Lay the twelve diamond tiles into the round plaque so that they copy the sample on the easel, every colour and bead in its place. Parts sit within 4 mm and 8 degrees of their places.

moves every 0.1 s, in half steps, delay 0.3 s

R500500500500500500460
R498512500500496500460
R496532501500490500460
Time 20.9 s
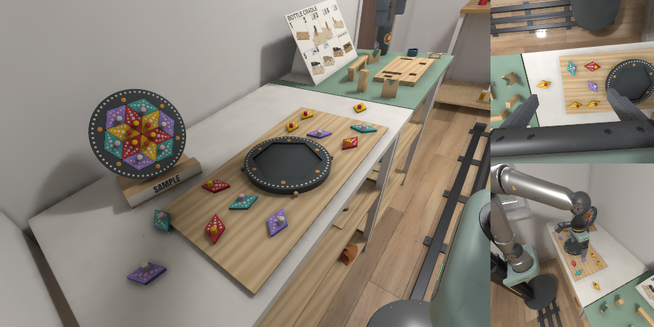C537 R578533412500600500433500425110e598461324

R493562503500484500460
R491592502500476500470
R491610502500472500500
R491614502500472500500
R492612500500472500500
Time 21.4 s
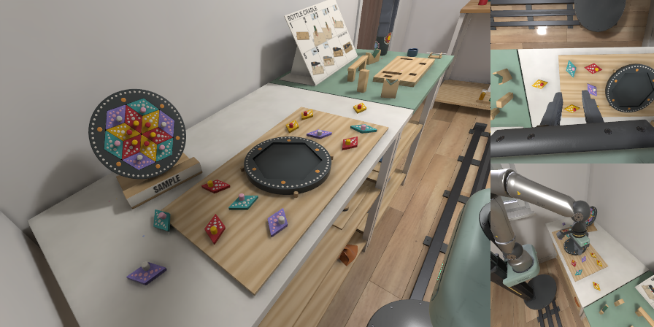C537 R577540412500600500439500421030e597462326

R494612501502472500500
R496614501502472500500
R498612500500472500500
R498592500500478500500
R500562500502484500500
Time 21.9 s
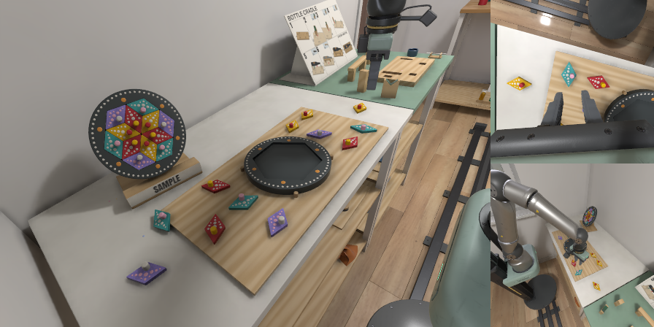C537 R575575412500600500465500406029e590465337

R500532500502490500500
R500512500
hold
hold
R500502500
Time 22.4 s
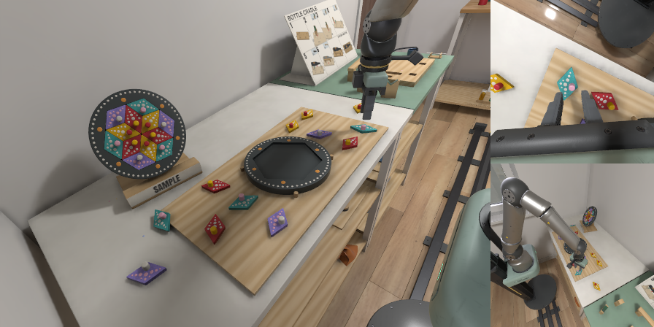C537 R574593412500600500481500402029e585471349

R500516500
R502530500
R502538500
R500536500
R498528500
R500516500
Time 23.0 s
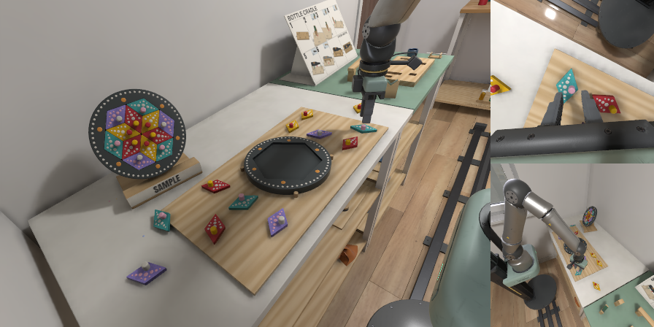C537 R575597412500600500480500402029e584472351

R502506500
hold
R500500500
R500500500498500500471
hold
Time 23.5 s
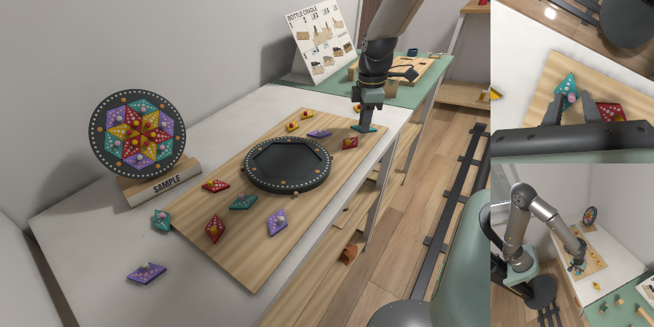C537 R575603412500600500480500402029e582475355

R500500500500500500500
hold
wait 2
R500484500
R498464500500498500500
R482444496500490500500
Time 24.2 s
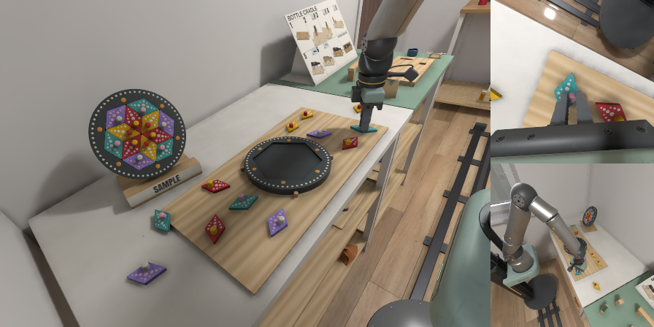C537 R575603412500600500480500402011e582475355

R459436490500482500500
R425450479500470500500
R397474473500460500500
R382490470500456500500
R380498468500456500500
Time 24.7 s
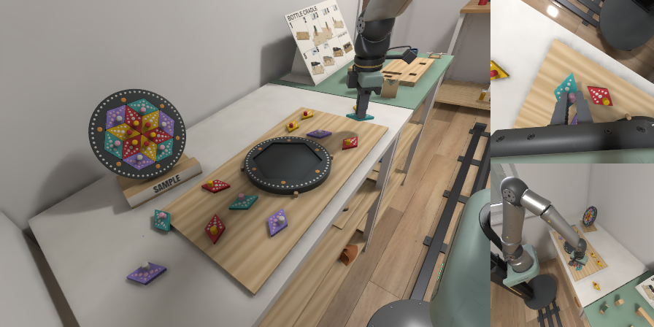C537 R568591411500600500490500400011e584470348

R380500468500458500500
R380502468500458500500e451516498
R380502468500456502500e449520500
R384506468500458502500
R405520477500468500500
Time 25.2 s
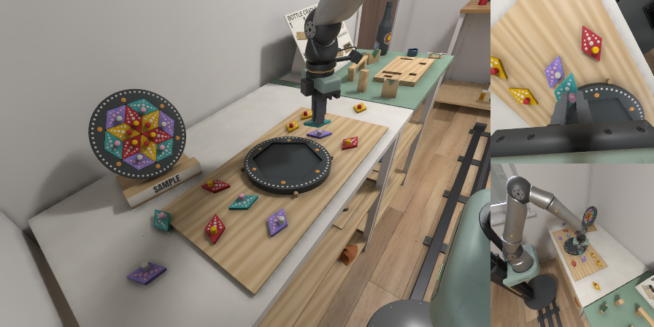C537 R536589402501600500532500405011e576472344

R432534482500478500500
R465536491
R488530498500498502500
R500520500
hold
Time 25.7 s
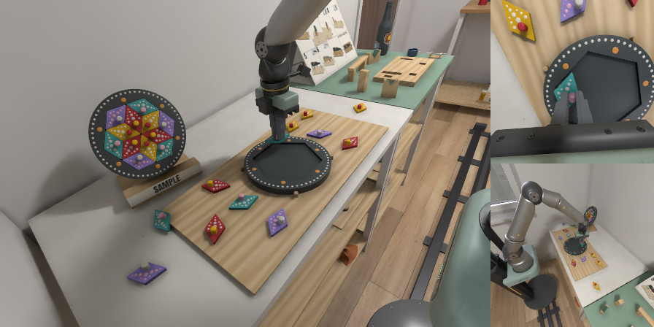C537 R511594396501600500559500419011e562478346

hold
hold
R500502500502500500500
R500506500502498500500
R500510502
R502512502
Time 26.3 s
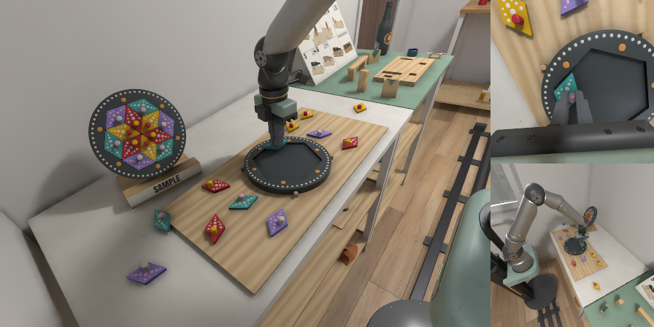C537 R510597395500600500559500419011e561480348

R502512500
R499518504
hold
hold
R498502502
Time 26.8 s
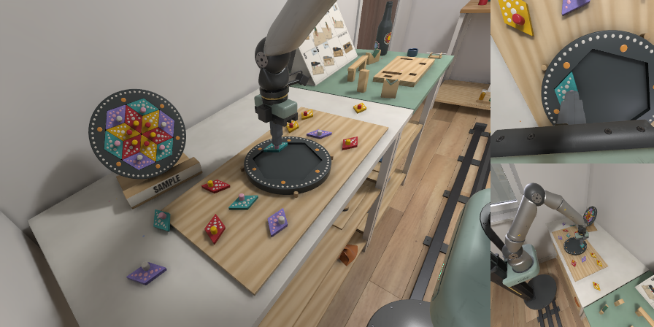C537 R510598396500600501559501420000e560480348

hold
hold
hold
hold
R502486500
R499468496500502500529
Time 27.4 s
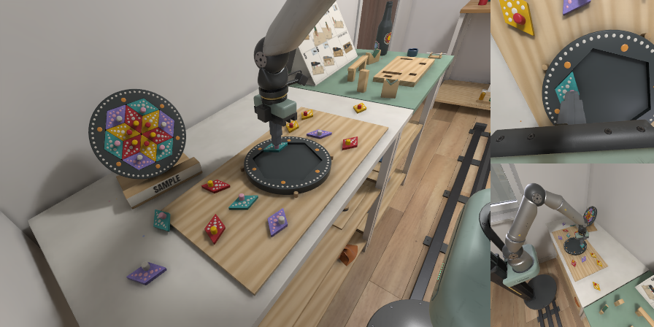C537 R510598396500600501559501420000e560481348

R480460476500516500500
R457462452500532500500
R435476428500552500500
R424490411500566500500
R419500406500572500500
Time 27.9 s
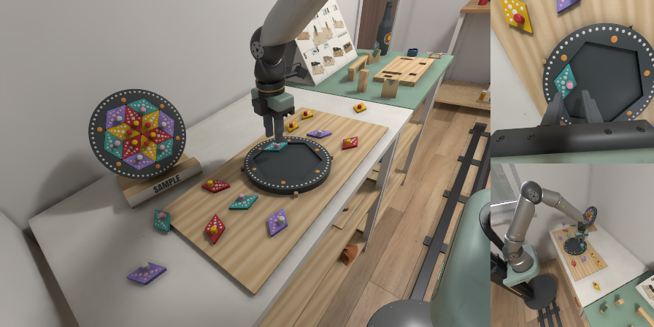C537 R507591392500600501552501415029e562478345

R417500404500574502500
R417500404500574502500
R417502404498574500500
R419500406498574500500
R419500406500574500500e452530435
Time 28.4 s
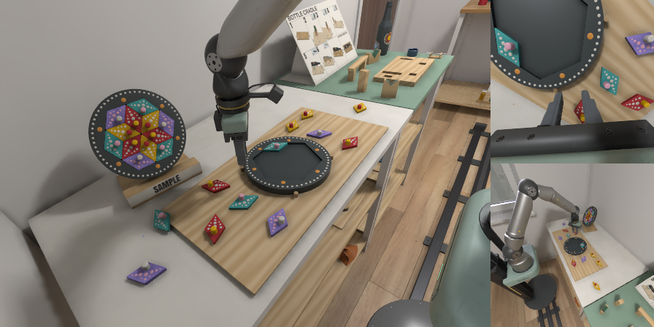C537 R486589368500600501491501400029e552479331

R417500404500574502500
R417502404500574502500
R419500406500574500500
R417502406500574500500
R419510406500574502500
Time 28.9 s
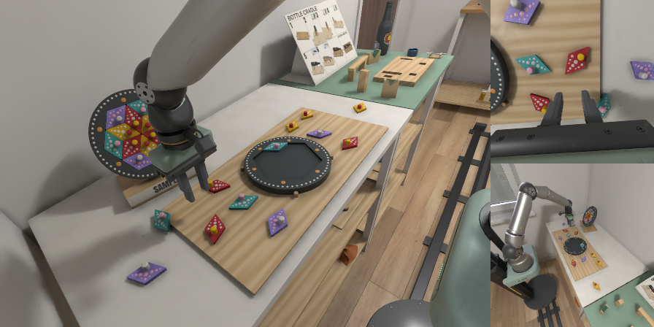C537 R463589341500600500428500431029e539487314

R426520414500572502500
R451530441500556500500
R477534473500538500500
R491520492500520502500
R496506499
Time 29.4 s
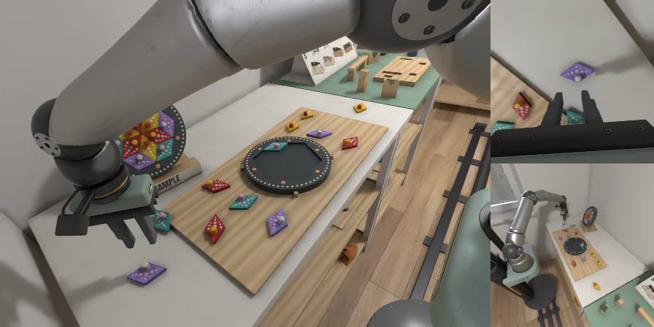C537 R441592316500600500400501492029e526503299

hold
hold
R502516500
R504532501500498500500
R502540500500496500500
R502536502
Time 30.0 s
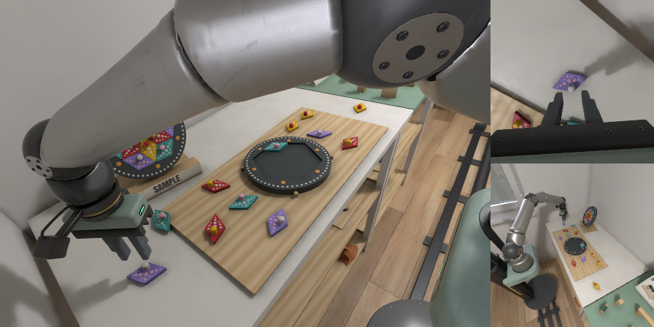C537 R440596314500600500400500505029e523508297

R502528502
R500518500
hold
R500502500
R500500500500500500471
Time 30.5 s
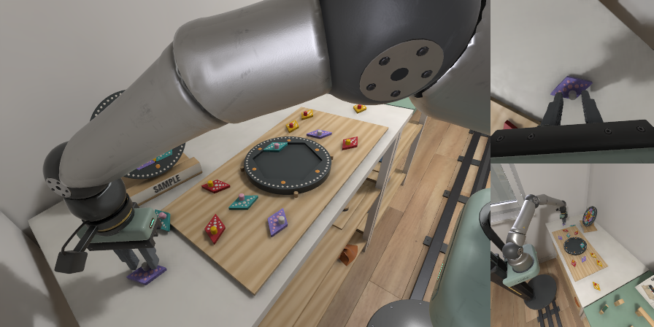C537 R440605315500600500400500503029e522511297

hold
hold
hold
hold
hold
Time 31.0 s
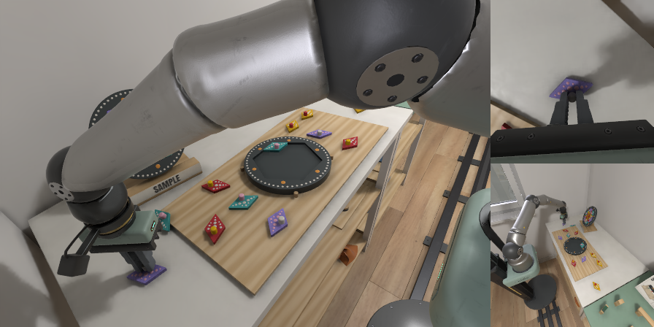C537 R440606315500600500400500503012e521511297

R500482500
R502462500
R509442506
R522436515500498500500
R550442535500496500500e540438504
R575460552500496500500e549430508
R588478561500496500500e552432515
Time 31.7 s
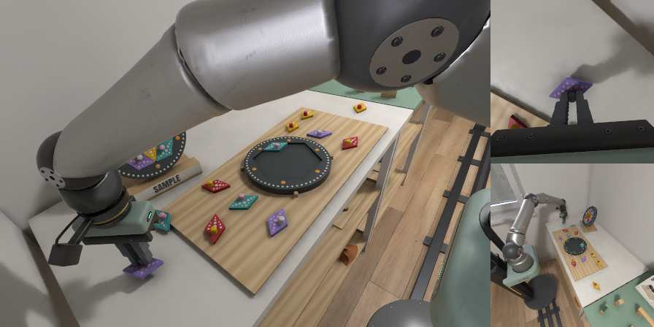C537 R441598315500600500400500503011e524507297

R591494563500496498500
R593500564500496498500
R593500564500496498500
R595500564500496498500
R593500564500494498500
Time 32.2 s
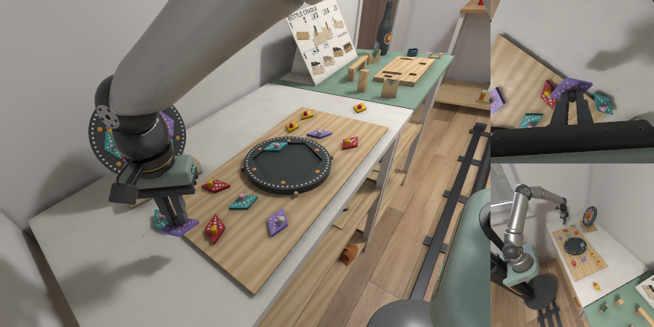C537 R461589329499600500400499499011e537489300

R593500564
R593500564500496500500
R593498564500496500500
R593498564500496498500
R591502563500496498500
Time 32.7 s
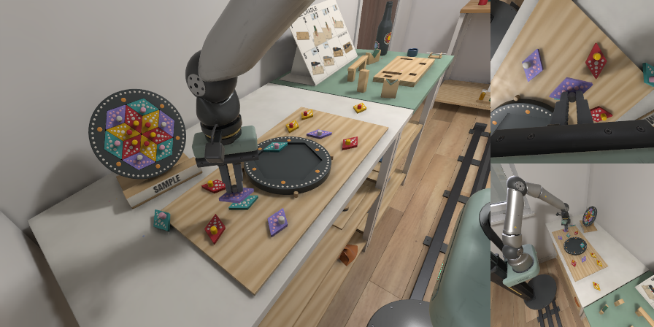C537 R487589346500600500400500495011e550477308

R588508561500496500500
R572522549500496500500
R552534535
R527538518e482512511
R507532506e477512503
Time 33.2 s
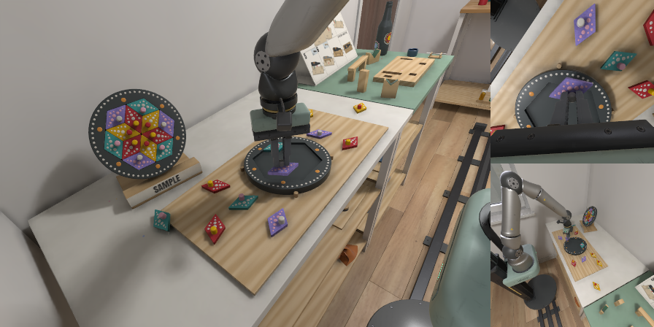C537 R512590364499600500400499491011e562471317

R498518500
hold
R500500500
hold
hold
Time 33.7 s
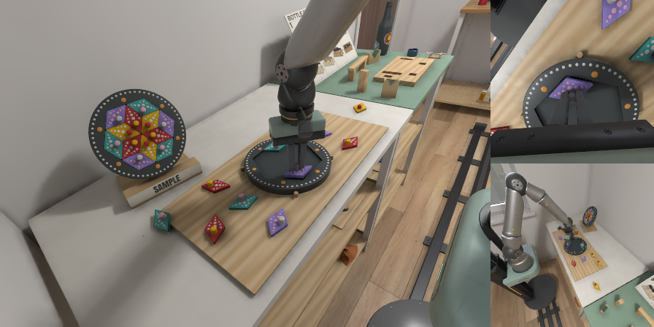C537 R519598369500600500401500490011e559473321

R500502500
R500504500
R500508500
R500512500
R500512498
R503508496
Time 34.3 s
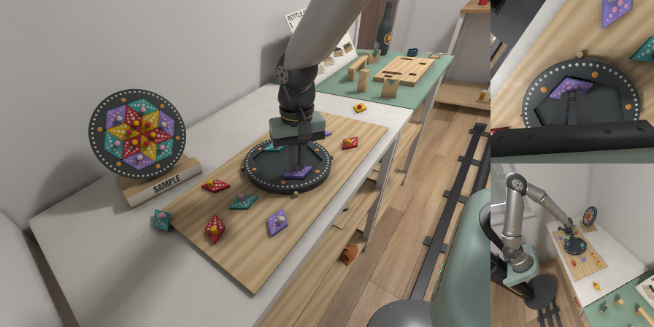C537 R519598369500600500401500490011e558473321

R503504496
hold
hold
R500502498500498500518
hold
R500502500500500500500
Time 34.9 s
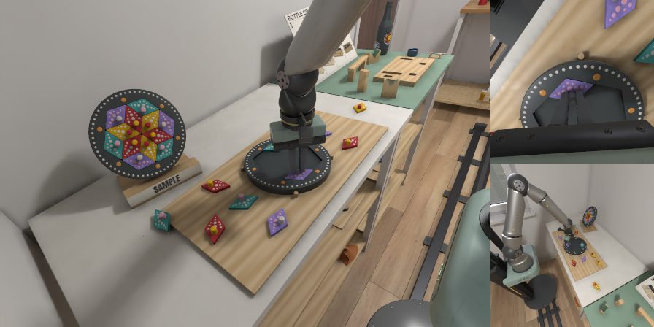C537 R520600368500600500401500490011e557474322

hold
hold
hold
R500482500
R499464496500502500500
R491452476500518500500
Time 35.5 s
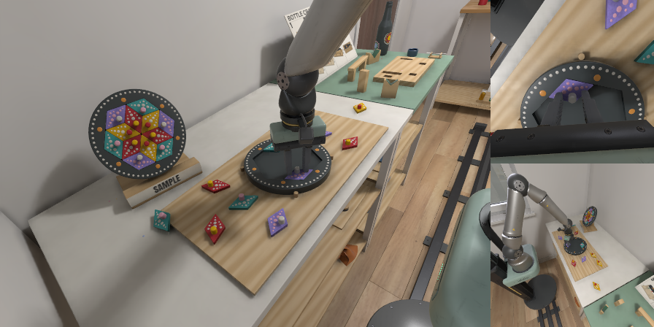C537 R520601368500600500401500489029e557474322

R481448451500536500500
R467464420500554500500
R460484396500570500500
R454500385500578500500
R457510389500576500500
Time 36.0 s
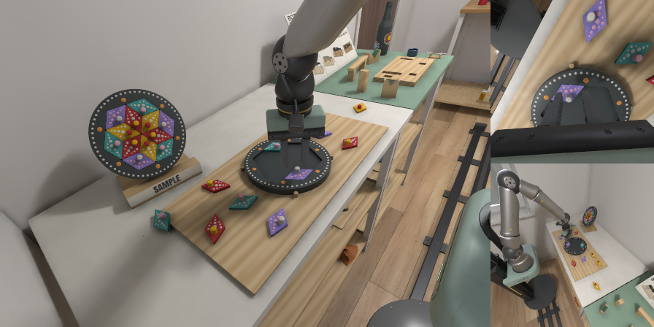C537 R517590360499600500400499509029e563470316

R469520422498560500500
R484524458498540500500
R495516485500522500500
hold
R500500500
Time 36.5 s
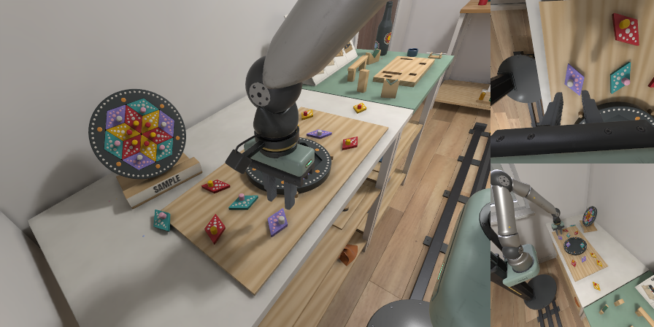C537 R506592334500600500425500566029e562470300

hold
R500502500
R502516502498496500500
R502532502498494500500
R502538502500494502500
R502536500
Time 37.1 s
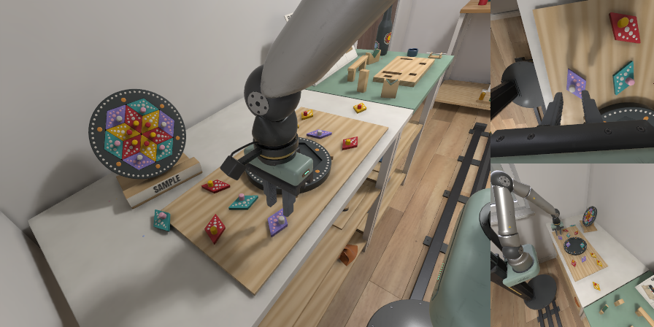C537 R506593333500600501429500570029e560471298

R500528500
R500518500
R500508500
hold
hold
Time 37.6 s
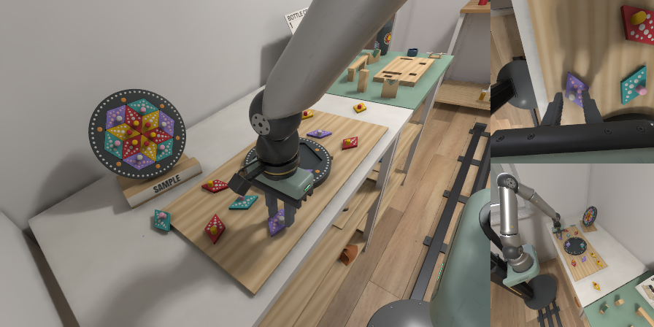C537 R506602334500600500426500568029e554475299

R500500500500500500471
hold
hold
hold
hold
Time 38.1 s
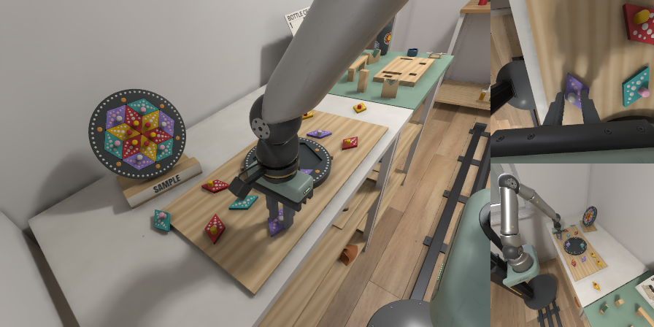C537 R506603334500600500426500568012e553475300

hold
R500482500
R502462502
R498444518500496500500
R494438540500492500500
R491452574500490498500
R489474604500488498500e476510536
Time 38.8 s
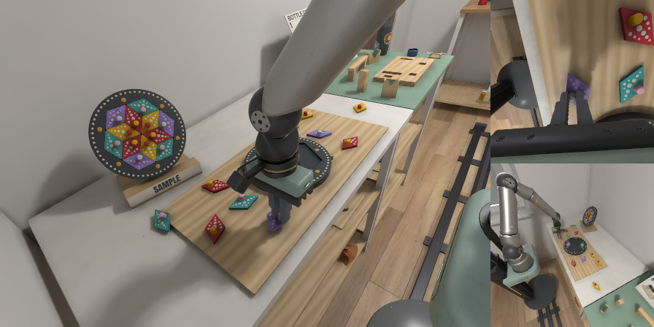C537 R506599334500600500426500568011e556473299

R488490620500486500500e460522547
R488498622500484502500
R486502622500484500500
R487508616500486500500
R491522594500488502500
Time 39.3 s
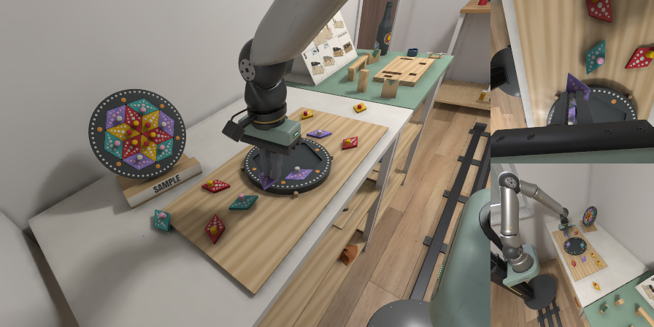C537 R504589356500600500420500559011e556473308

R494534568500492502500
R495536536
R498532510
R500518498502500500500
R500506500
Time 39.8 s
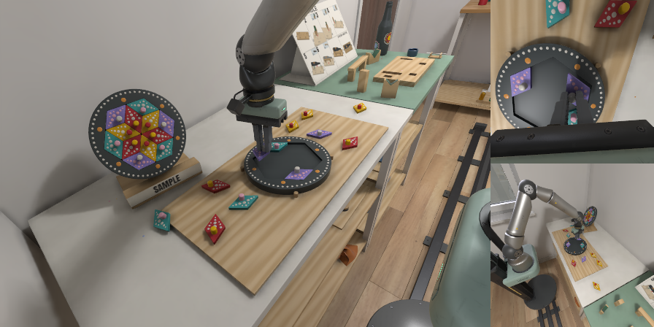C537 R501593384500600499413501549011e545483324

hold
hold
R500502498
R500506498
R500510500
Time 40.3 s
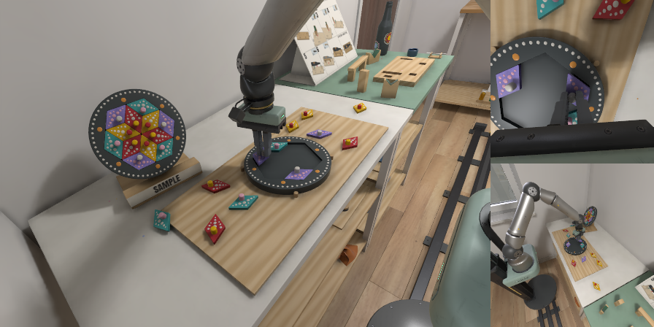C537 R501598385500600499413500549011e543485326

R500512500
R498510500
R496508501
R496504501
hold
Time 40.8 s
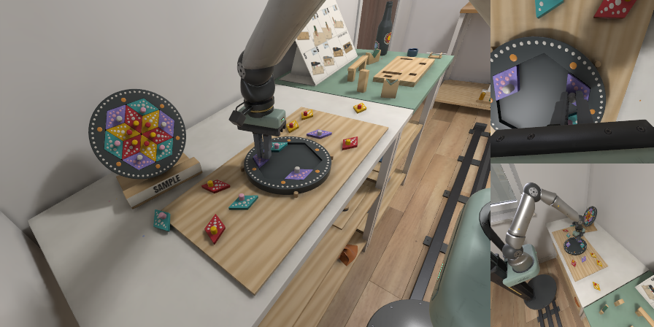C537 R501600385500600499413500549011e542486326

R498500500500500500500
hold
R498500500500500500518
hold
R500500500
hold
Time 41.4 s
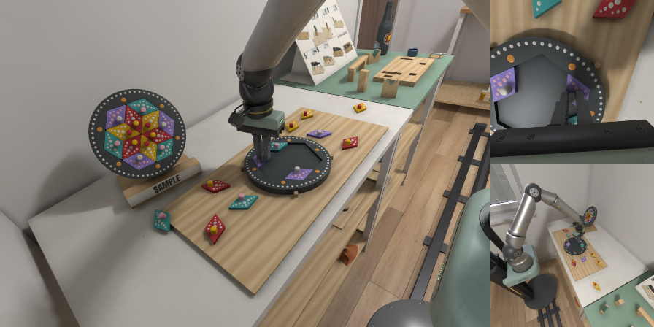C537 R500600385500600499413501549013e541486327

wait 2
R500484500
R496466497
R482452486502494498500
R462450474505486495500
R436464452507478493500
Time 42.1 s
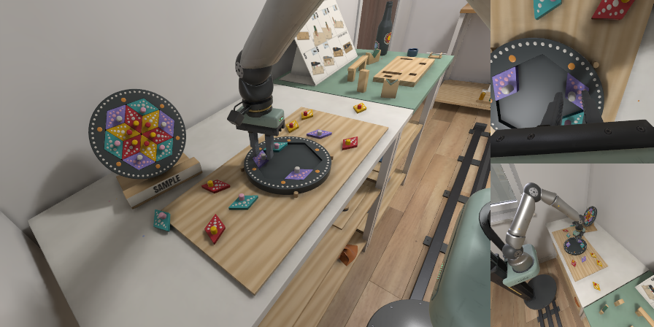C537 R500598385500600499413500549029e542486326

R415482438510470492500
R404494432510468490500
R404500432510468490500
R406502432510468490500
R406500432508468489500e453554460
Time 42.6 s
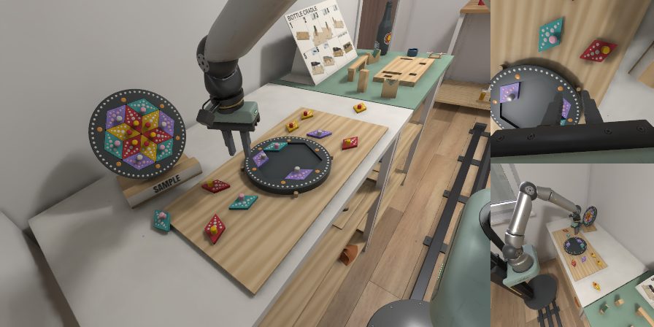C537 R484589373505600506405503531029e541485318

R404500432508468489500
R404502432509468487500
R406506432507470487500
R411512437507472487500
R439520457506476489500
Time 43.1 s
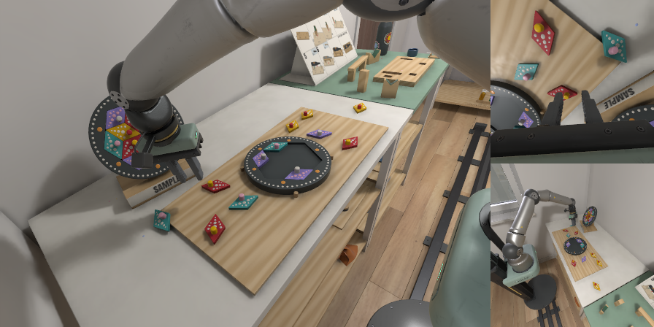C537 R457589354512598518401512502029e528499307

R468526477504484493500
R487516493500492498500
R496506499
R502500500500500500500
hold
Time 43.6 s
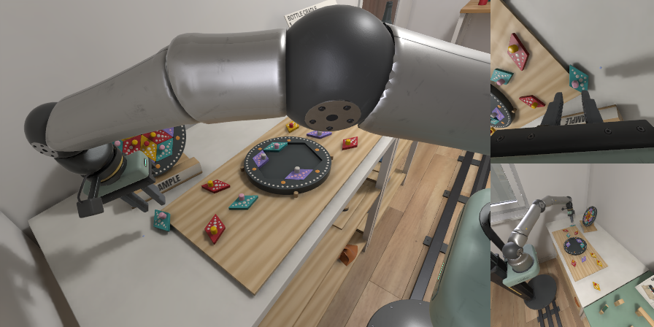C537 R440593342518595526404523482029e517520305

hold
R500516500510500500500
R500534498519500498500
R502540500517500497500
R505532507511500498500
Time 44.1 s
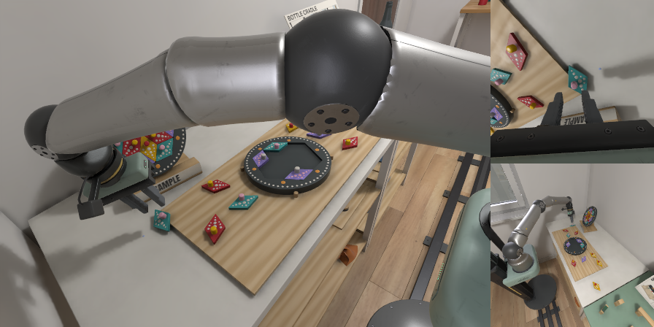C537 R440593342517595527404523481029e516521305

R504524509
R503516505
hold
hold
hold
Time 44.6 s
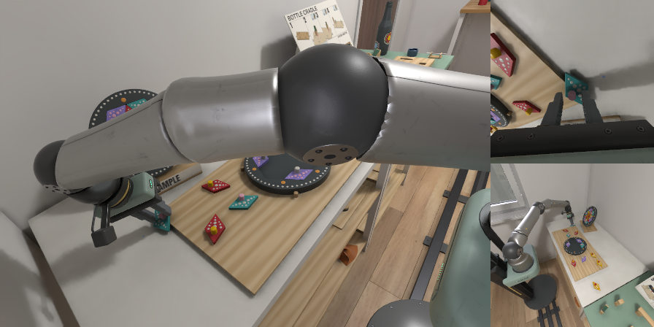C537 R441602343519591537405527484029e515526300

R500500500500500500471
hold
hold
hold
hold
hold
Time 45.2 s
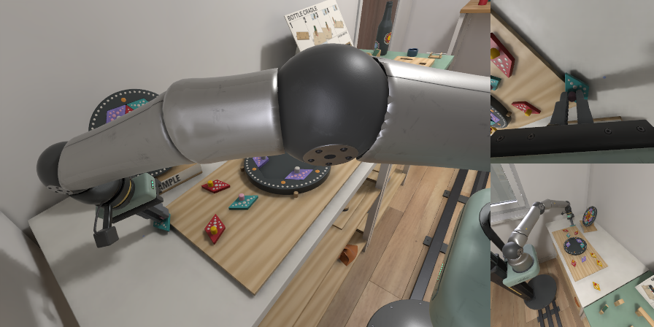C537 R441603343519591537405526484012e515526300

R500484500
R502464500
R513446507498498502500
R528438514493496503500
R558450526491494506500
R584470537490492508500
R598486542488490508500
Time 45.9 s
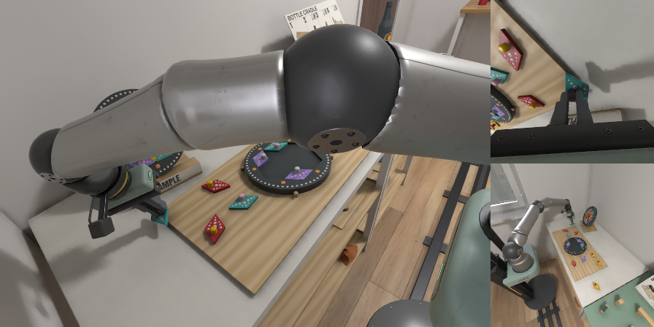C537 R442598344519591536405526484011e517521300

R600498543489490506500
R601502545489490506500
R599500545488492508500e562432527
R599500545490492508500
R600502543490490508500
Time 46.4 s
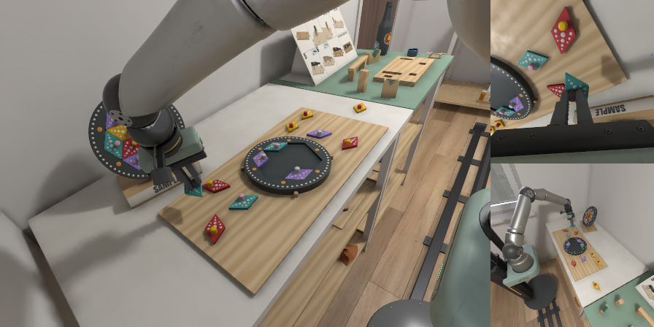C537 R464588354509596528405517473011e533493302

R599502545488490508500
R596506542490490508500
R579518534493492507500
R556530524495496505500
R528536514
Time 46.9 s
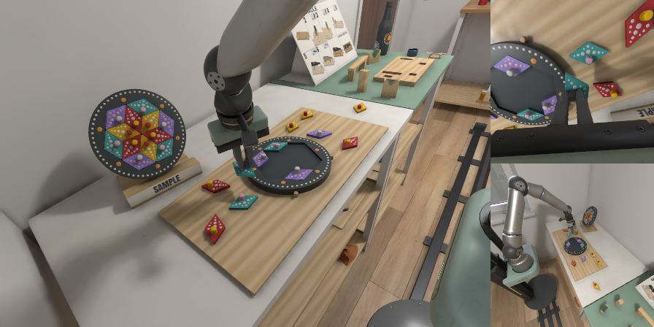C537 R492589366499598518407505463011e551477312

R509532504
R502520500
R500506500
hold
hold
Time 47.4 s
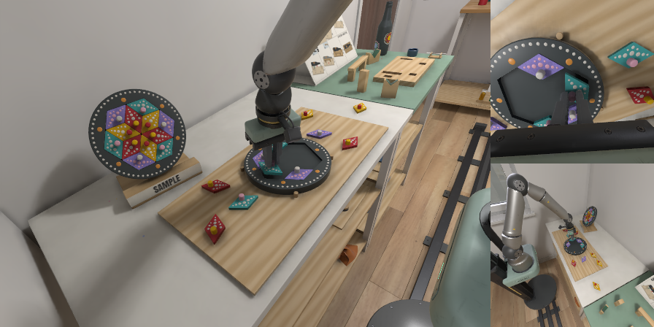C537 R505596372494599514409500460011e555474319

R498502500498498500500
R498506500
R500510500
R500512500
R498510500500498500500
R498506498
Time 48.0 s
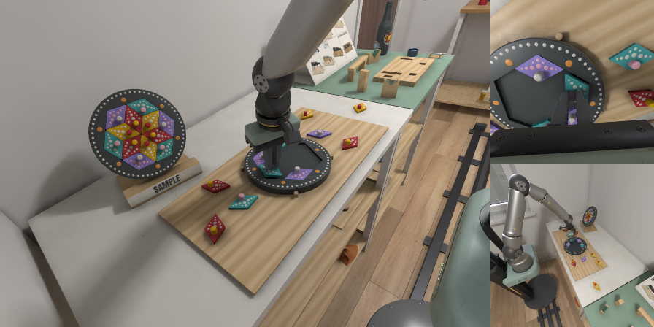C537 R505598372494599513409500459011e554475320

R498502498
R498502498
hold
hold
R500500500
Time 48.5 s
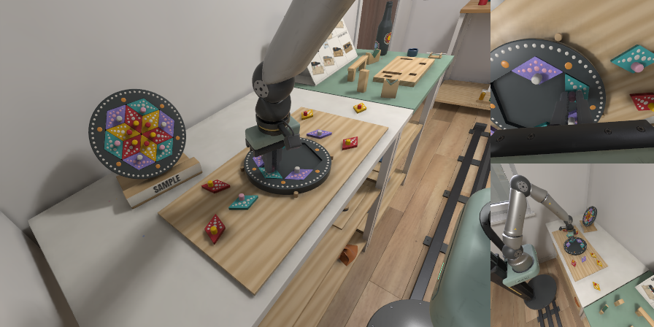C537 R505600371494599514409500458011e553476321

hold
hold
hold
R500500500500500500518
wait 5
R498484500
R496468497
R488458487498496498500
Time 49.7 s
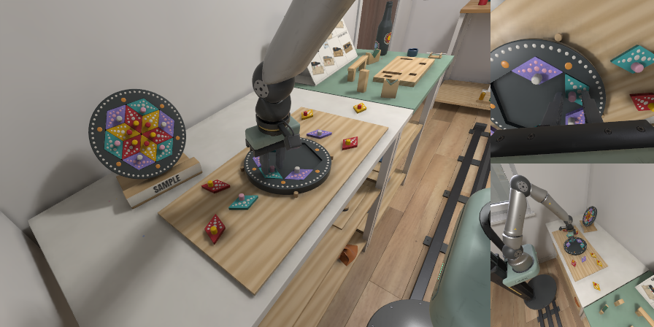C537 R505600371494599513409500458029e553476321

R475456474495492497500
R456466456491488494500
R442482441489484494500
R433500436489482494500
R437510438489482494500
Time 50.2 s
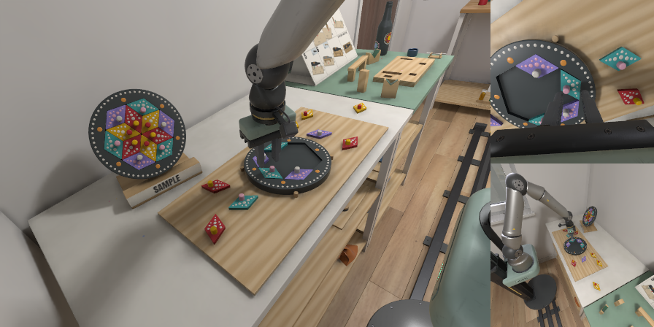C537 R502591368495599511411500455029e557473318

R456520456491486494500
R478522477493492496500
R493514493496496499500
hold
R500500500
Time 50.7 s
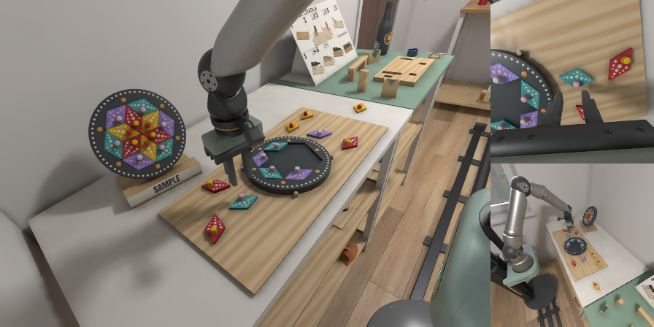C537 R486591353500600502418501442029e549478317

hold
R500502500
R500516500
R502532502500502500500
R502540502
R500538500
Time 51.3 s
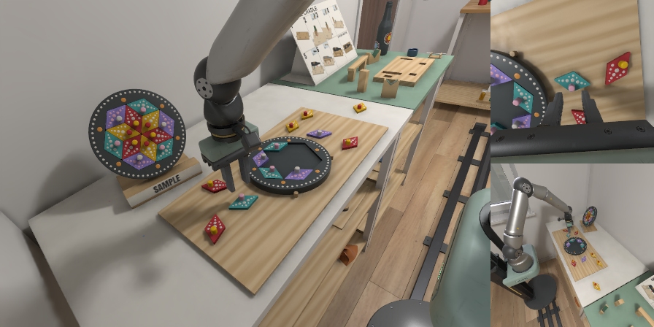C537 R485593352500600500420500441029e548479317

R500528500
R500518500
hold
hold
R500500500500500502471
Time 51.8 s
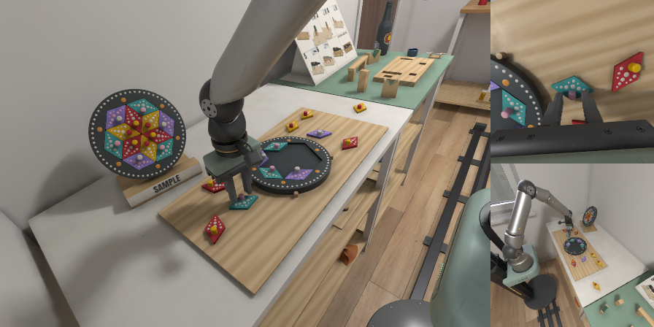C537 R486602352501600500419500441029e543483319

hold
hold
hold
hold
hold
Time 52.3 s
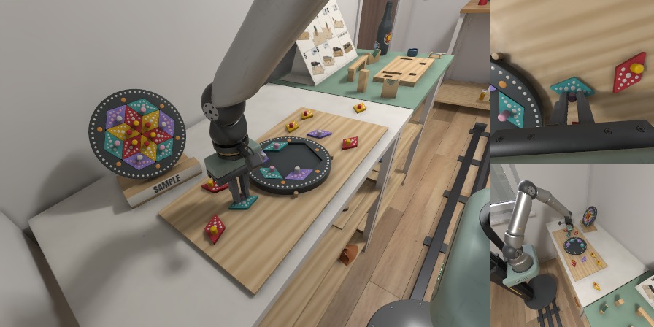C537 R485603352500600500419500441012e543483319

R500482500
R504462501500498500500
R514444509500486500500
R533438519500472498500
R561452539500456498500
R587474554500442500500
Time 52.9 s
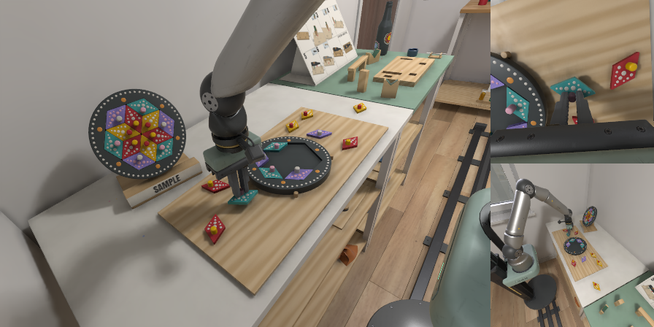C537 R486598353500600500420500440011e545481319

R599490563500438500500
R601496563500438498500
R599502563500436498500
R598508561500438498500
R580520549500452500500e524496523
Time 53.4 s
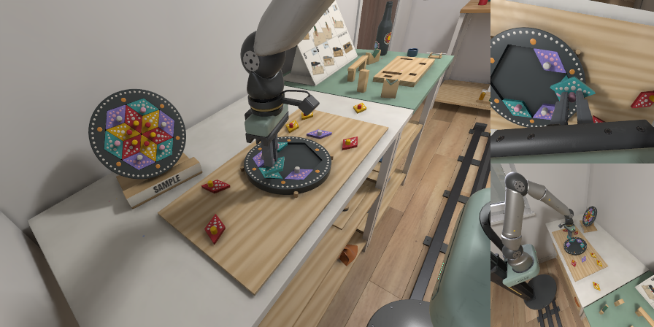C537 R507589366500600500458500409011e561472325

R556532534498468500500
R529538518500482498500
R511534508
R500518500
hold
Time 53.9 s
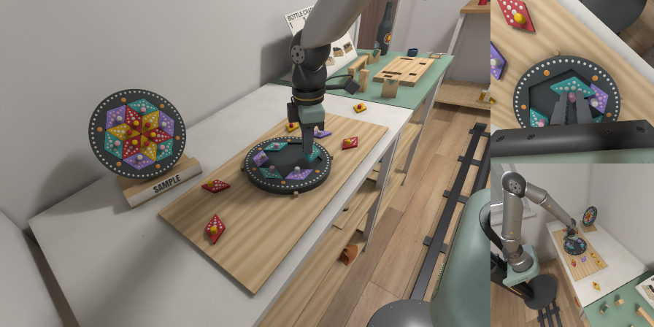C537 R528594379500600499501499400011e570469333

R500500498
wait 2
R500502500
R500506502
R500510502
R500512500
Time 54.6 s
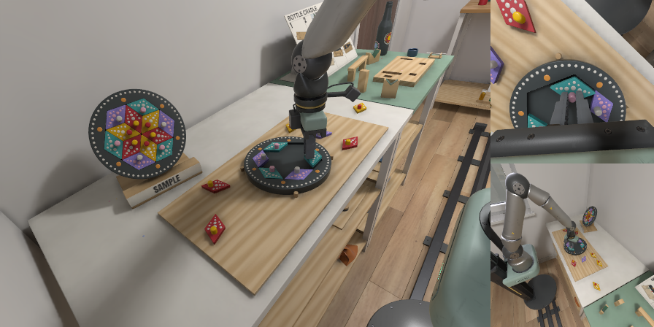C537 R529598379501600500502500400011e568471335

R502510498
R504508499
hold
hold
R500500500500500500518
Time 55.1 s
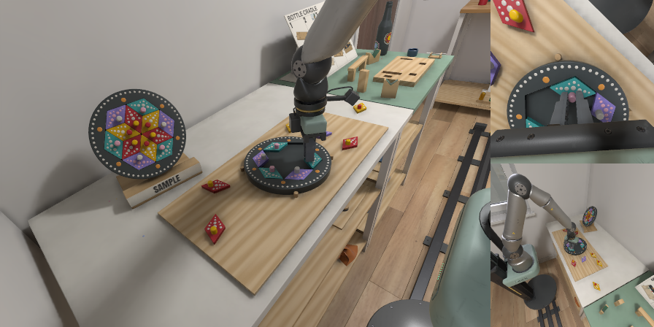C537 R529600379501600500502500400011e567472336

hold
hold
hold
hold
hold
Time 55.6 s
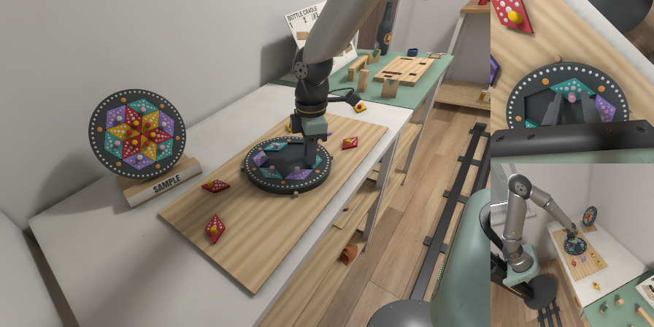C537 R529600379500600500502500400028e567472336

R500484500
R502466502
R510452520500498500500
R520450545500492500500
R532464576500488500500
R539484598500484500500
R543500609498484500500
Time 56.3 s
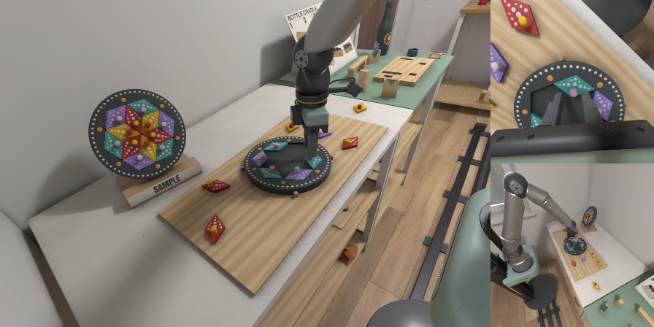C537 R530594381500600500503500400029e571469334

R544510603500484500500
R532520572500486500500
R517524538500492500500
R505516515502496500500
hold
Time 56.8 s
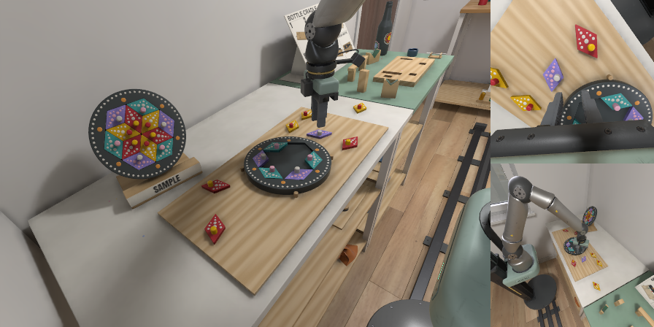C537 R541590406500600499517499401029e574473346

hold
hold
R500516500
R500532500
R500540500
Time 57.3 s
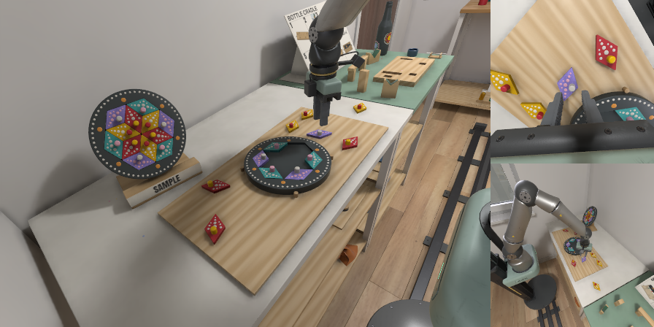C537 R543593411500600500521500402029e573475350

R500536500
R500528500
R498518500
hold
R500502500
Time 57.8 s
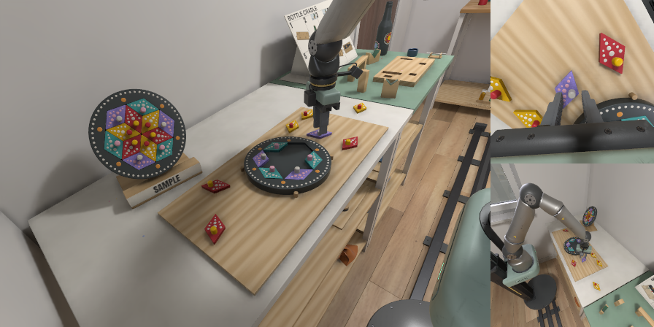C537 R543601411500600500521500402029e571478354

R500500500500500500471
hold
hold
hold
hold
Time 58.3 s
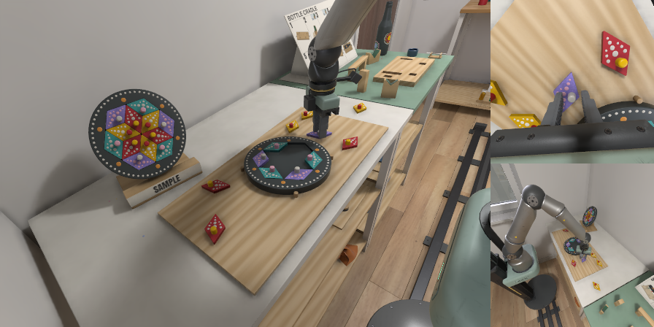C537 R543603411500600500521500402015e570479355

hold
R500482500
R500464500500502500500
R495450495500512500500
R485446485500524500500
R466452465500538500500
R448468447500550500500
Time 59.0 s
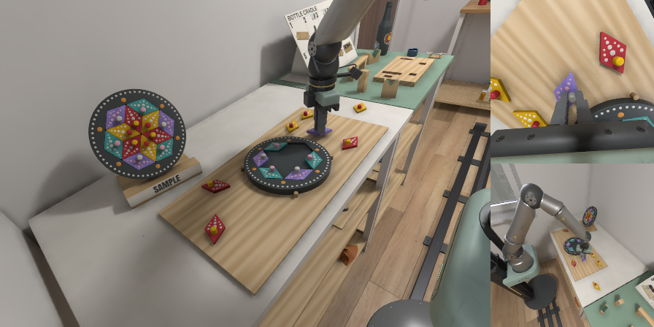C537 R543599411500600500520500402011e571477353

R439486439498556500500
R439502439498554500500e465500460
R451520451500542500500
R466534467500528500500
R485536485500514500500
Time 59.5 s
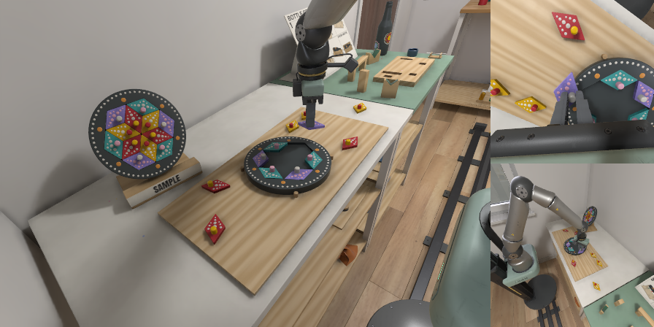C537 R532589400500600500482500402011e569473342

R495532495
R500518498
R500506500
hold
hold
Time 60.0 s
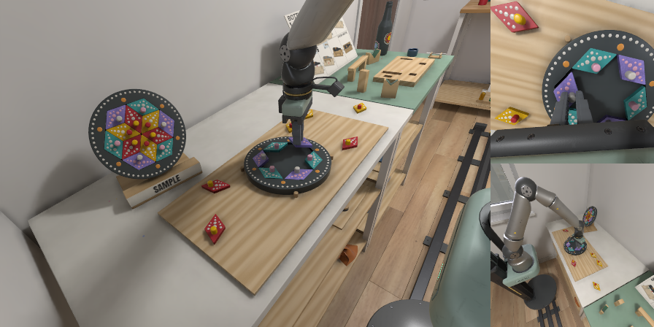C537 R524597393500600500459500409011e562476339

R500502502
R500504502
R500510500
R500512500
R502510502
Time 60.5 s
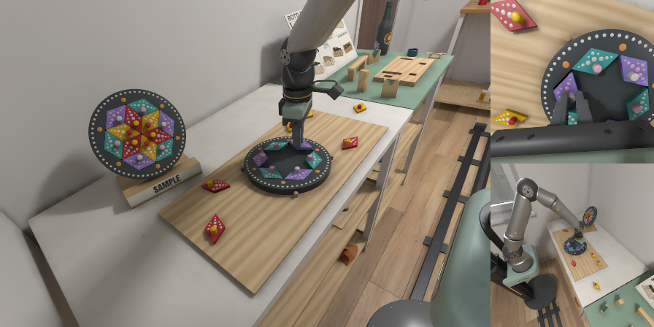C537 R524598393500600500460500409011e561476340

R504508503
R504504503
hold
hold
R500500500500500500518
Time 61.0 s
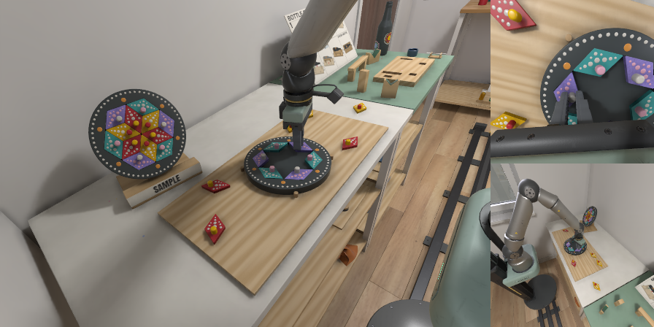C537 R524600393500600500460500409011e560477341

hold
hold
hold
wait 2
R500484500
R504466501
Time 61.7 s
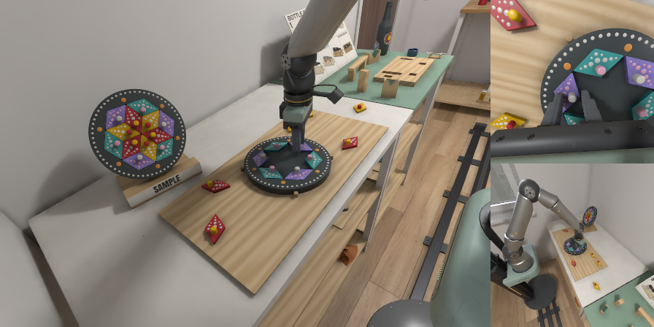C537 R525600393500600500460500409029e560477341

R522452502
R546450503
R578464506500502500500
R602484508500504500500
R614500511
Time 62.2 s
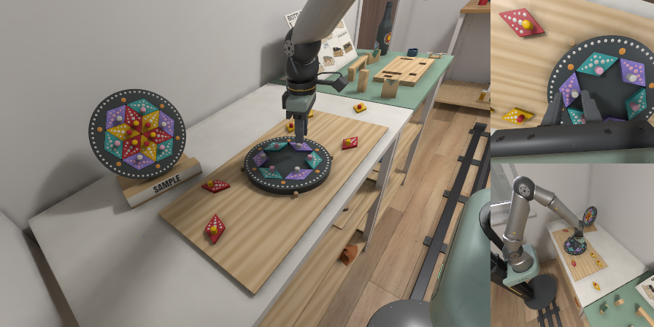C537 R528592394500600500460500409029e564474339

R607508507500502500500
R575518505
R542522502
R516516501
hold
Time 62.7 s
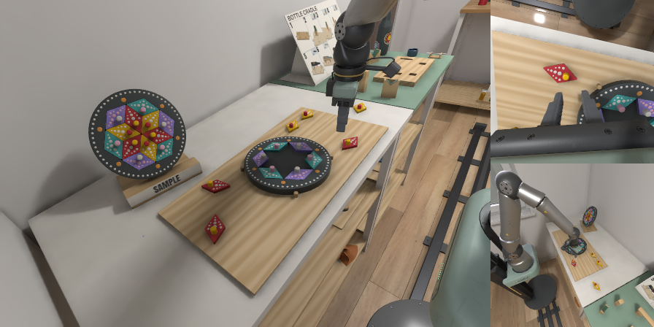C537 R555590395499600500457500410029e579467336

hold
hold
R500516500
R500534500
R500540500
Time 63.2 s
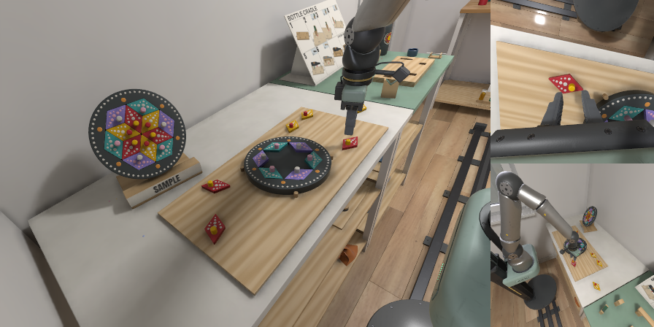C537 R558593396500600500457500410029e580468338

R500538502500502500500
R500528502
R500516500
R500506498
R500502500
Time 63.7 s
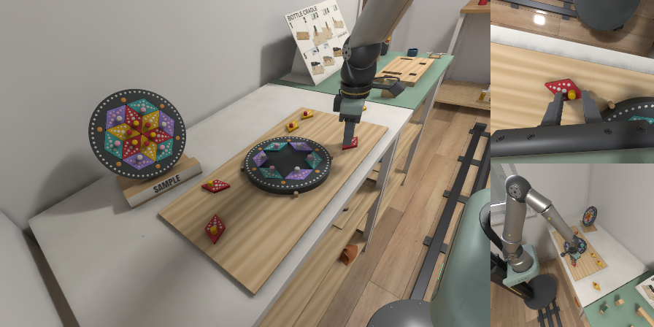C537 R558602396500600500457500410029e576471343

hold
R500500500500500500471
hold
hold
hold
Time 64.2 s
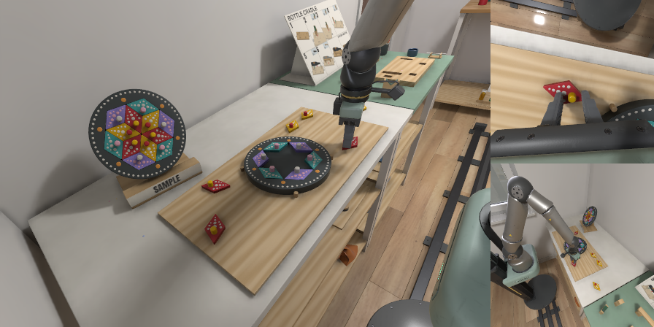C537 R558603396500600500457500410029e575472345

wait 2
R500482500
R498462500
R483444494500506500500
R460438488500516500500
R427452477500524498500
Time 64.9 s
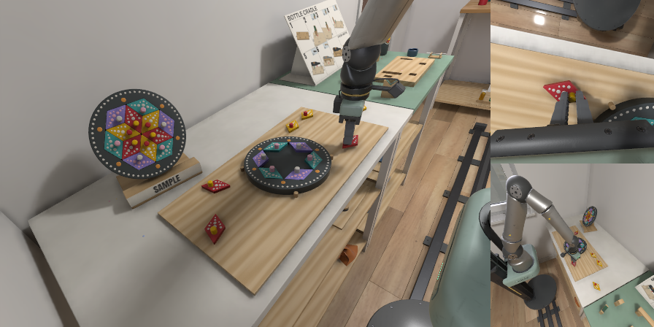C537 R558601396500600500456500410011e576471344

R398474469498532500500
R383494464498534500500e445514479
R385504462500534500500
R404520468500526502500
R431534478500518502500
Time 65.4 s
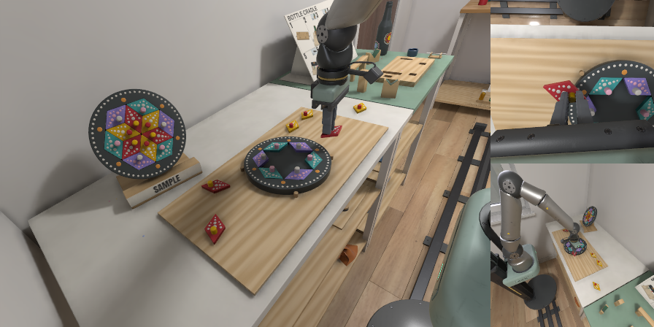C537 R540589390500600500439500421011e575468334

R465538491
R489532496
R502518500
hold
hold
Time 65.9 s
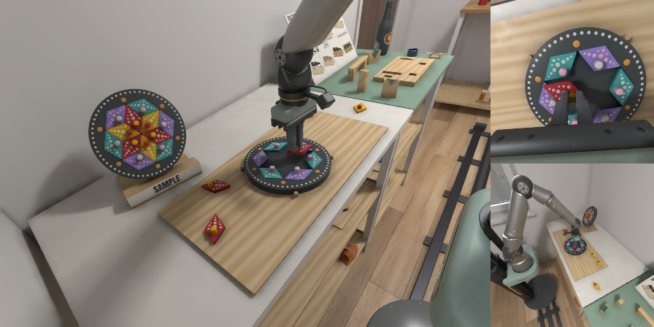C537 R521595384500600500426500433011e560474332

R500500500
R500502500
R500504500500502500500
R500506498
R500508498500500502500
R500512500
R502510502
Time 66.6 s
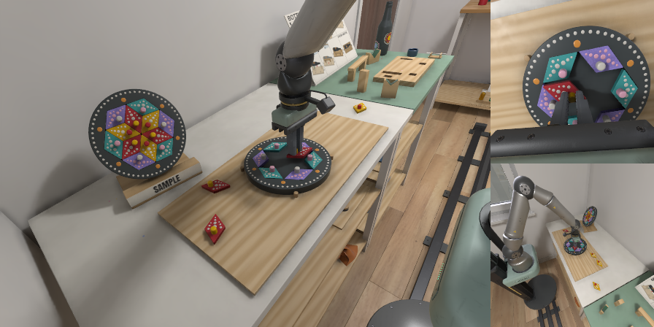C537 R521598384500600500425500433011e559475333

R504508503
hold
hold
hold
R502500500500500500518
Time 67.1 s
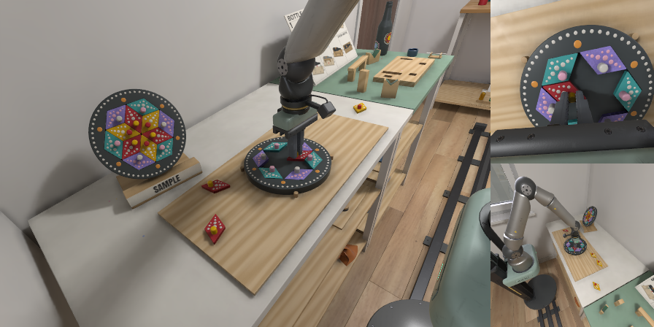C537 R521600384499600499425499433011e559476335

hold
hold
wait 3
R500484500
R496466497500498500500
R483454482500492500500
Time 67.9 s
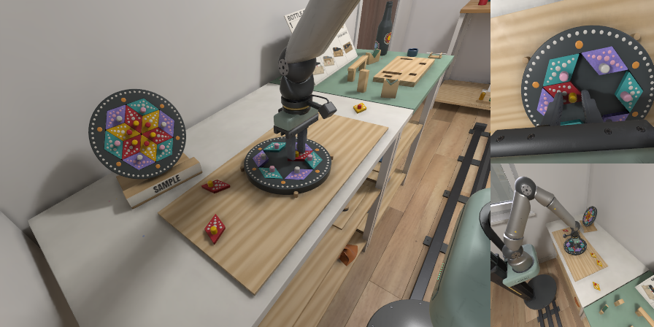C537 R522600384499600499425499433029e559476335

R466450465500484500500
R446464442500472498500
R430484425500464498500
R419496414500462500500
R420498412500460500500
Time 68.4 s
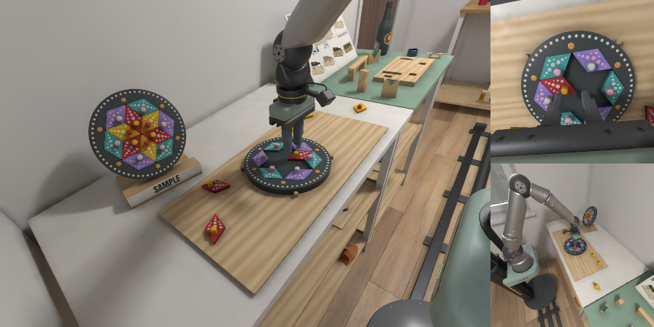C537 R518591380499600499430499429029e563472330

R421500415500460500500
R419502414500462500500
R419500414500462500500e463518470
R421502415500462500500
R421506415500462500500
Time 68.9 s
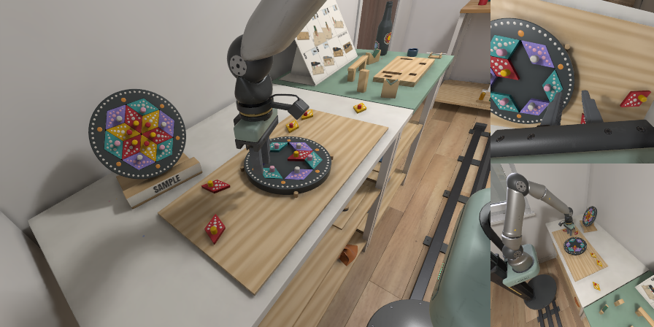C537 R499589360500600500457500410029e558473322

R424510421500462502500
R446518442500470502500
R473522470500480500500
R490516490500490500500
hold
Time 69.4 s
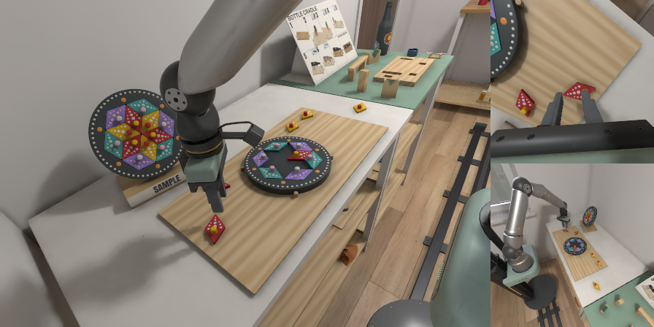C537 R475590335500600500496500400029e547480315

hold
R500500500
R500502500
R502516500
R504532501500502500500
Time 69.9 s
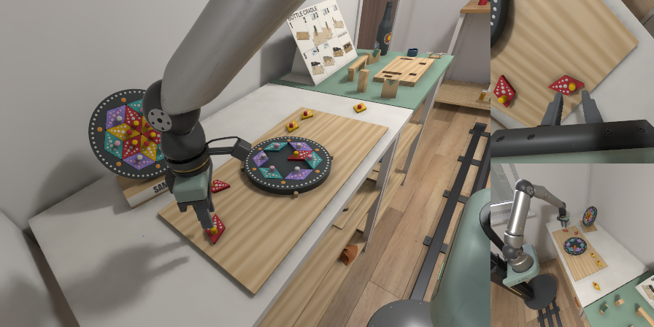C537 R471593330500600500505500400029e543482315

R502538500
R500536500
R502528500
R502518500
R500508500
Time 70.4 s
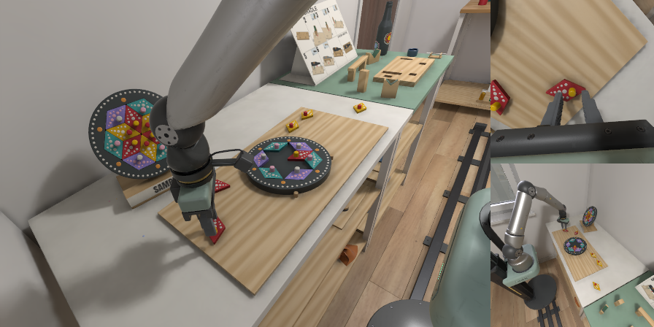C537 R472600330500600500504500400029e541484315

hold
R500500500
R500500500500500500471
R500500500
hold
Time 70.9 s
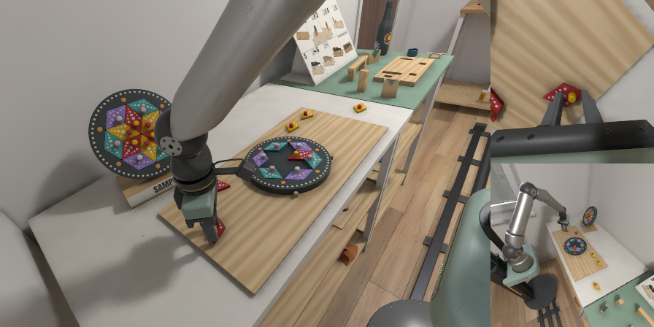C537 R472603330500600500504500400029e539486315

hold
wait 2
R500482500
R502462502
R511444515500492500500
R523438535500482500500
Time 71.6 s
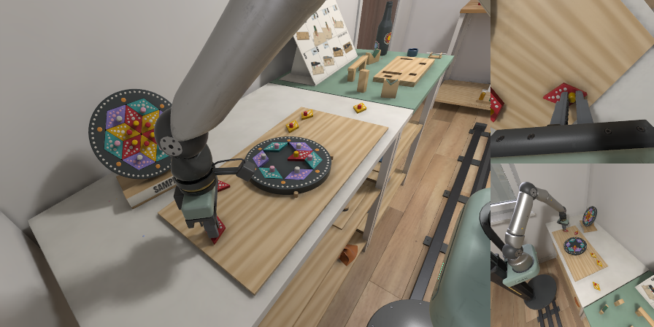C537 R472603330500600500504500400011e539486315

R544450566500470500500
R561472590500462500500
R569490602500458500500
R571498602500458500500e536484544
R571500602500460498500
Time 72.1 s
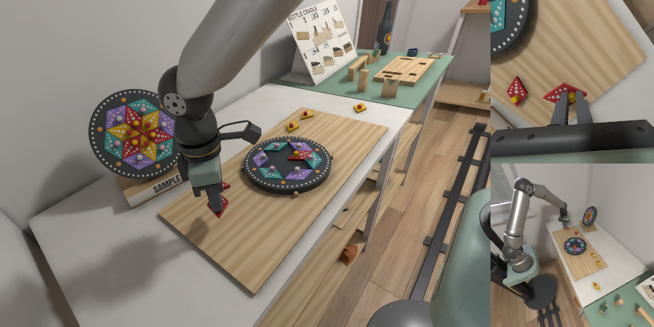C537 R477590338500600500518501402011e548479319

R571500604500458498500
R571502604500458500500
R570506600500460500500
R557520581502468500500
R539534559502478500500
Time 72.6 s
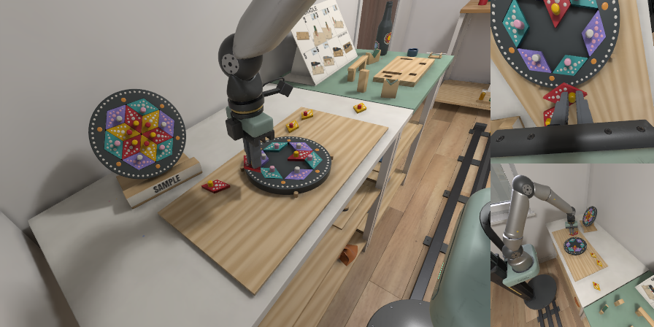C537 R497589367500600500555500416011e559474332

R518538530
R506534509
R500518498
R500506498
R500500500500498500500
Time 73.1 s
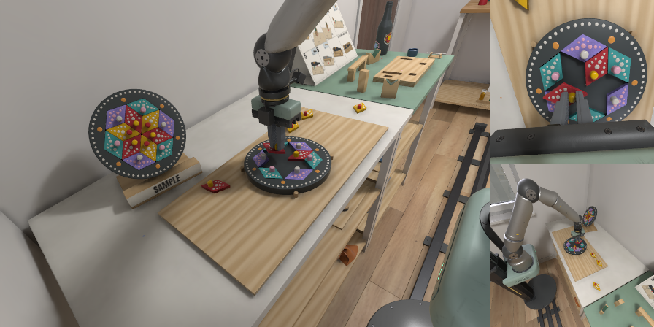C537 R510595386499600500574501433011e563476344

hold
hold
R500502500
R500504500
R500508500
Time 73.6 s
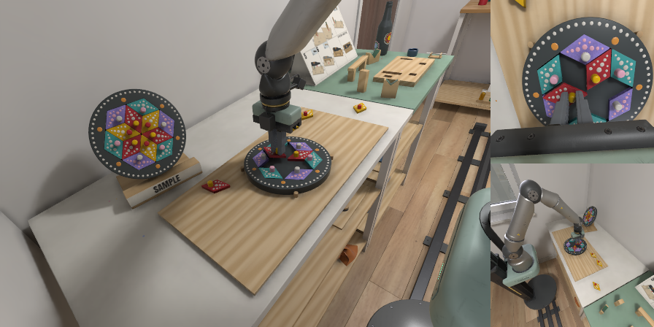C537 R510598386499600500575501433011e562477345

R500512502
R497512504
R495508505
hold
hold
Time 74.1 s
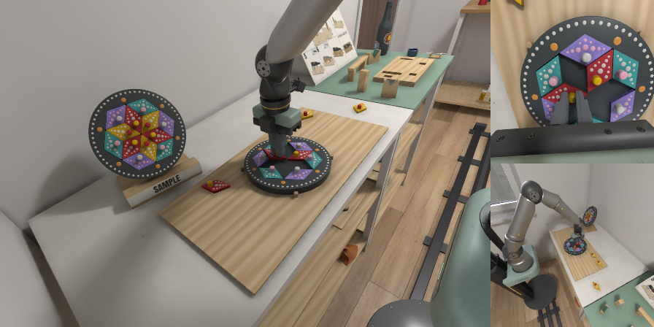C537 R510600386500600500575501433011e561478345

hold
R500500502500498500518
hold
R500500500500500500500
hold
hold
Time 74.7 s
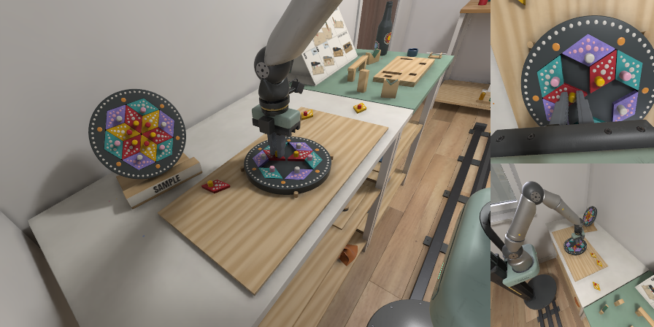C537 R509600387500600500575500434027e561479346

hold
R500484500
R496466499
R480452490500498500500
R455450479500494500500
R425464466500490500500
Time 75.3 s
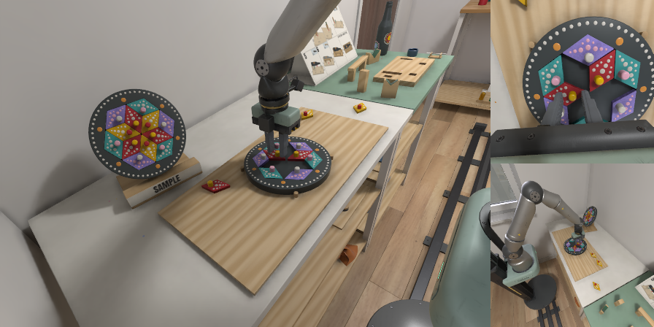C537 R509598387500600500575500434029e561478346

R403484456500488500500
R392496450500486500500e442532484
R392500450500486500500
R394504450500488500500
R401512453500488500500
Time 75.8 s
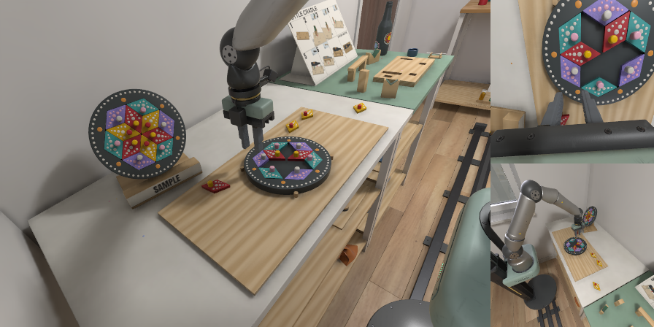C537 R491589378500600500580500440029e558478341

R429520467500490500500
R461524482500494500500
R485514493
R496504497500498502500
hold
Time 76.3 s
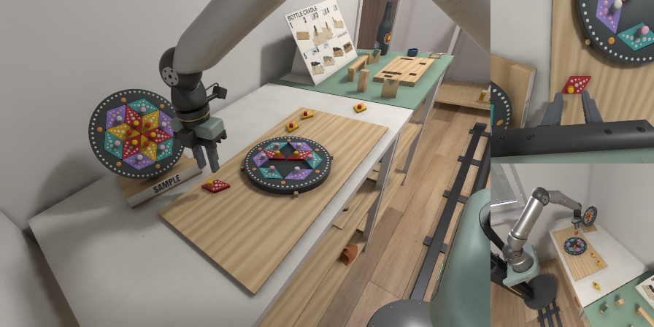C537 R467592367501600500586499449029e542490339

R502500500500500500500
R500504500
R502516500
R502532500
R502540500
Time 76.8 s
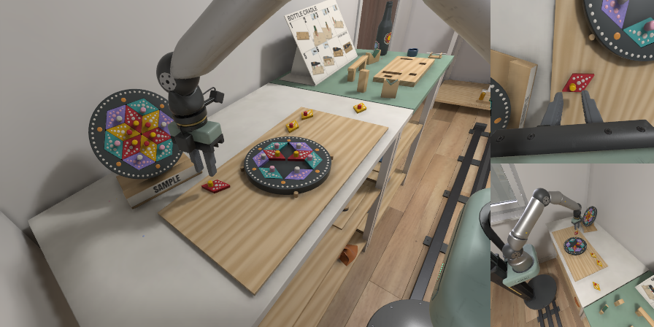C537 R466593366500600500587500450029e540492339

R500538500
R500528500
R500516500
R502508500
hold
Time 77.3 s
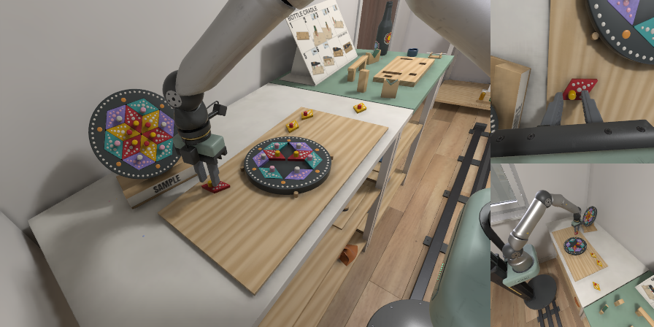C537 R466601366500600500587500450029e538495340

R500500500
R500500500500498500471
hold
R500500500500500500500
hold
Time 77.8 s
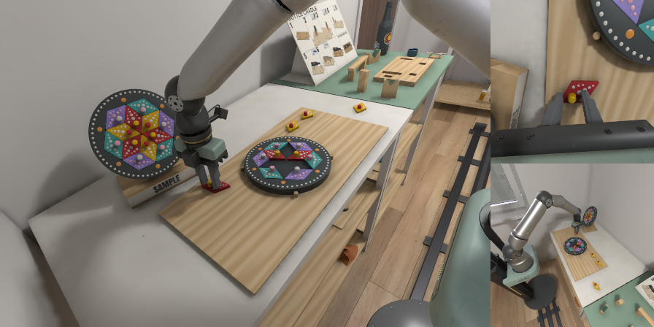C537 R466603366500600500587500450029e537496340

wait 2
R500482500
R502464500500504500500
R510450502500520500500
R524444505500538500500
R551452508500560500500
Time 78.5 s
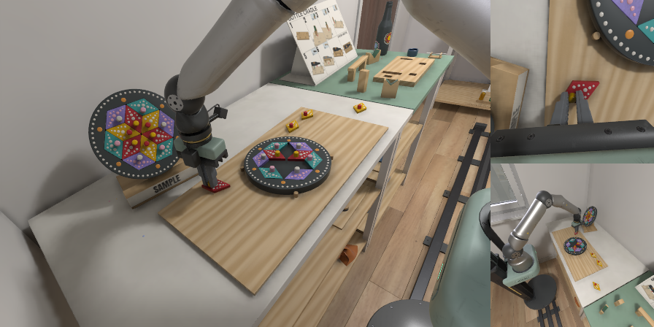C537 R466602366500600500587500451011e538495340

R576466515500578500500
R588484518498586500500
R590494518498588500500
R592500519498588498500e536466475
R593500517500586498500
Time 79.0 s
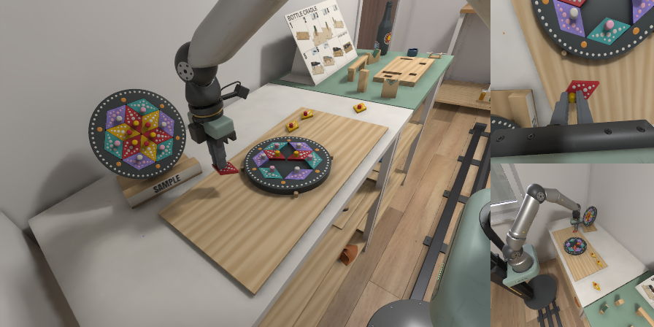C537 R477589368500600500557500418011e547484335

R590504518500586498500
R588508518500584500500
R571520514500566500500
R549532508498544498500
R524536505498522498500
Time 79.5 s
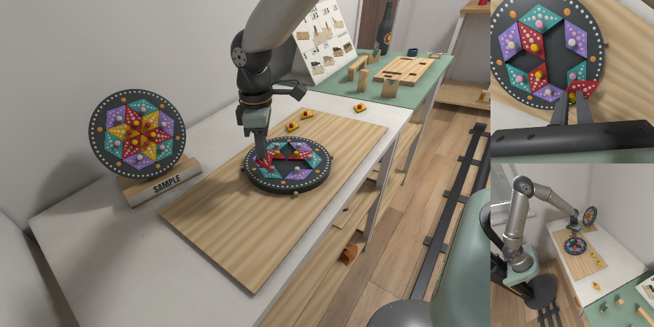C537 R502589373500600500476500403011e558474329

R508532502500508500500
R500518500
hold
R500500500
hold
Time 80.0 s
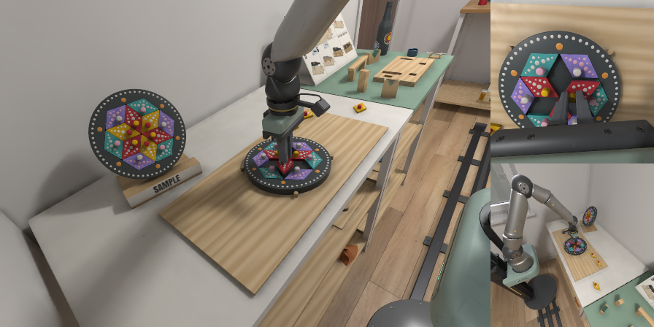C537 R514596376500600499442499418011e558474330

hold
R500502500
R500506500
R500510500
R500512500
R498510498
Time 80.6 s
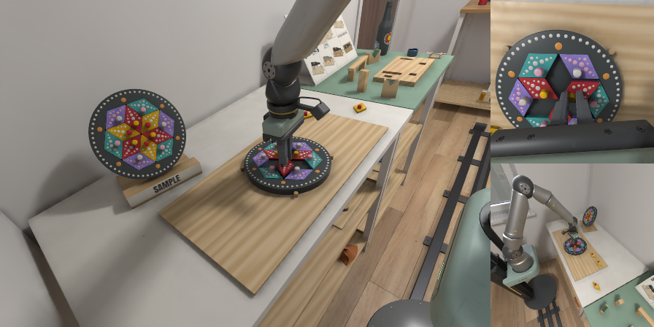C537 R514598376500600499442499418011e558475330

R499508496500498500500
hold
hold
R500500498500500500518
hold
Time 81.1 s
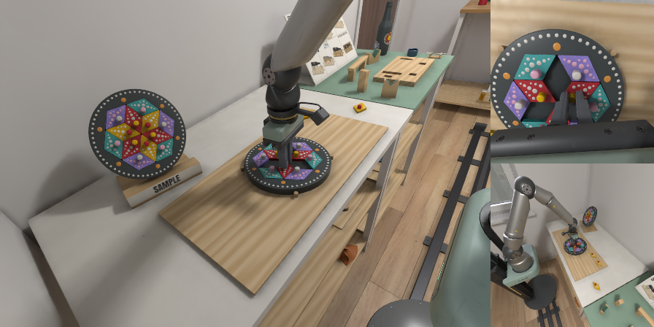C537 R513600375500600499443500418011e557476331

hold
hold
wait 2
R500484500
R499466504
R504454519500498500500
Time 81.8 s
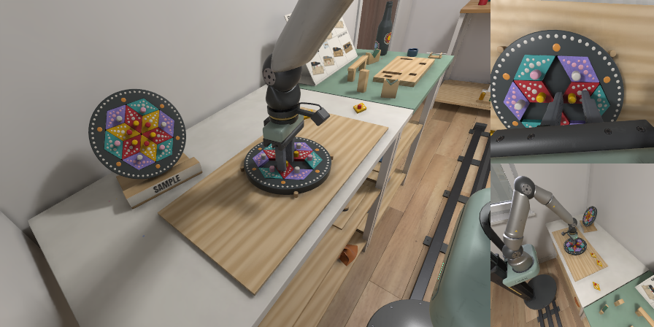C537 R514600375500600499443500418029e557476331

R509452538500496500500
R513464566500494500500
R517482589500490500500
R521494600500490500500
R522498602500490500500
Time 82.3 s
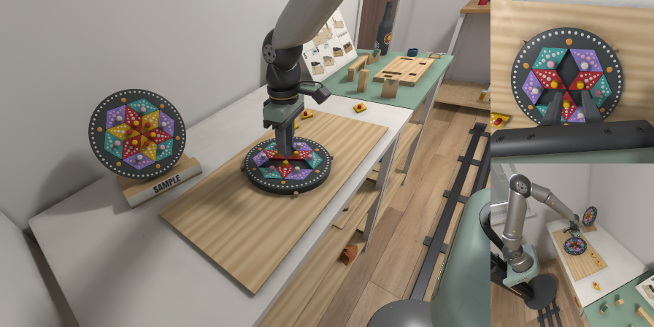C537 R515590381500600499445499417029e561473330

R521500600500490500500
R521502600502490500500
R519506600502490500500e487536554
R518512593502490500500
R513520566502492500500
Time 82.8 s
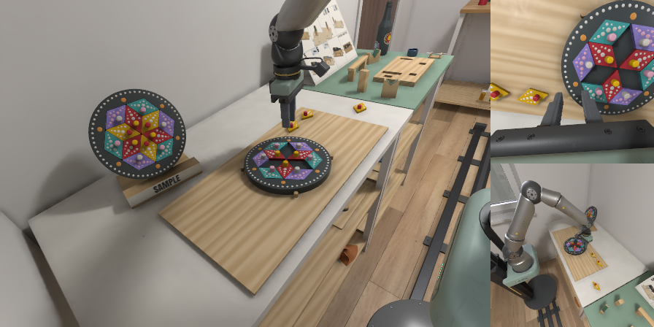C537 R520589409500600499453499412029e561478344

R509522536502494500500
R502514513
hold
hold
hold
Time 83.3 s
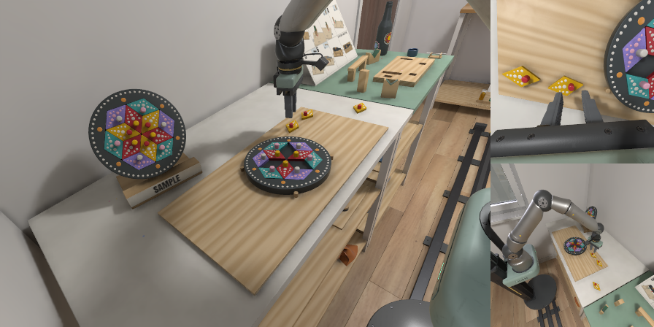C537 R524593427500600500460500408029e558487357

R500516500
R500534500
R500540500498498500500
R500538500
R500528500
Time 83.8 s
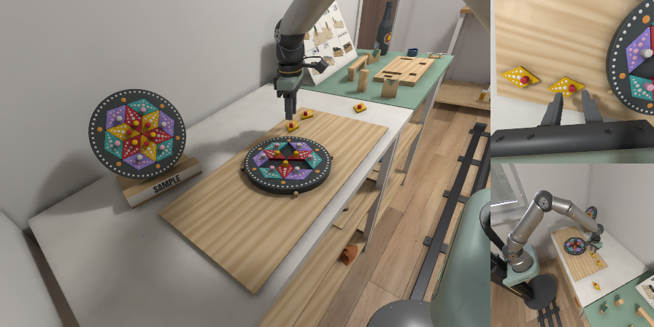C537 R524596427500600500460500408029e558488358

R500518500
hold
R500502500
R500500500500500500471
hold
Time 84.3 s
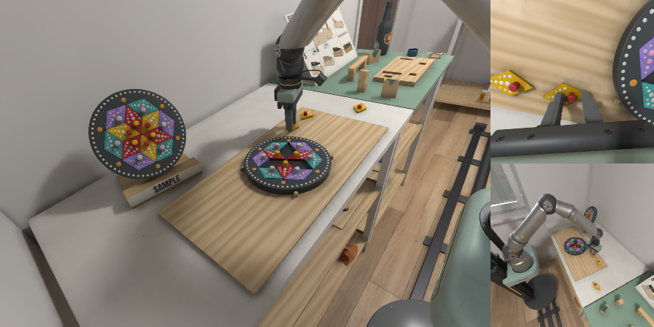C537 R524603427500600500461500408029e556491361

hold
hold
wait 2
R500482500
R501462496
R498444481500496500500
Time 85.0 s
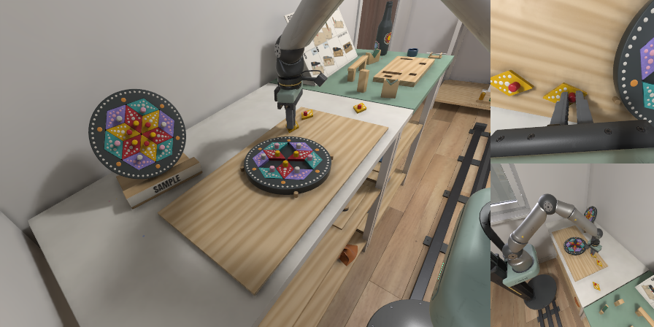C537 R524603427500600500461500408011e556492361

R491438462500492498500
R482452427500488498500
R476474395500484500500
R475492381500482500500
R477502383498484500500
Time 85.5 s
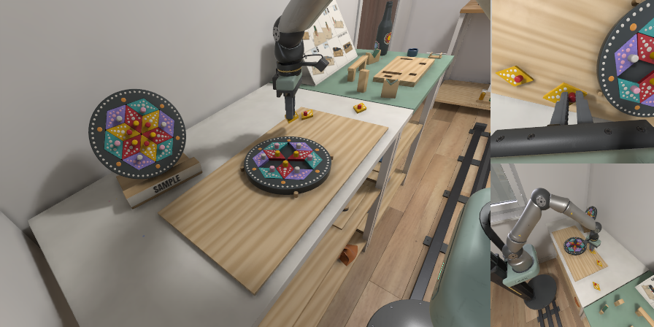C537 R523591420500600500465500406011e559485355

R481520404498486500500
R485534432498490500500
R491538464
R498534489
R500520500
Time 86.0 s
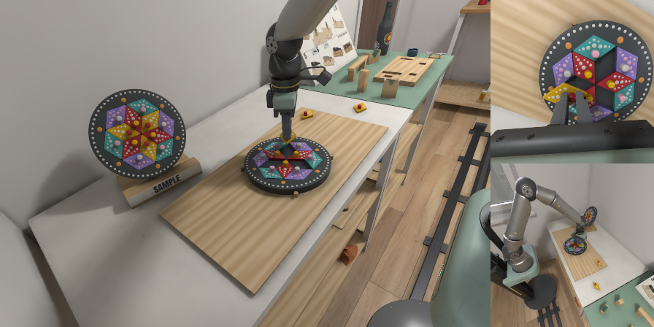C537 R517592391500600500479500402011e562475339

hold
hold
R500502500
R500506500
R500510500
R500512500
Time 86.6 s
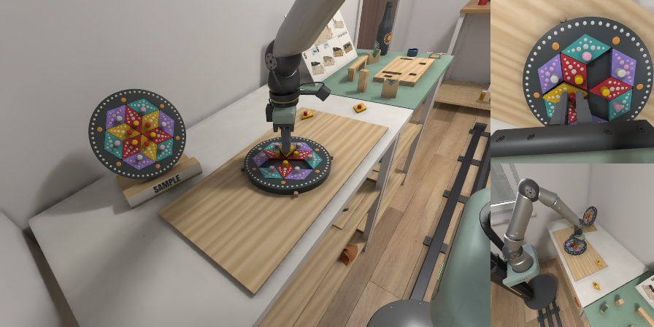C537 R516598389500600499480499402011e559477340

R500510500
R500506502
hold
R500502500
hold
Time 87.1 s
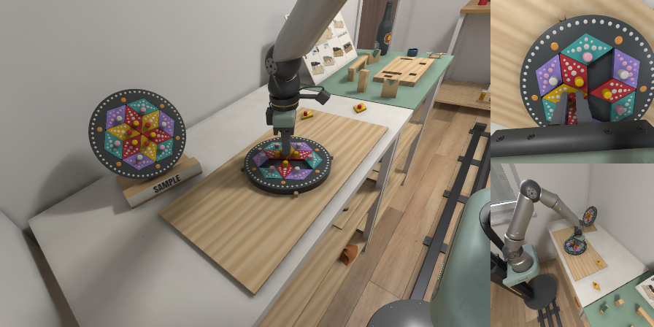C537 R516600389500600499479499402011e558478341

hold
R500502500500500500518
hold
hold
hold
hold
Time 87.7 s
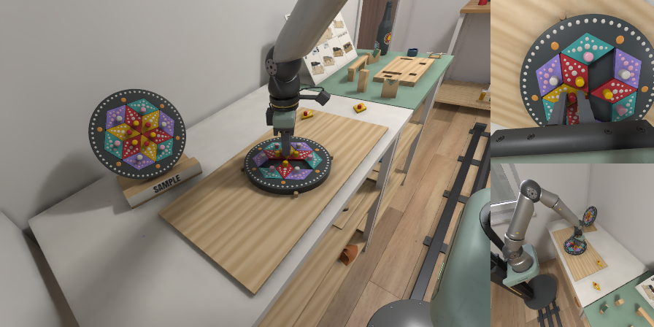C537 R516601389500600500479500402029e558478341

hold
R500482500
R502464502
R508452520500502500500
R518450542500506500500e517490497
R530464571500510500500
R538482593500512500500
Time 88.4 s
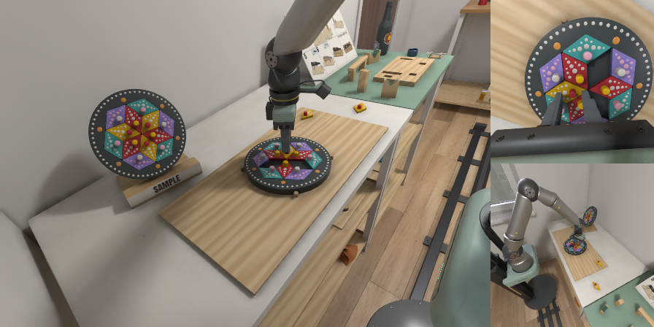C537 R516597389500600500480500402029e560477339

R542496606500514500500
R544498607500514500500
R544500607500514500500
R546502607502514500500
R544506605502514500500
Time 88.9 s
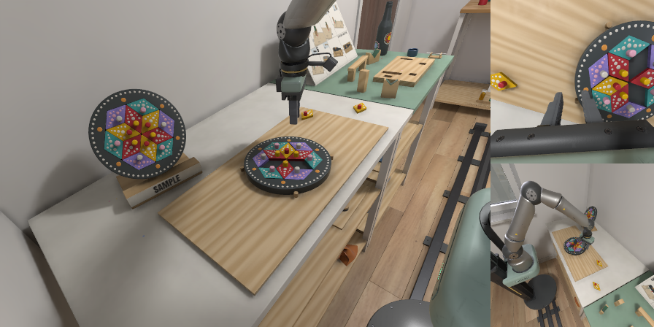C537 R524589410500600500470500405029e563478347

R539510598500514500500
R528518571500510500500
R517522538502506500500
R505516513
hold
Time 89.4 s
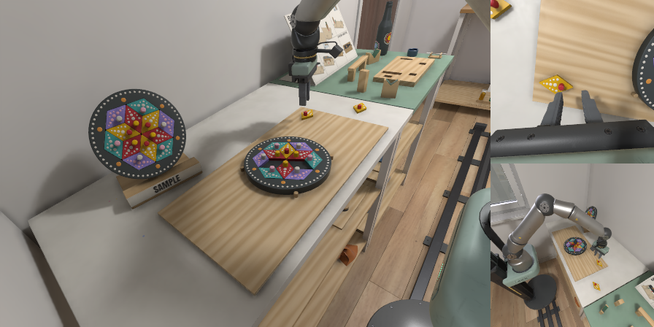C537 R537590441500600499457499410029e564489364

hold
hold
R498516502
R498532502
R500540502
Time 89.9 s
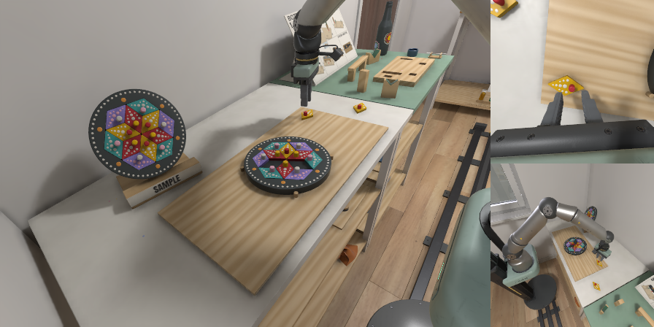C537 R539593444500600500455500411029e564492368

R500538500
R500528500
R500518500
hold
R500502498
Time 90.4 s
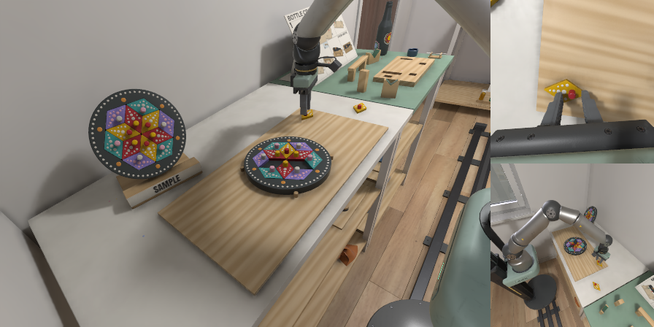C537 R538602444500600500455500411029e563495370

R500500498500500500471
R500500500
hold
hold
hold
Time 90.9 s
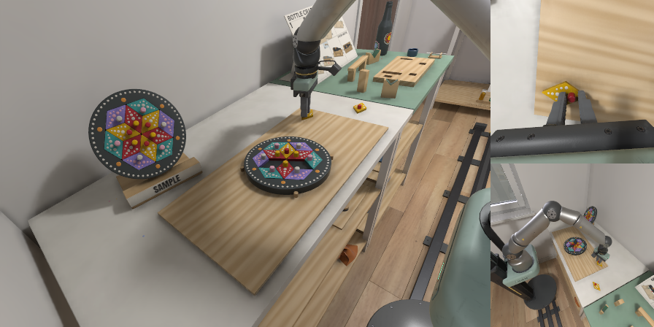C537 R538603444500600500455500411011e562496371

hold
R500482500
R500462498500502500500
R496446487500516500500e496474471
R492442470500532500500
R482454439500550498500
R477470412500564500500
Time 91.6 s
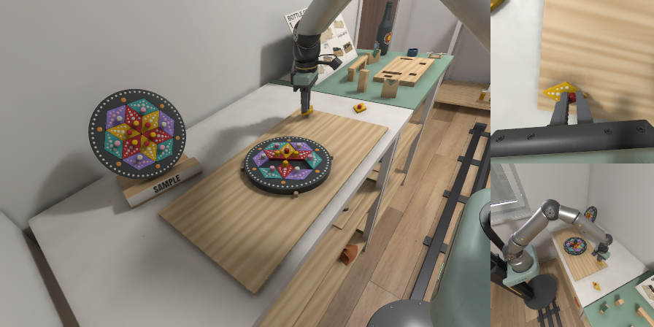C537 R538598443500600500453500412011e563494369

R472486398500568500500
R472496396498570500500
R470502398498572500500
R472500396498572500500
R472498396500570500500
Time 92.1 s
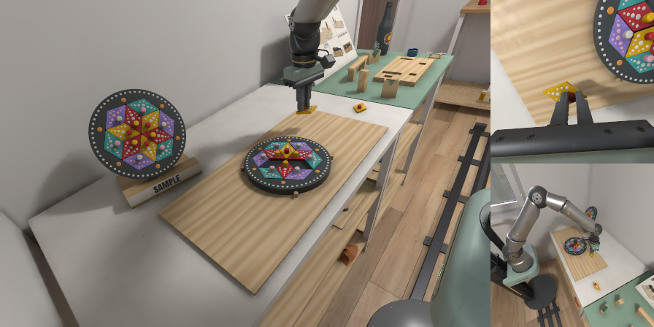C537 R532589422500600501414500449011e560483352

R470500396500570500500
R470504396498572500500
R473508401498568500500e492490431
R477520420500554500500
R483532443500536500500
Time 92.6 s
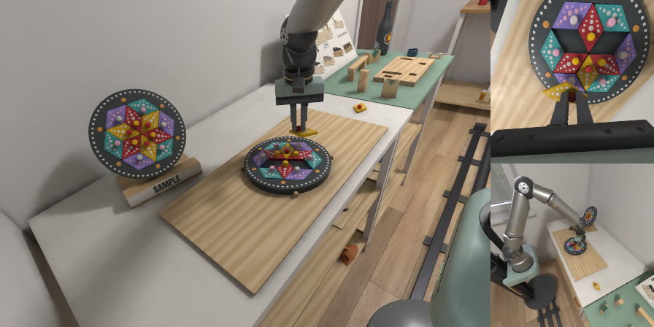C537 R524589393500600500401500515011e557475331

R491536472498520500500
R498532489
R500518498500500500500
R500506502
hold
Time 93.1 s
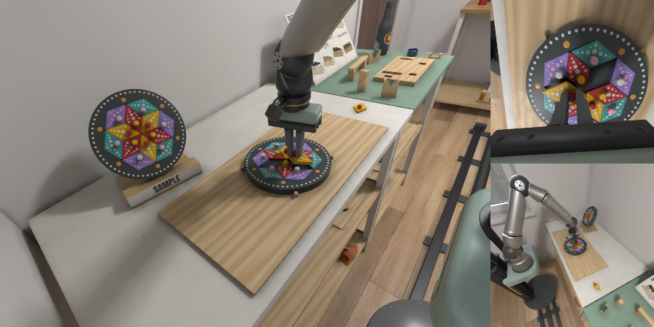C537 R520596377500600499413501550011e553476320

hold
R500502500
R500504500502500502500
R502508500
R502512500
R500512500
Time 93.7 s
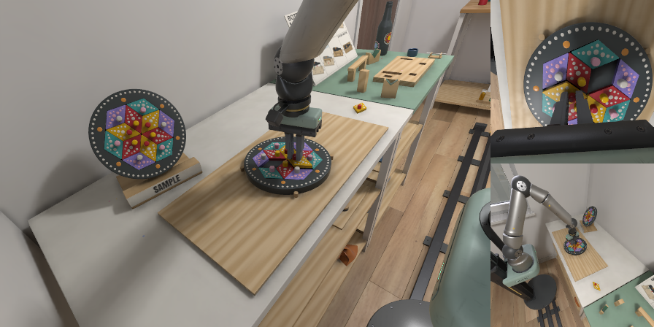C537 R520598378500600500413500550011e552477321

R500508500
hold
hold
R500500500500500500518
hold
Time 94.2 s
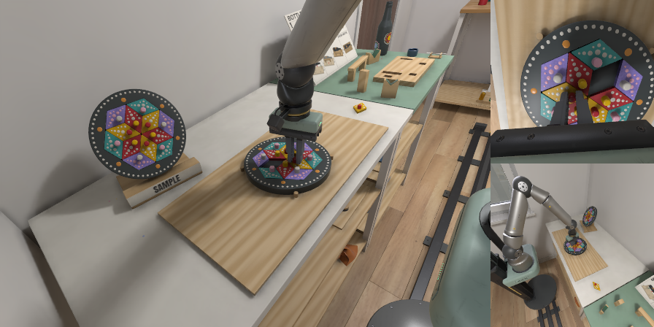C537 R520600378499600500413499550011e551477322

hold
hold
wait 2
R500484500
R502466502500498500500
R515452517500490500500
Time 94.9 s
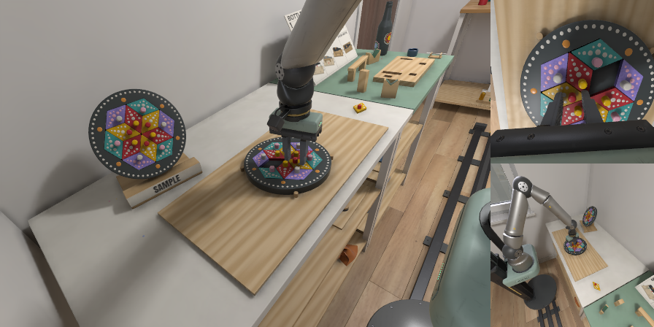C537 R520600378499600500413499550029e551477322

R532450535500480500500
R552464557500466500500
R568484575500456500500
R577496585500454498500
R577498585500454498500
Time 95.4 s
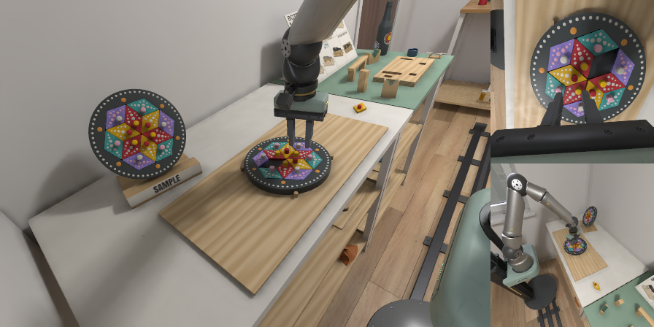C537 R523591382499600500410499543029e558473322

R577500585500452500500
R577500585500452500500
R577500585500452500500
R577500585500452500500e519516559
R579500585502454498500
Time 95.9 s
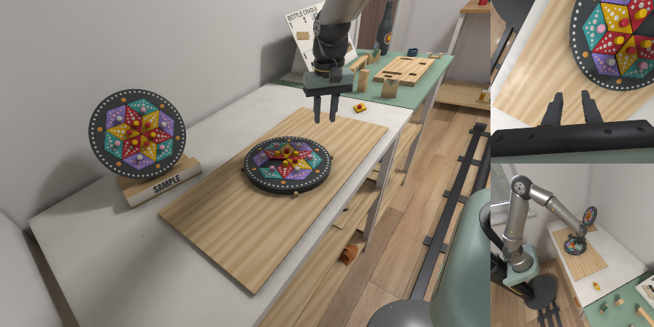C537 R546589406499600500400499496029e565473337

R577500585502452498500
R577500585500452500500
R577502585500454500500
R575510583500452500500
R570520577500454500500
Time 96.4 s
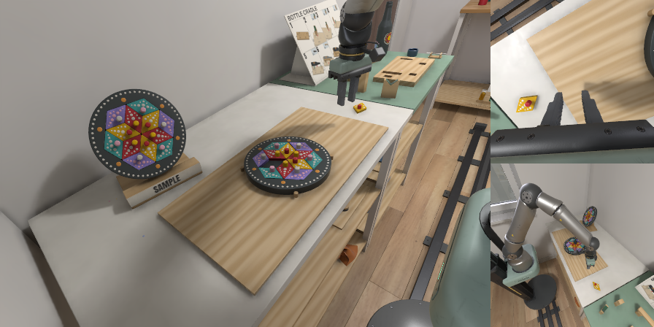C537 R567589430500600500412500452029e571478354

R549528553502464500500
R524530523502476500500
R507518506502488498500
R502506502
R498500500500500500500
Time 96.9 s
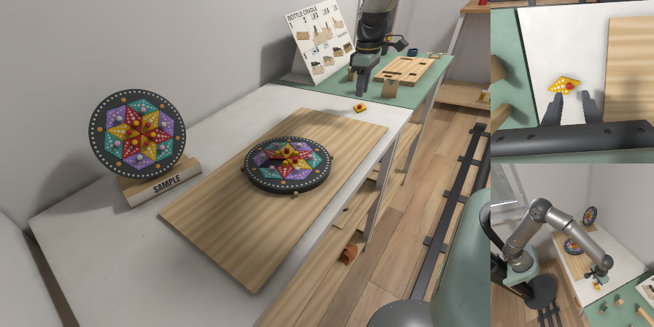C537 R584594448499600500438499422029e581486371

hold
hold
R500516500
R500534502
R499542504
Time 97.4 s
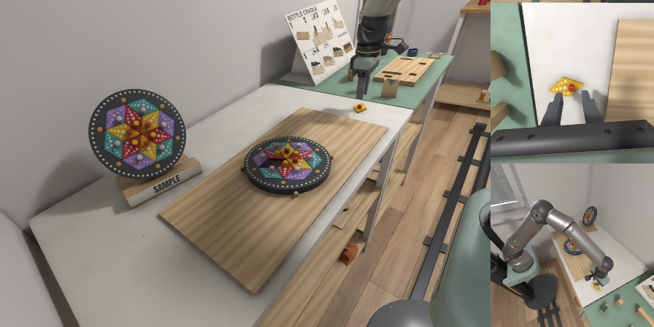C537 R585595449500600500440500420029e582488373

R500540502
R500530500
R500516500
R500506500
hold
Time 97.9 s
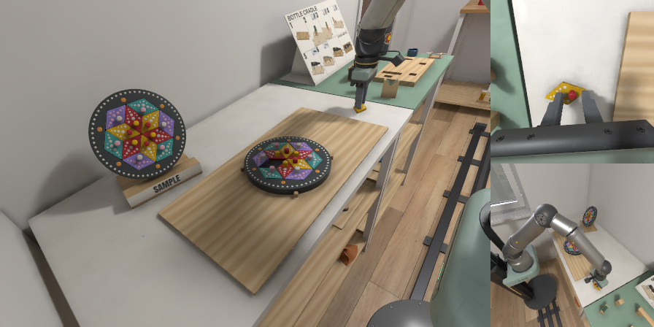C537 R585604449500600500440500420029e581492376

hold
R502500500500500500471
hold
hold
hold
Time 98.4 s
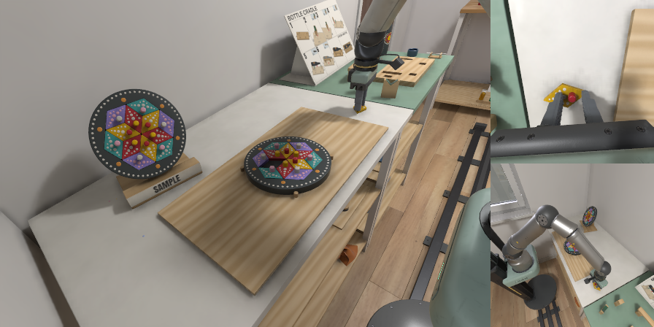C537 R585606449500600500440500420029e581492377

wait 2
R500484500
R498464498500498500500
R490440490500484500500e498470469
R478430479500466500500
R450442455500444500500
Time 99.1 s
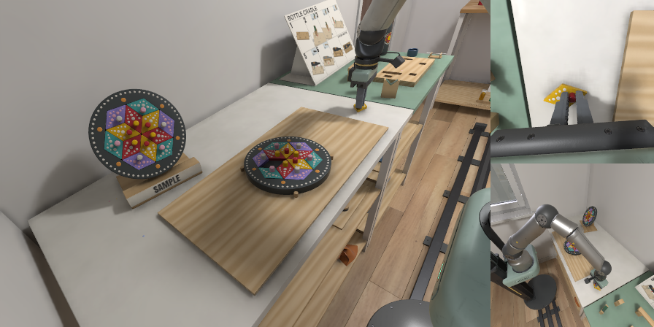C537 R585603449500600500440500420011e581492377

R428462434500428500500
R413482423500422498500
R412494421500422498500
R410500419498420500500
R410500419498420500500
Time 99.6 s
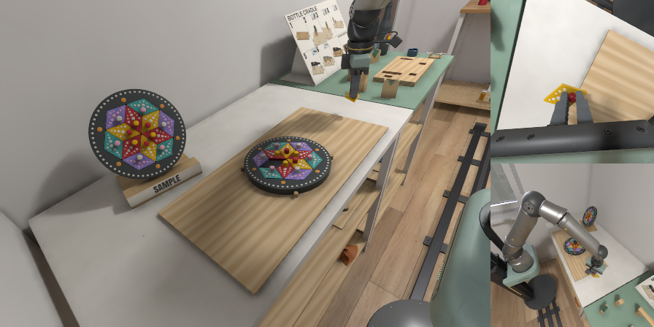C537 R572589438500600501484501401011e582481364

R410500421498422500500
R410500419498422500500
R410500419500422502500
R410500419500422502500
R410500419500420500500
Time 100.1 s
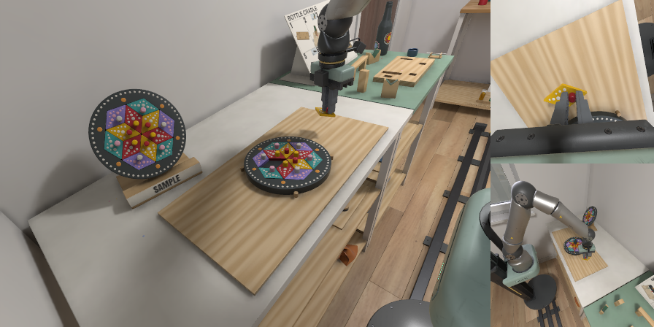C537 R547589415501600500557500418011e579474353

R412500419498420500500e474500478
R412500421498422500500e471502484
R413506423500426500500
R429520437500442500500
R448532453500460500500
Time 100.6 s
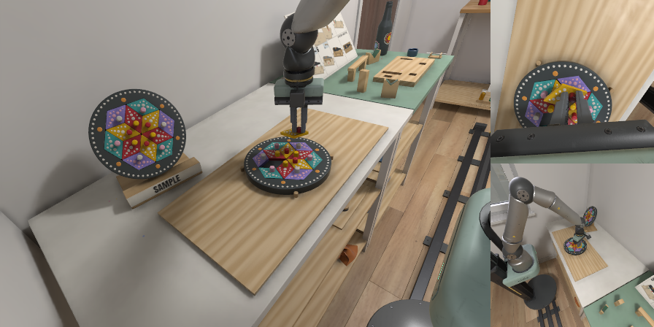C537 R525589395500600500597500474011e574473346

R472536476500480502500
R491532492500494502500
R502520500
hold
hold
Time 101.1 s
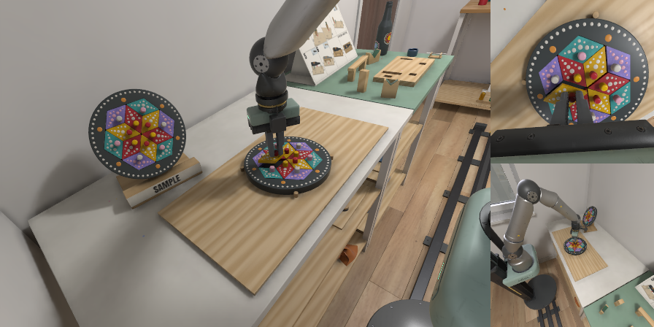C537 R508596380500600500598499522011e566476346

hold
R500502500500500498500
R500504500
R500508500
R500512500
R500510500
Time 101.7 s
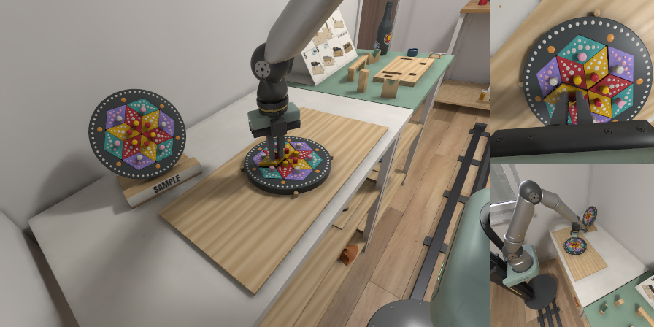C537 R508598380501600500598499522011e565477347

R500506500
R500504500
hold
hold
hold
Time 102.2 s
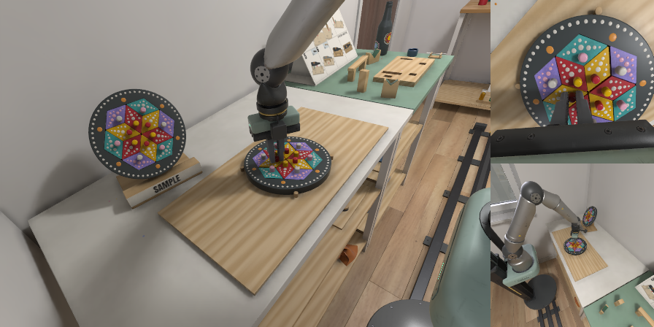C537 R508600380501600500598499522011e564478348

R500500500500500500518
hold
hold
hold
R500490498
R500474498
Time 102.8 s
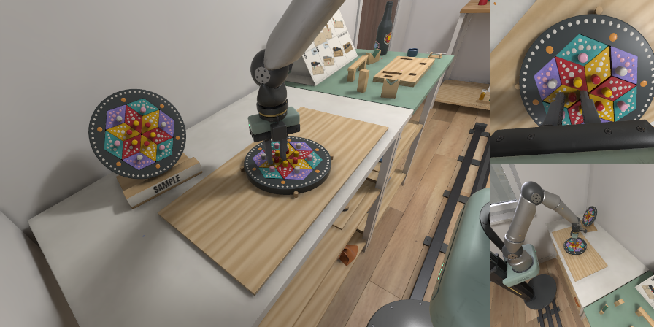C537 R508600380501600500598499522029e564478348

R504444501
R510412502
R518388502500500500540
R525380499500500500540
R527392499500500498540
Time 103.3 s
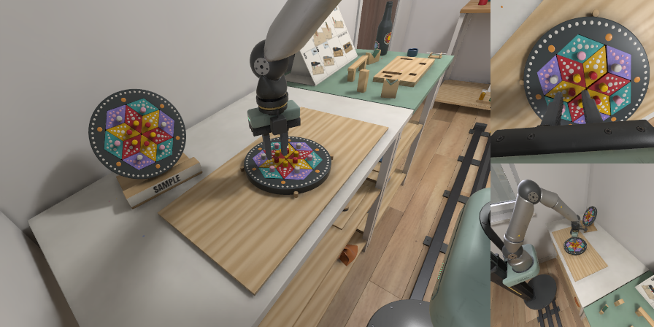C537 R509594380501600500598499522029e567475346

R522418500498500498540
R512450500498500500533
R506480501
hold
hold
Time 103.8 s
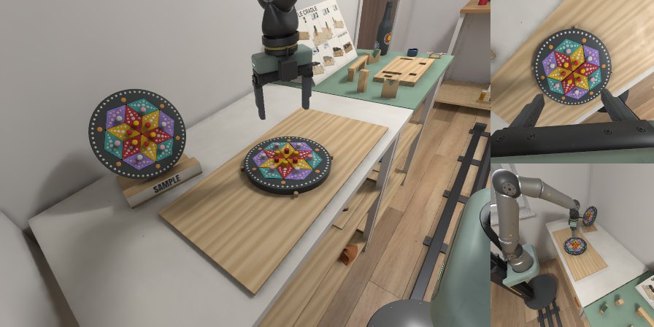C537 R515565380501600501598499522106e581466334

hold
hold
hold
hold
hold
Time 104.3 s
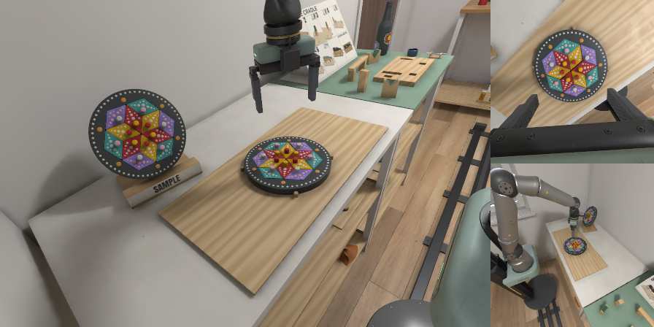C537 R515562380501600500598499522110e582465333

hold
hold
hold
hold
hold
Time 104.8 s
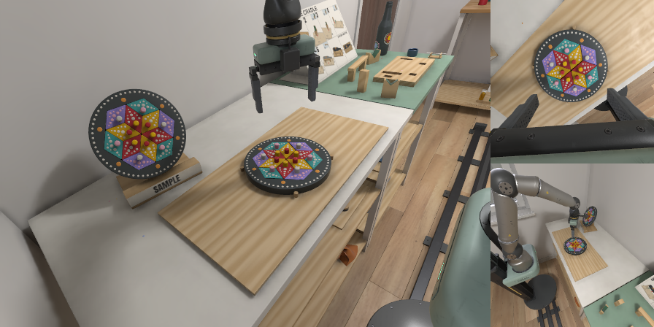C537 R515563380501600500598499522110e582465333

done
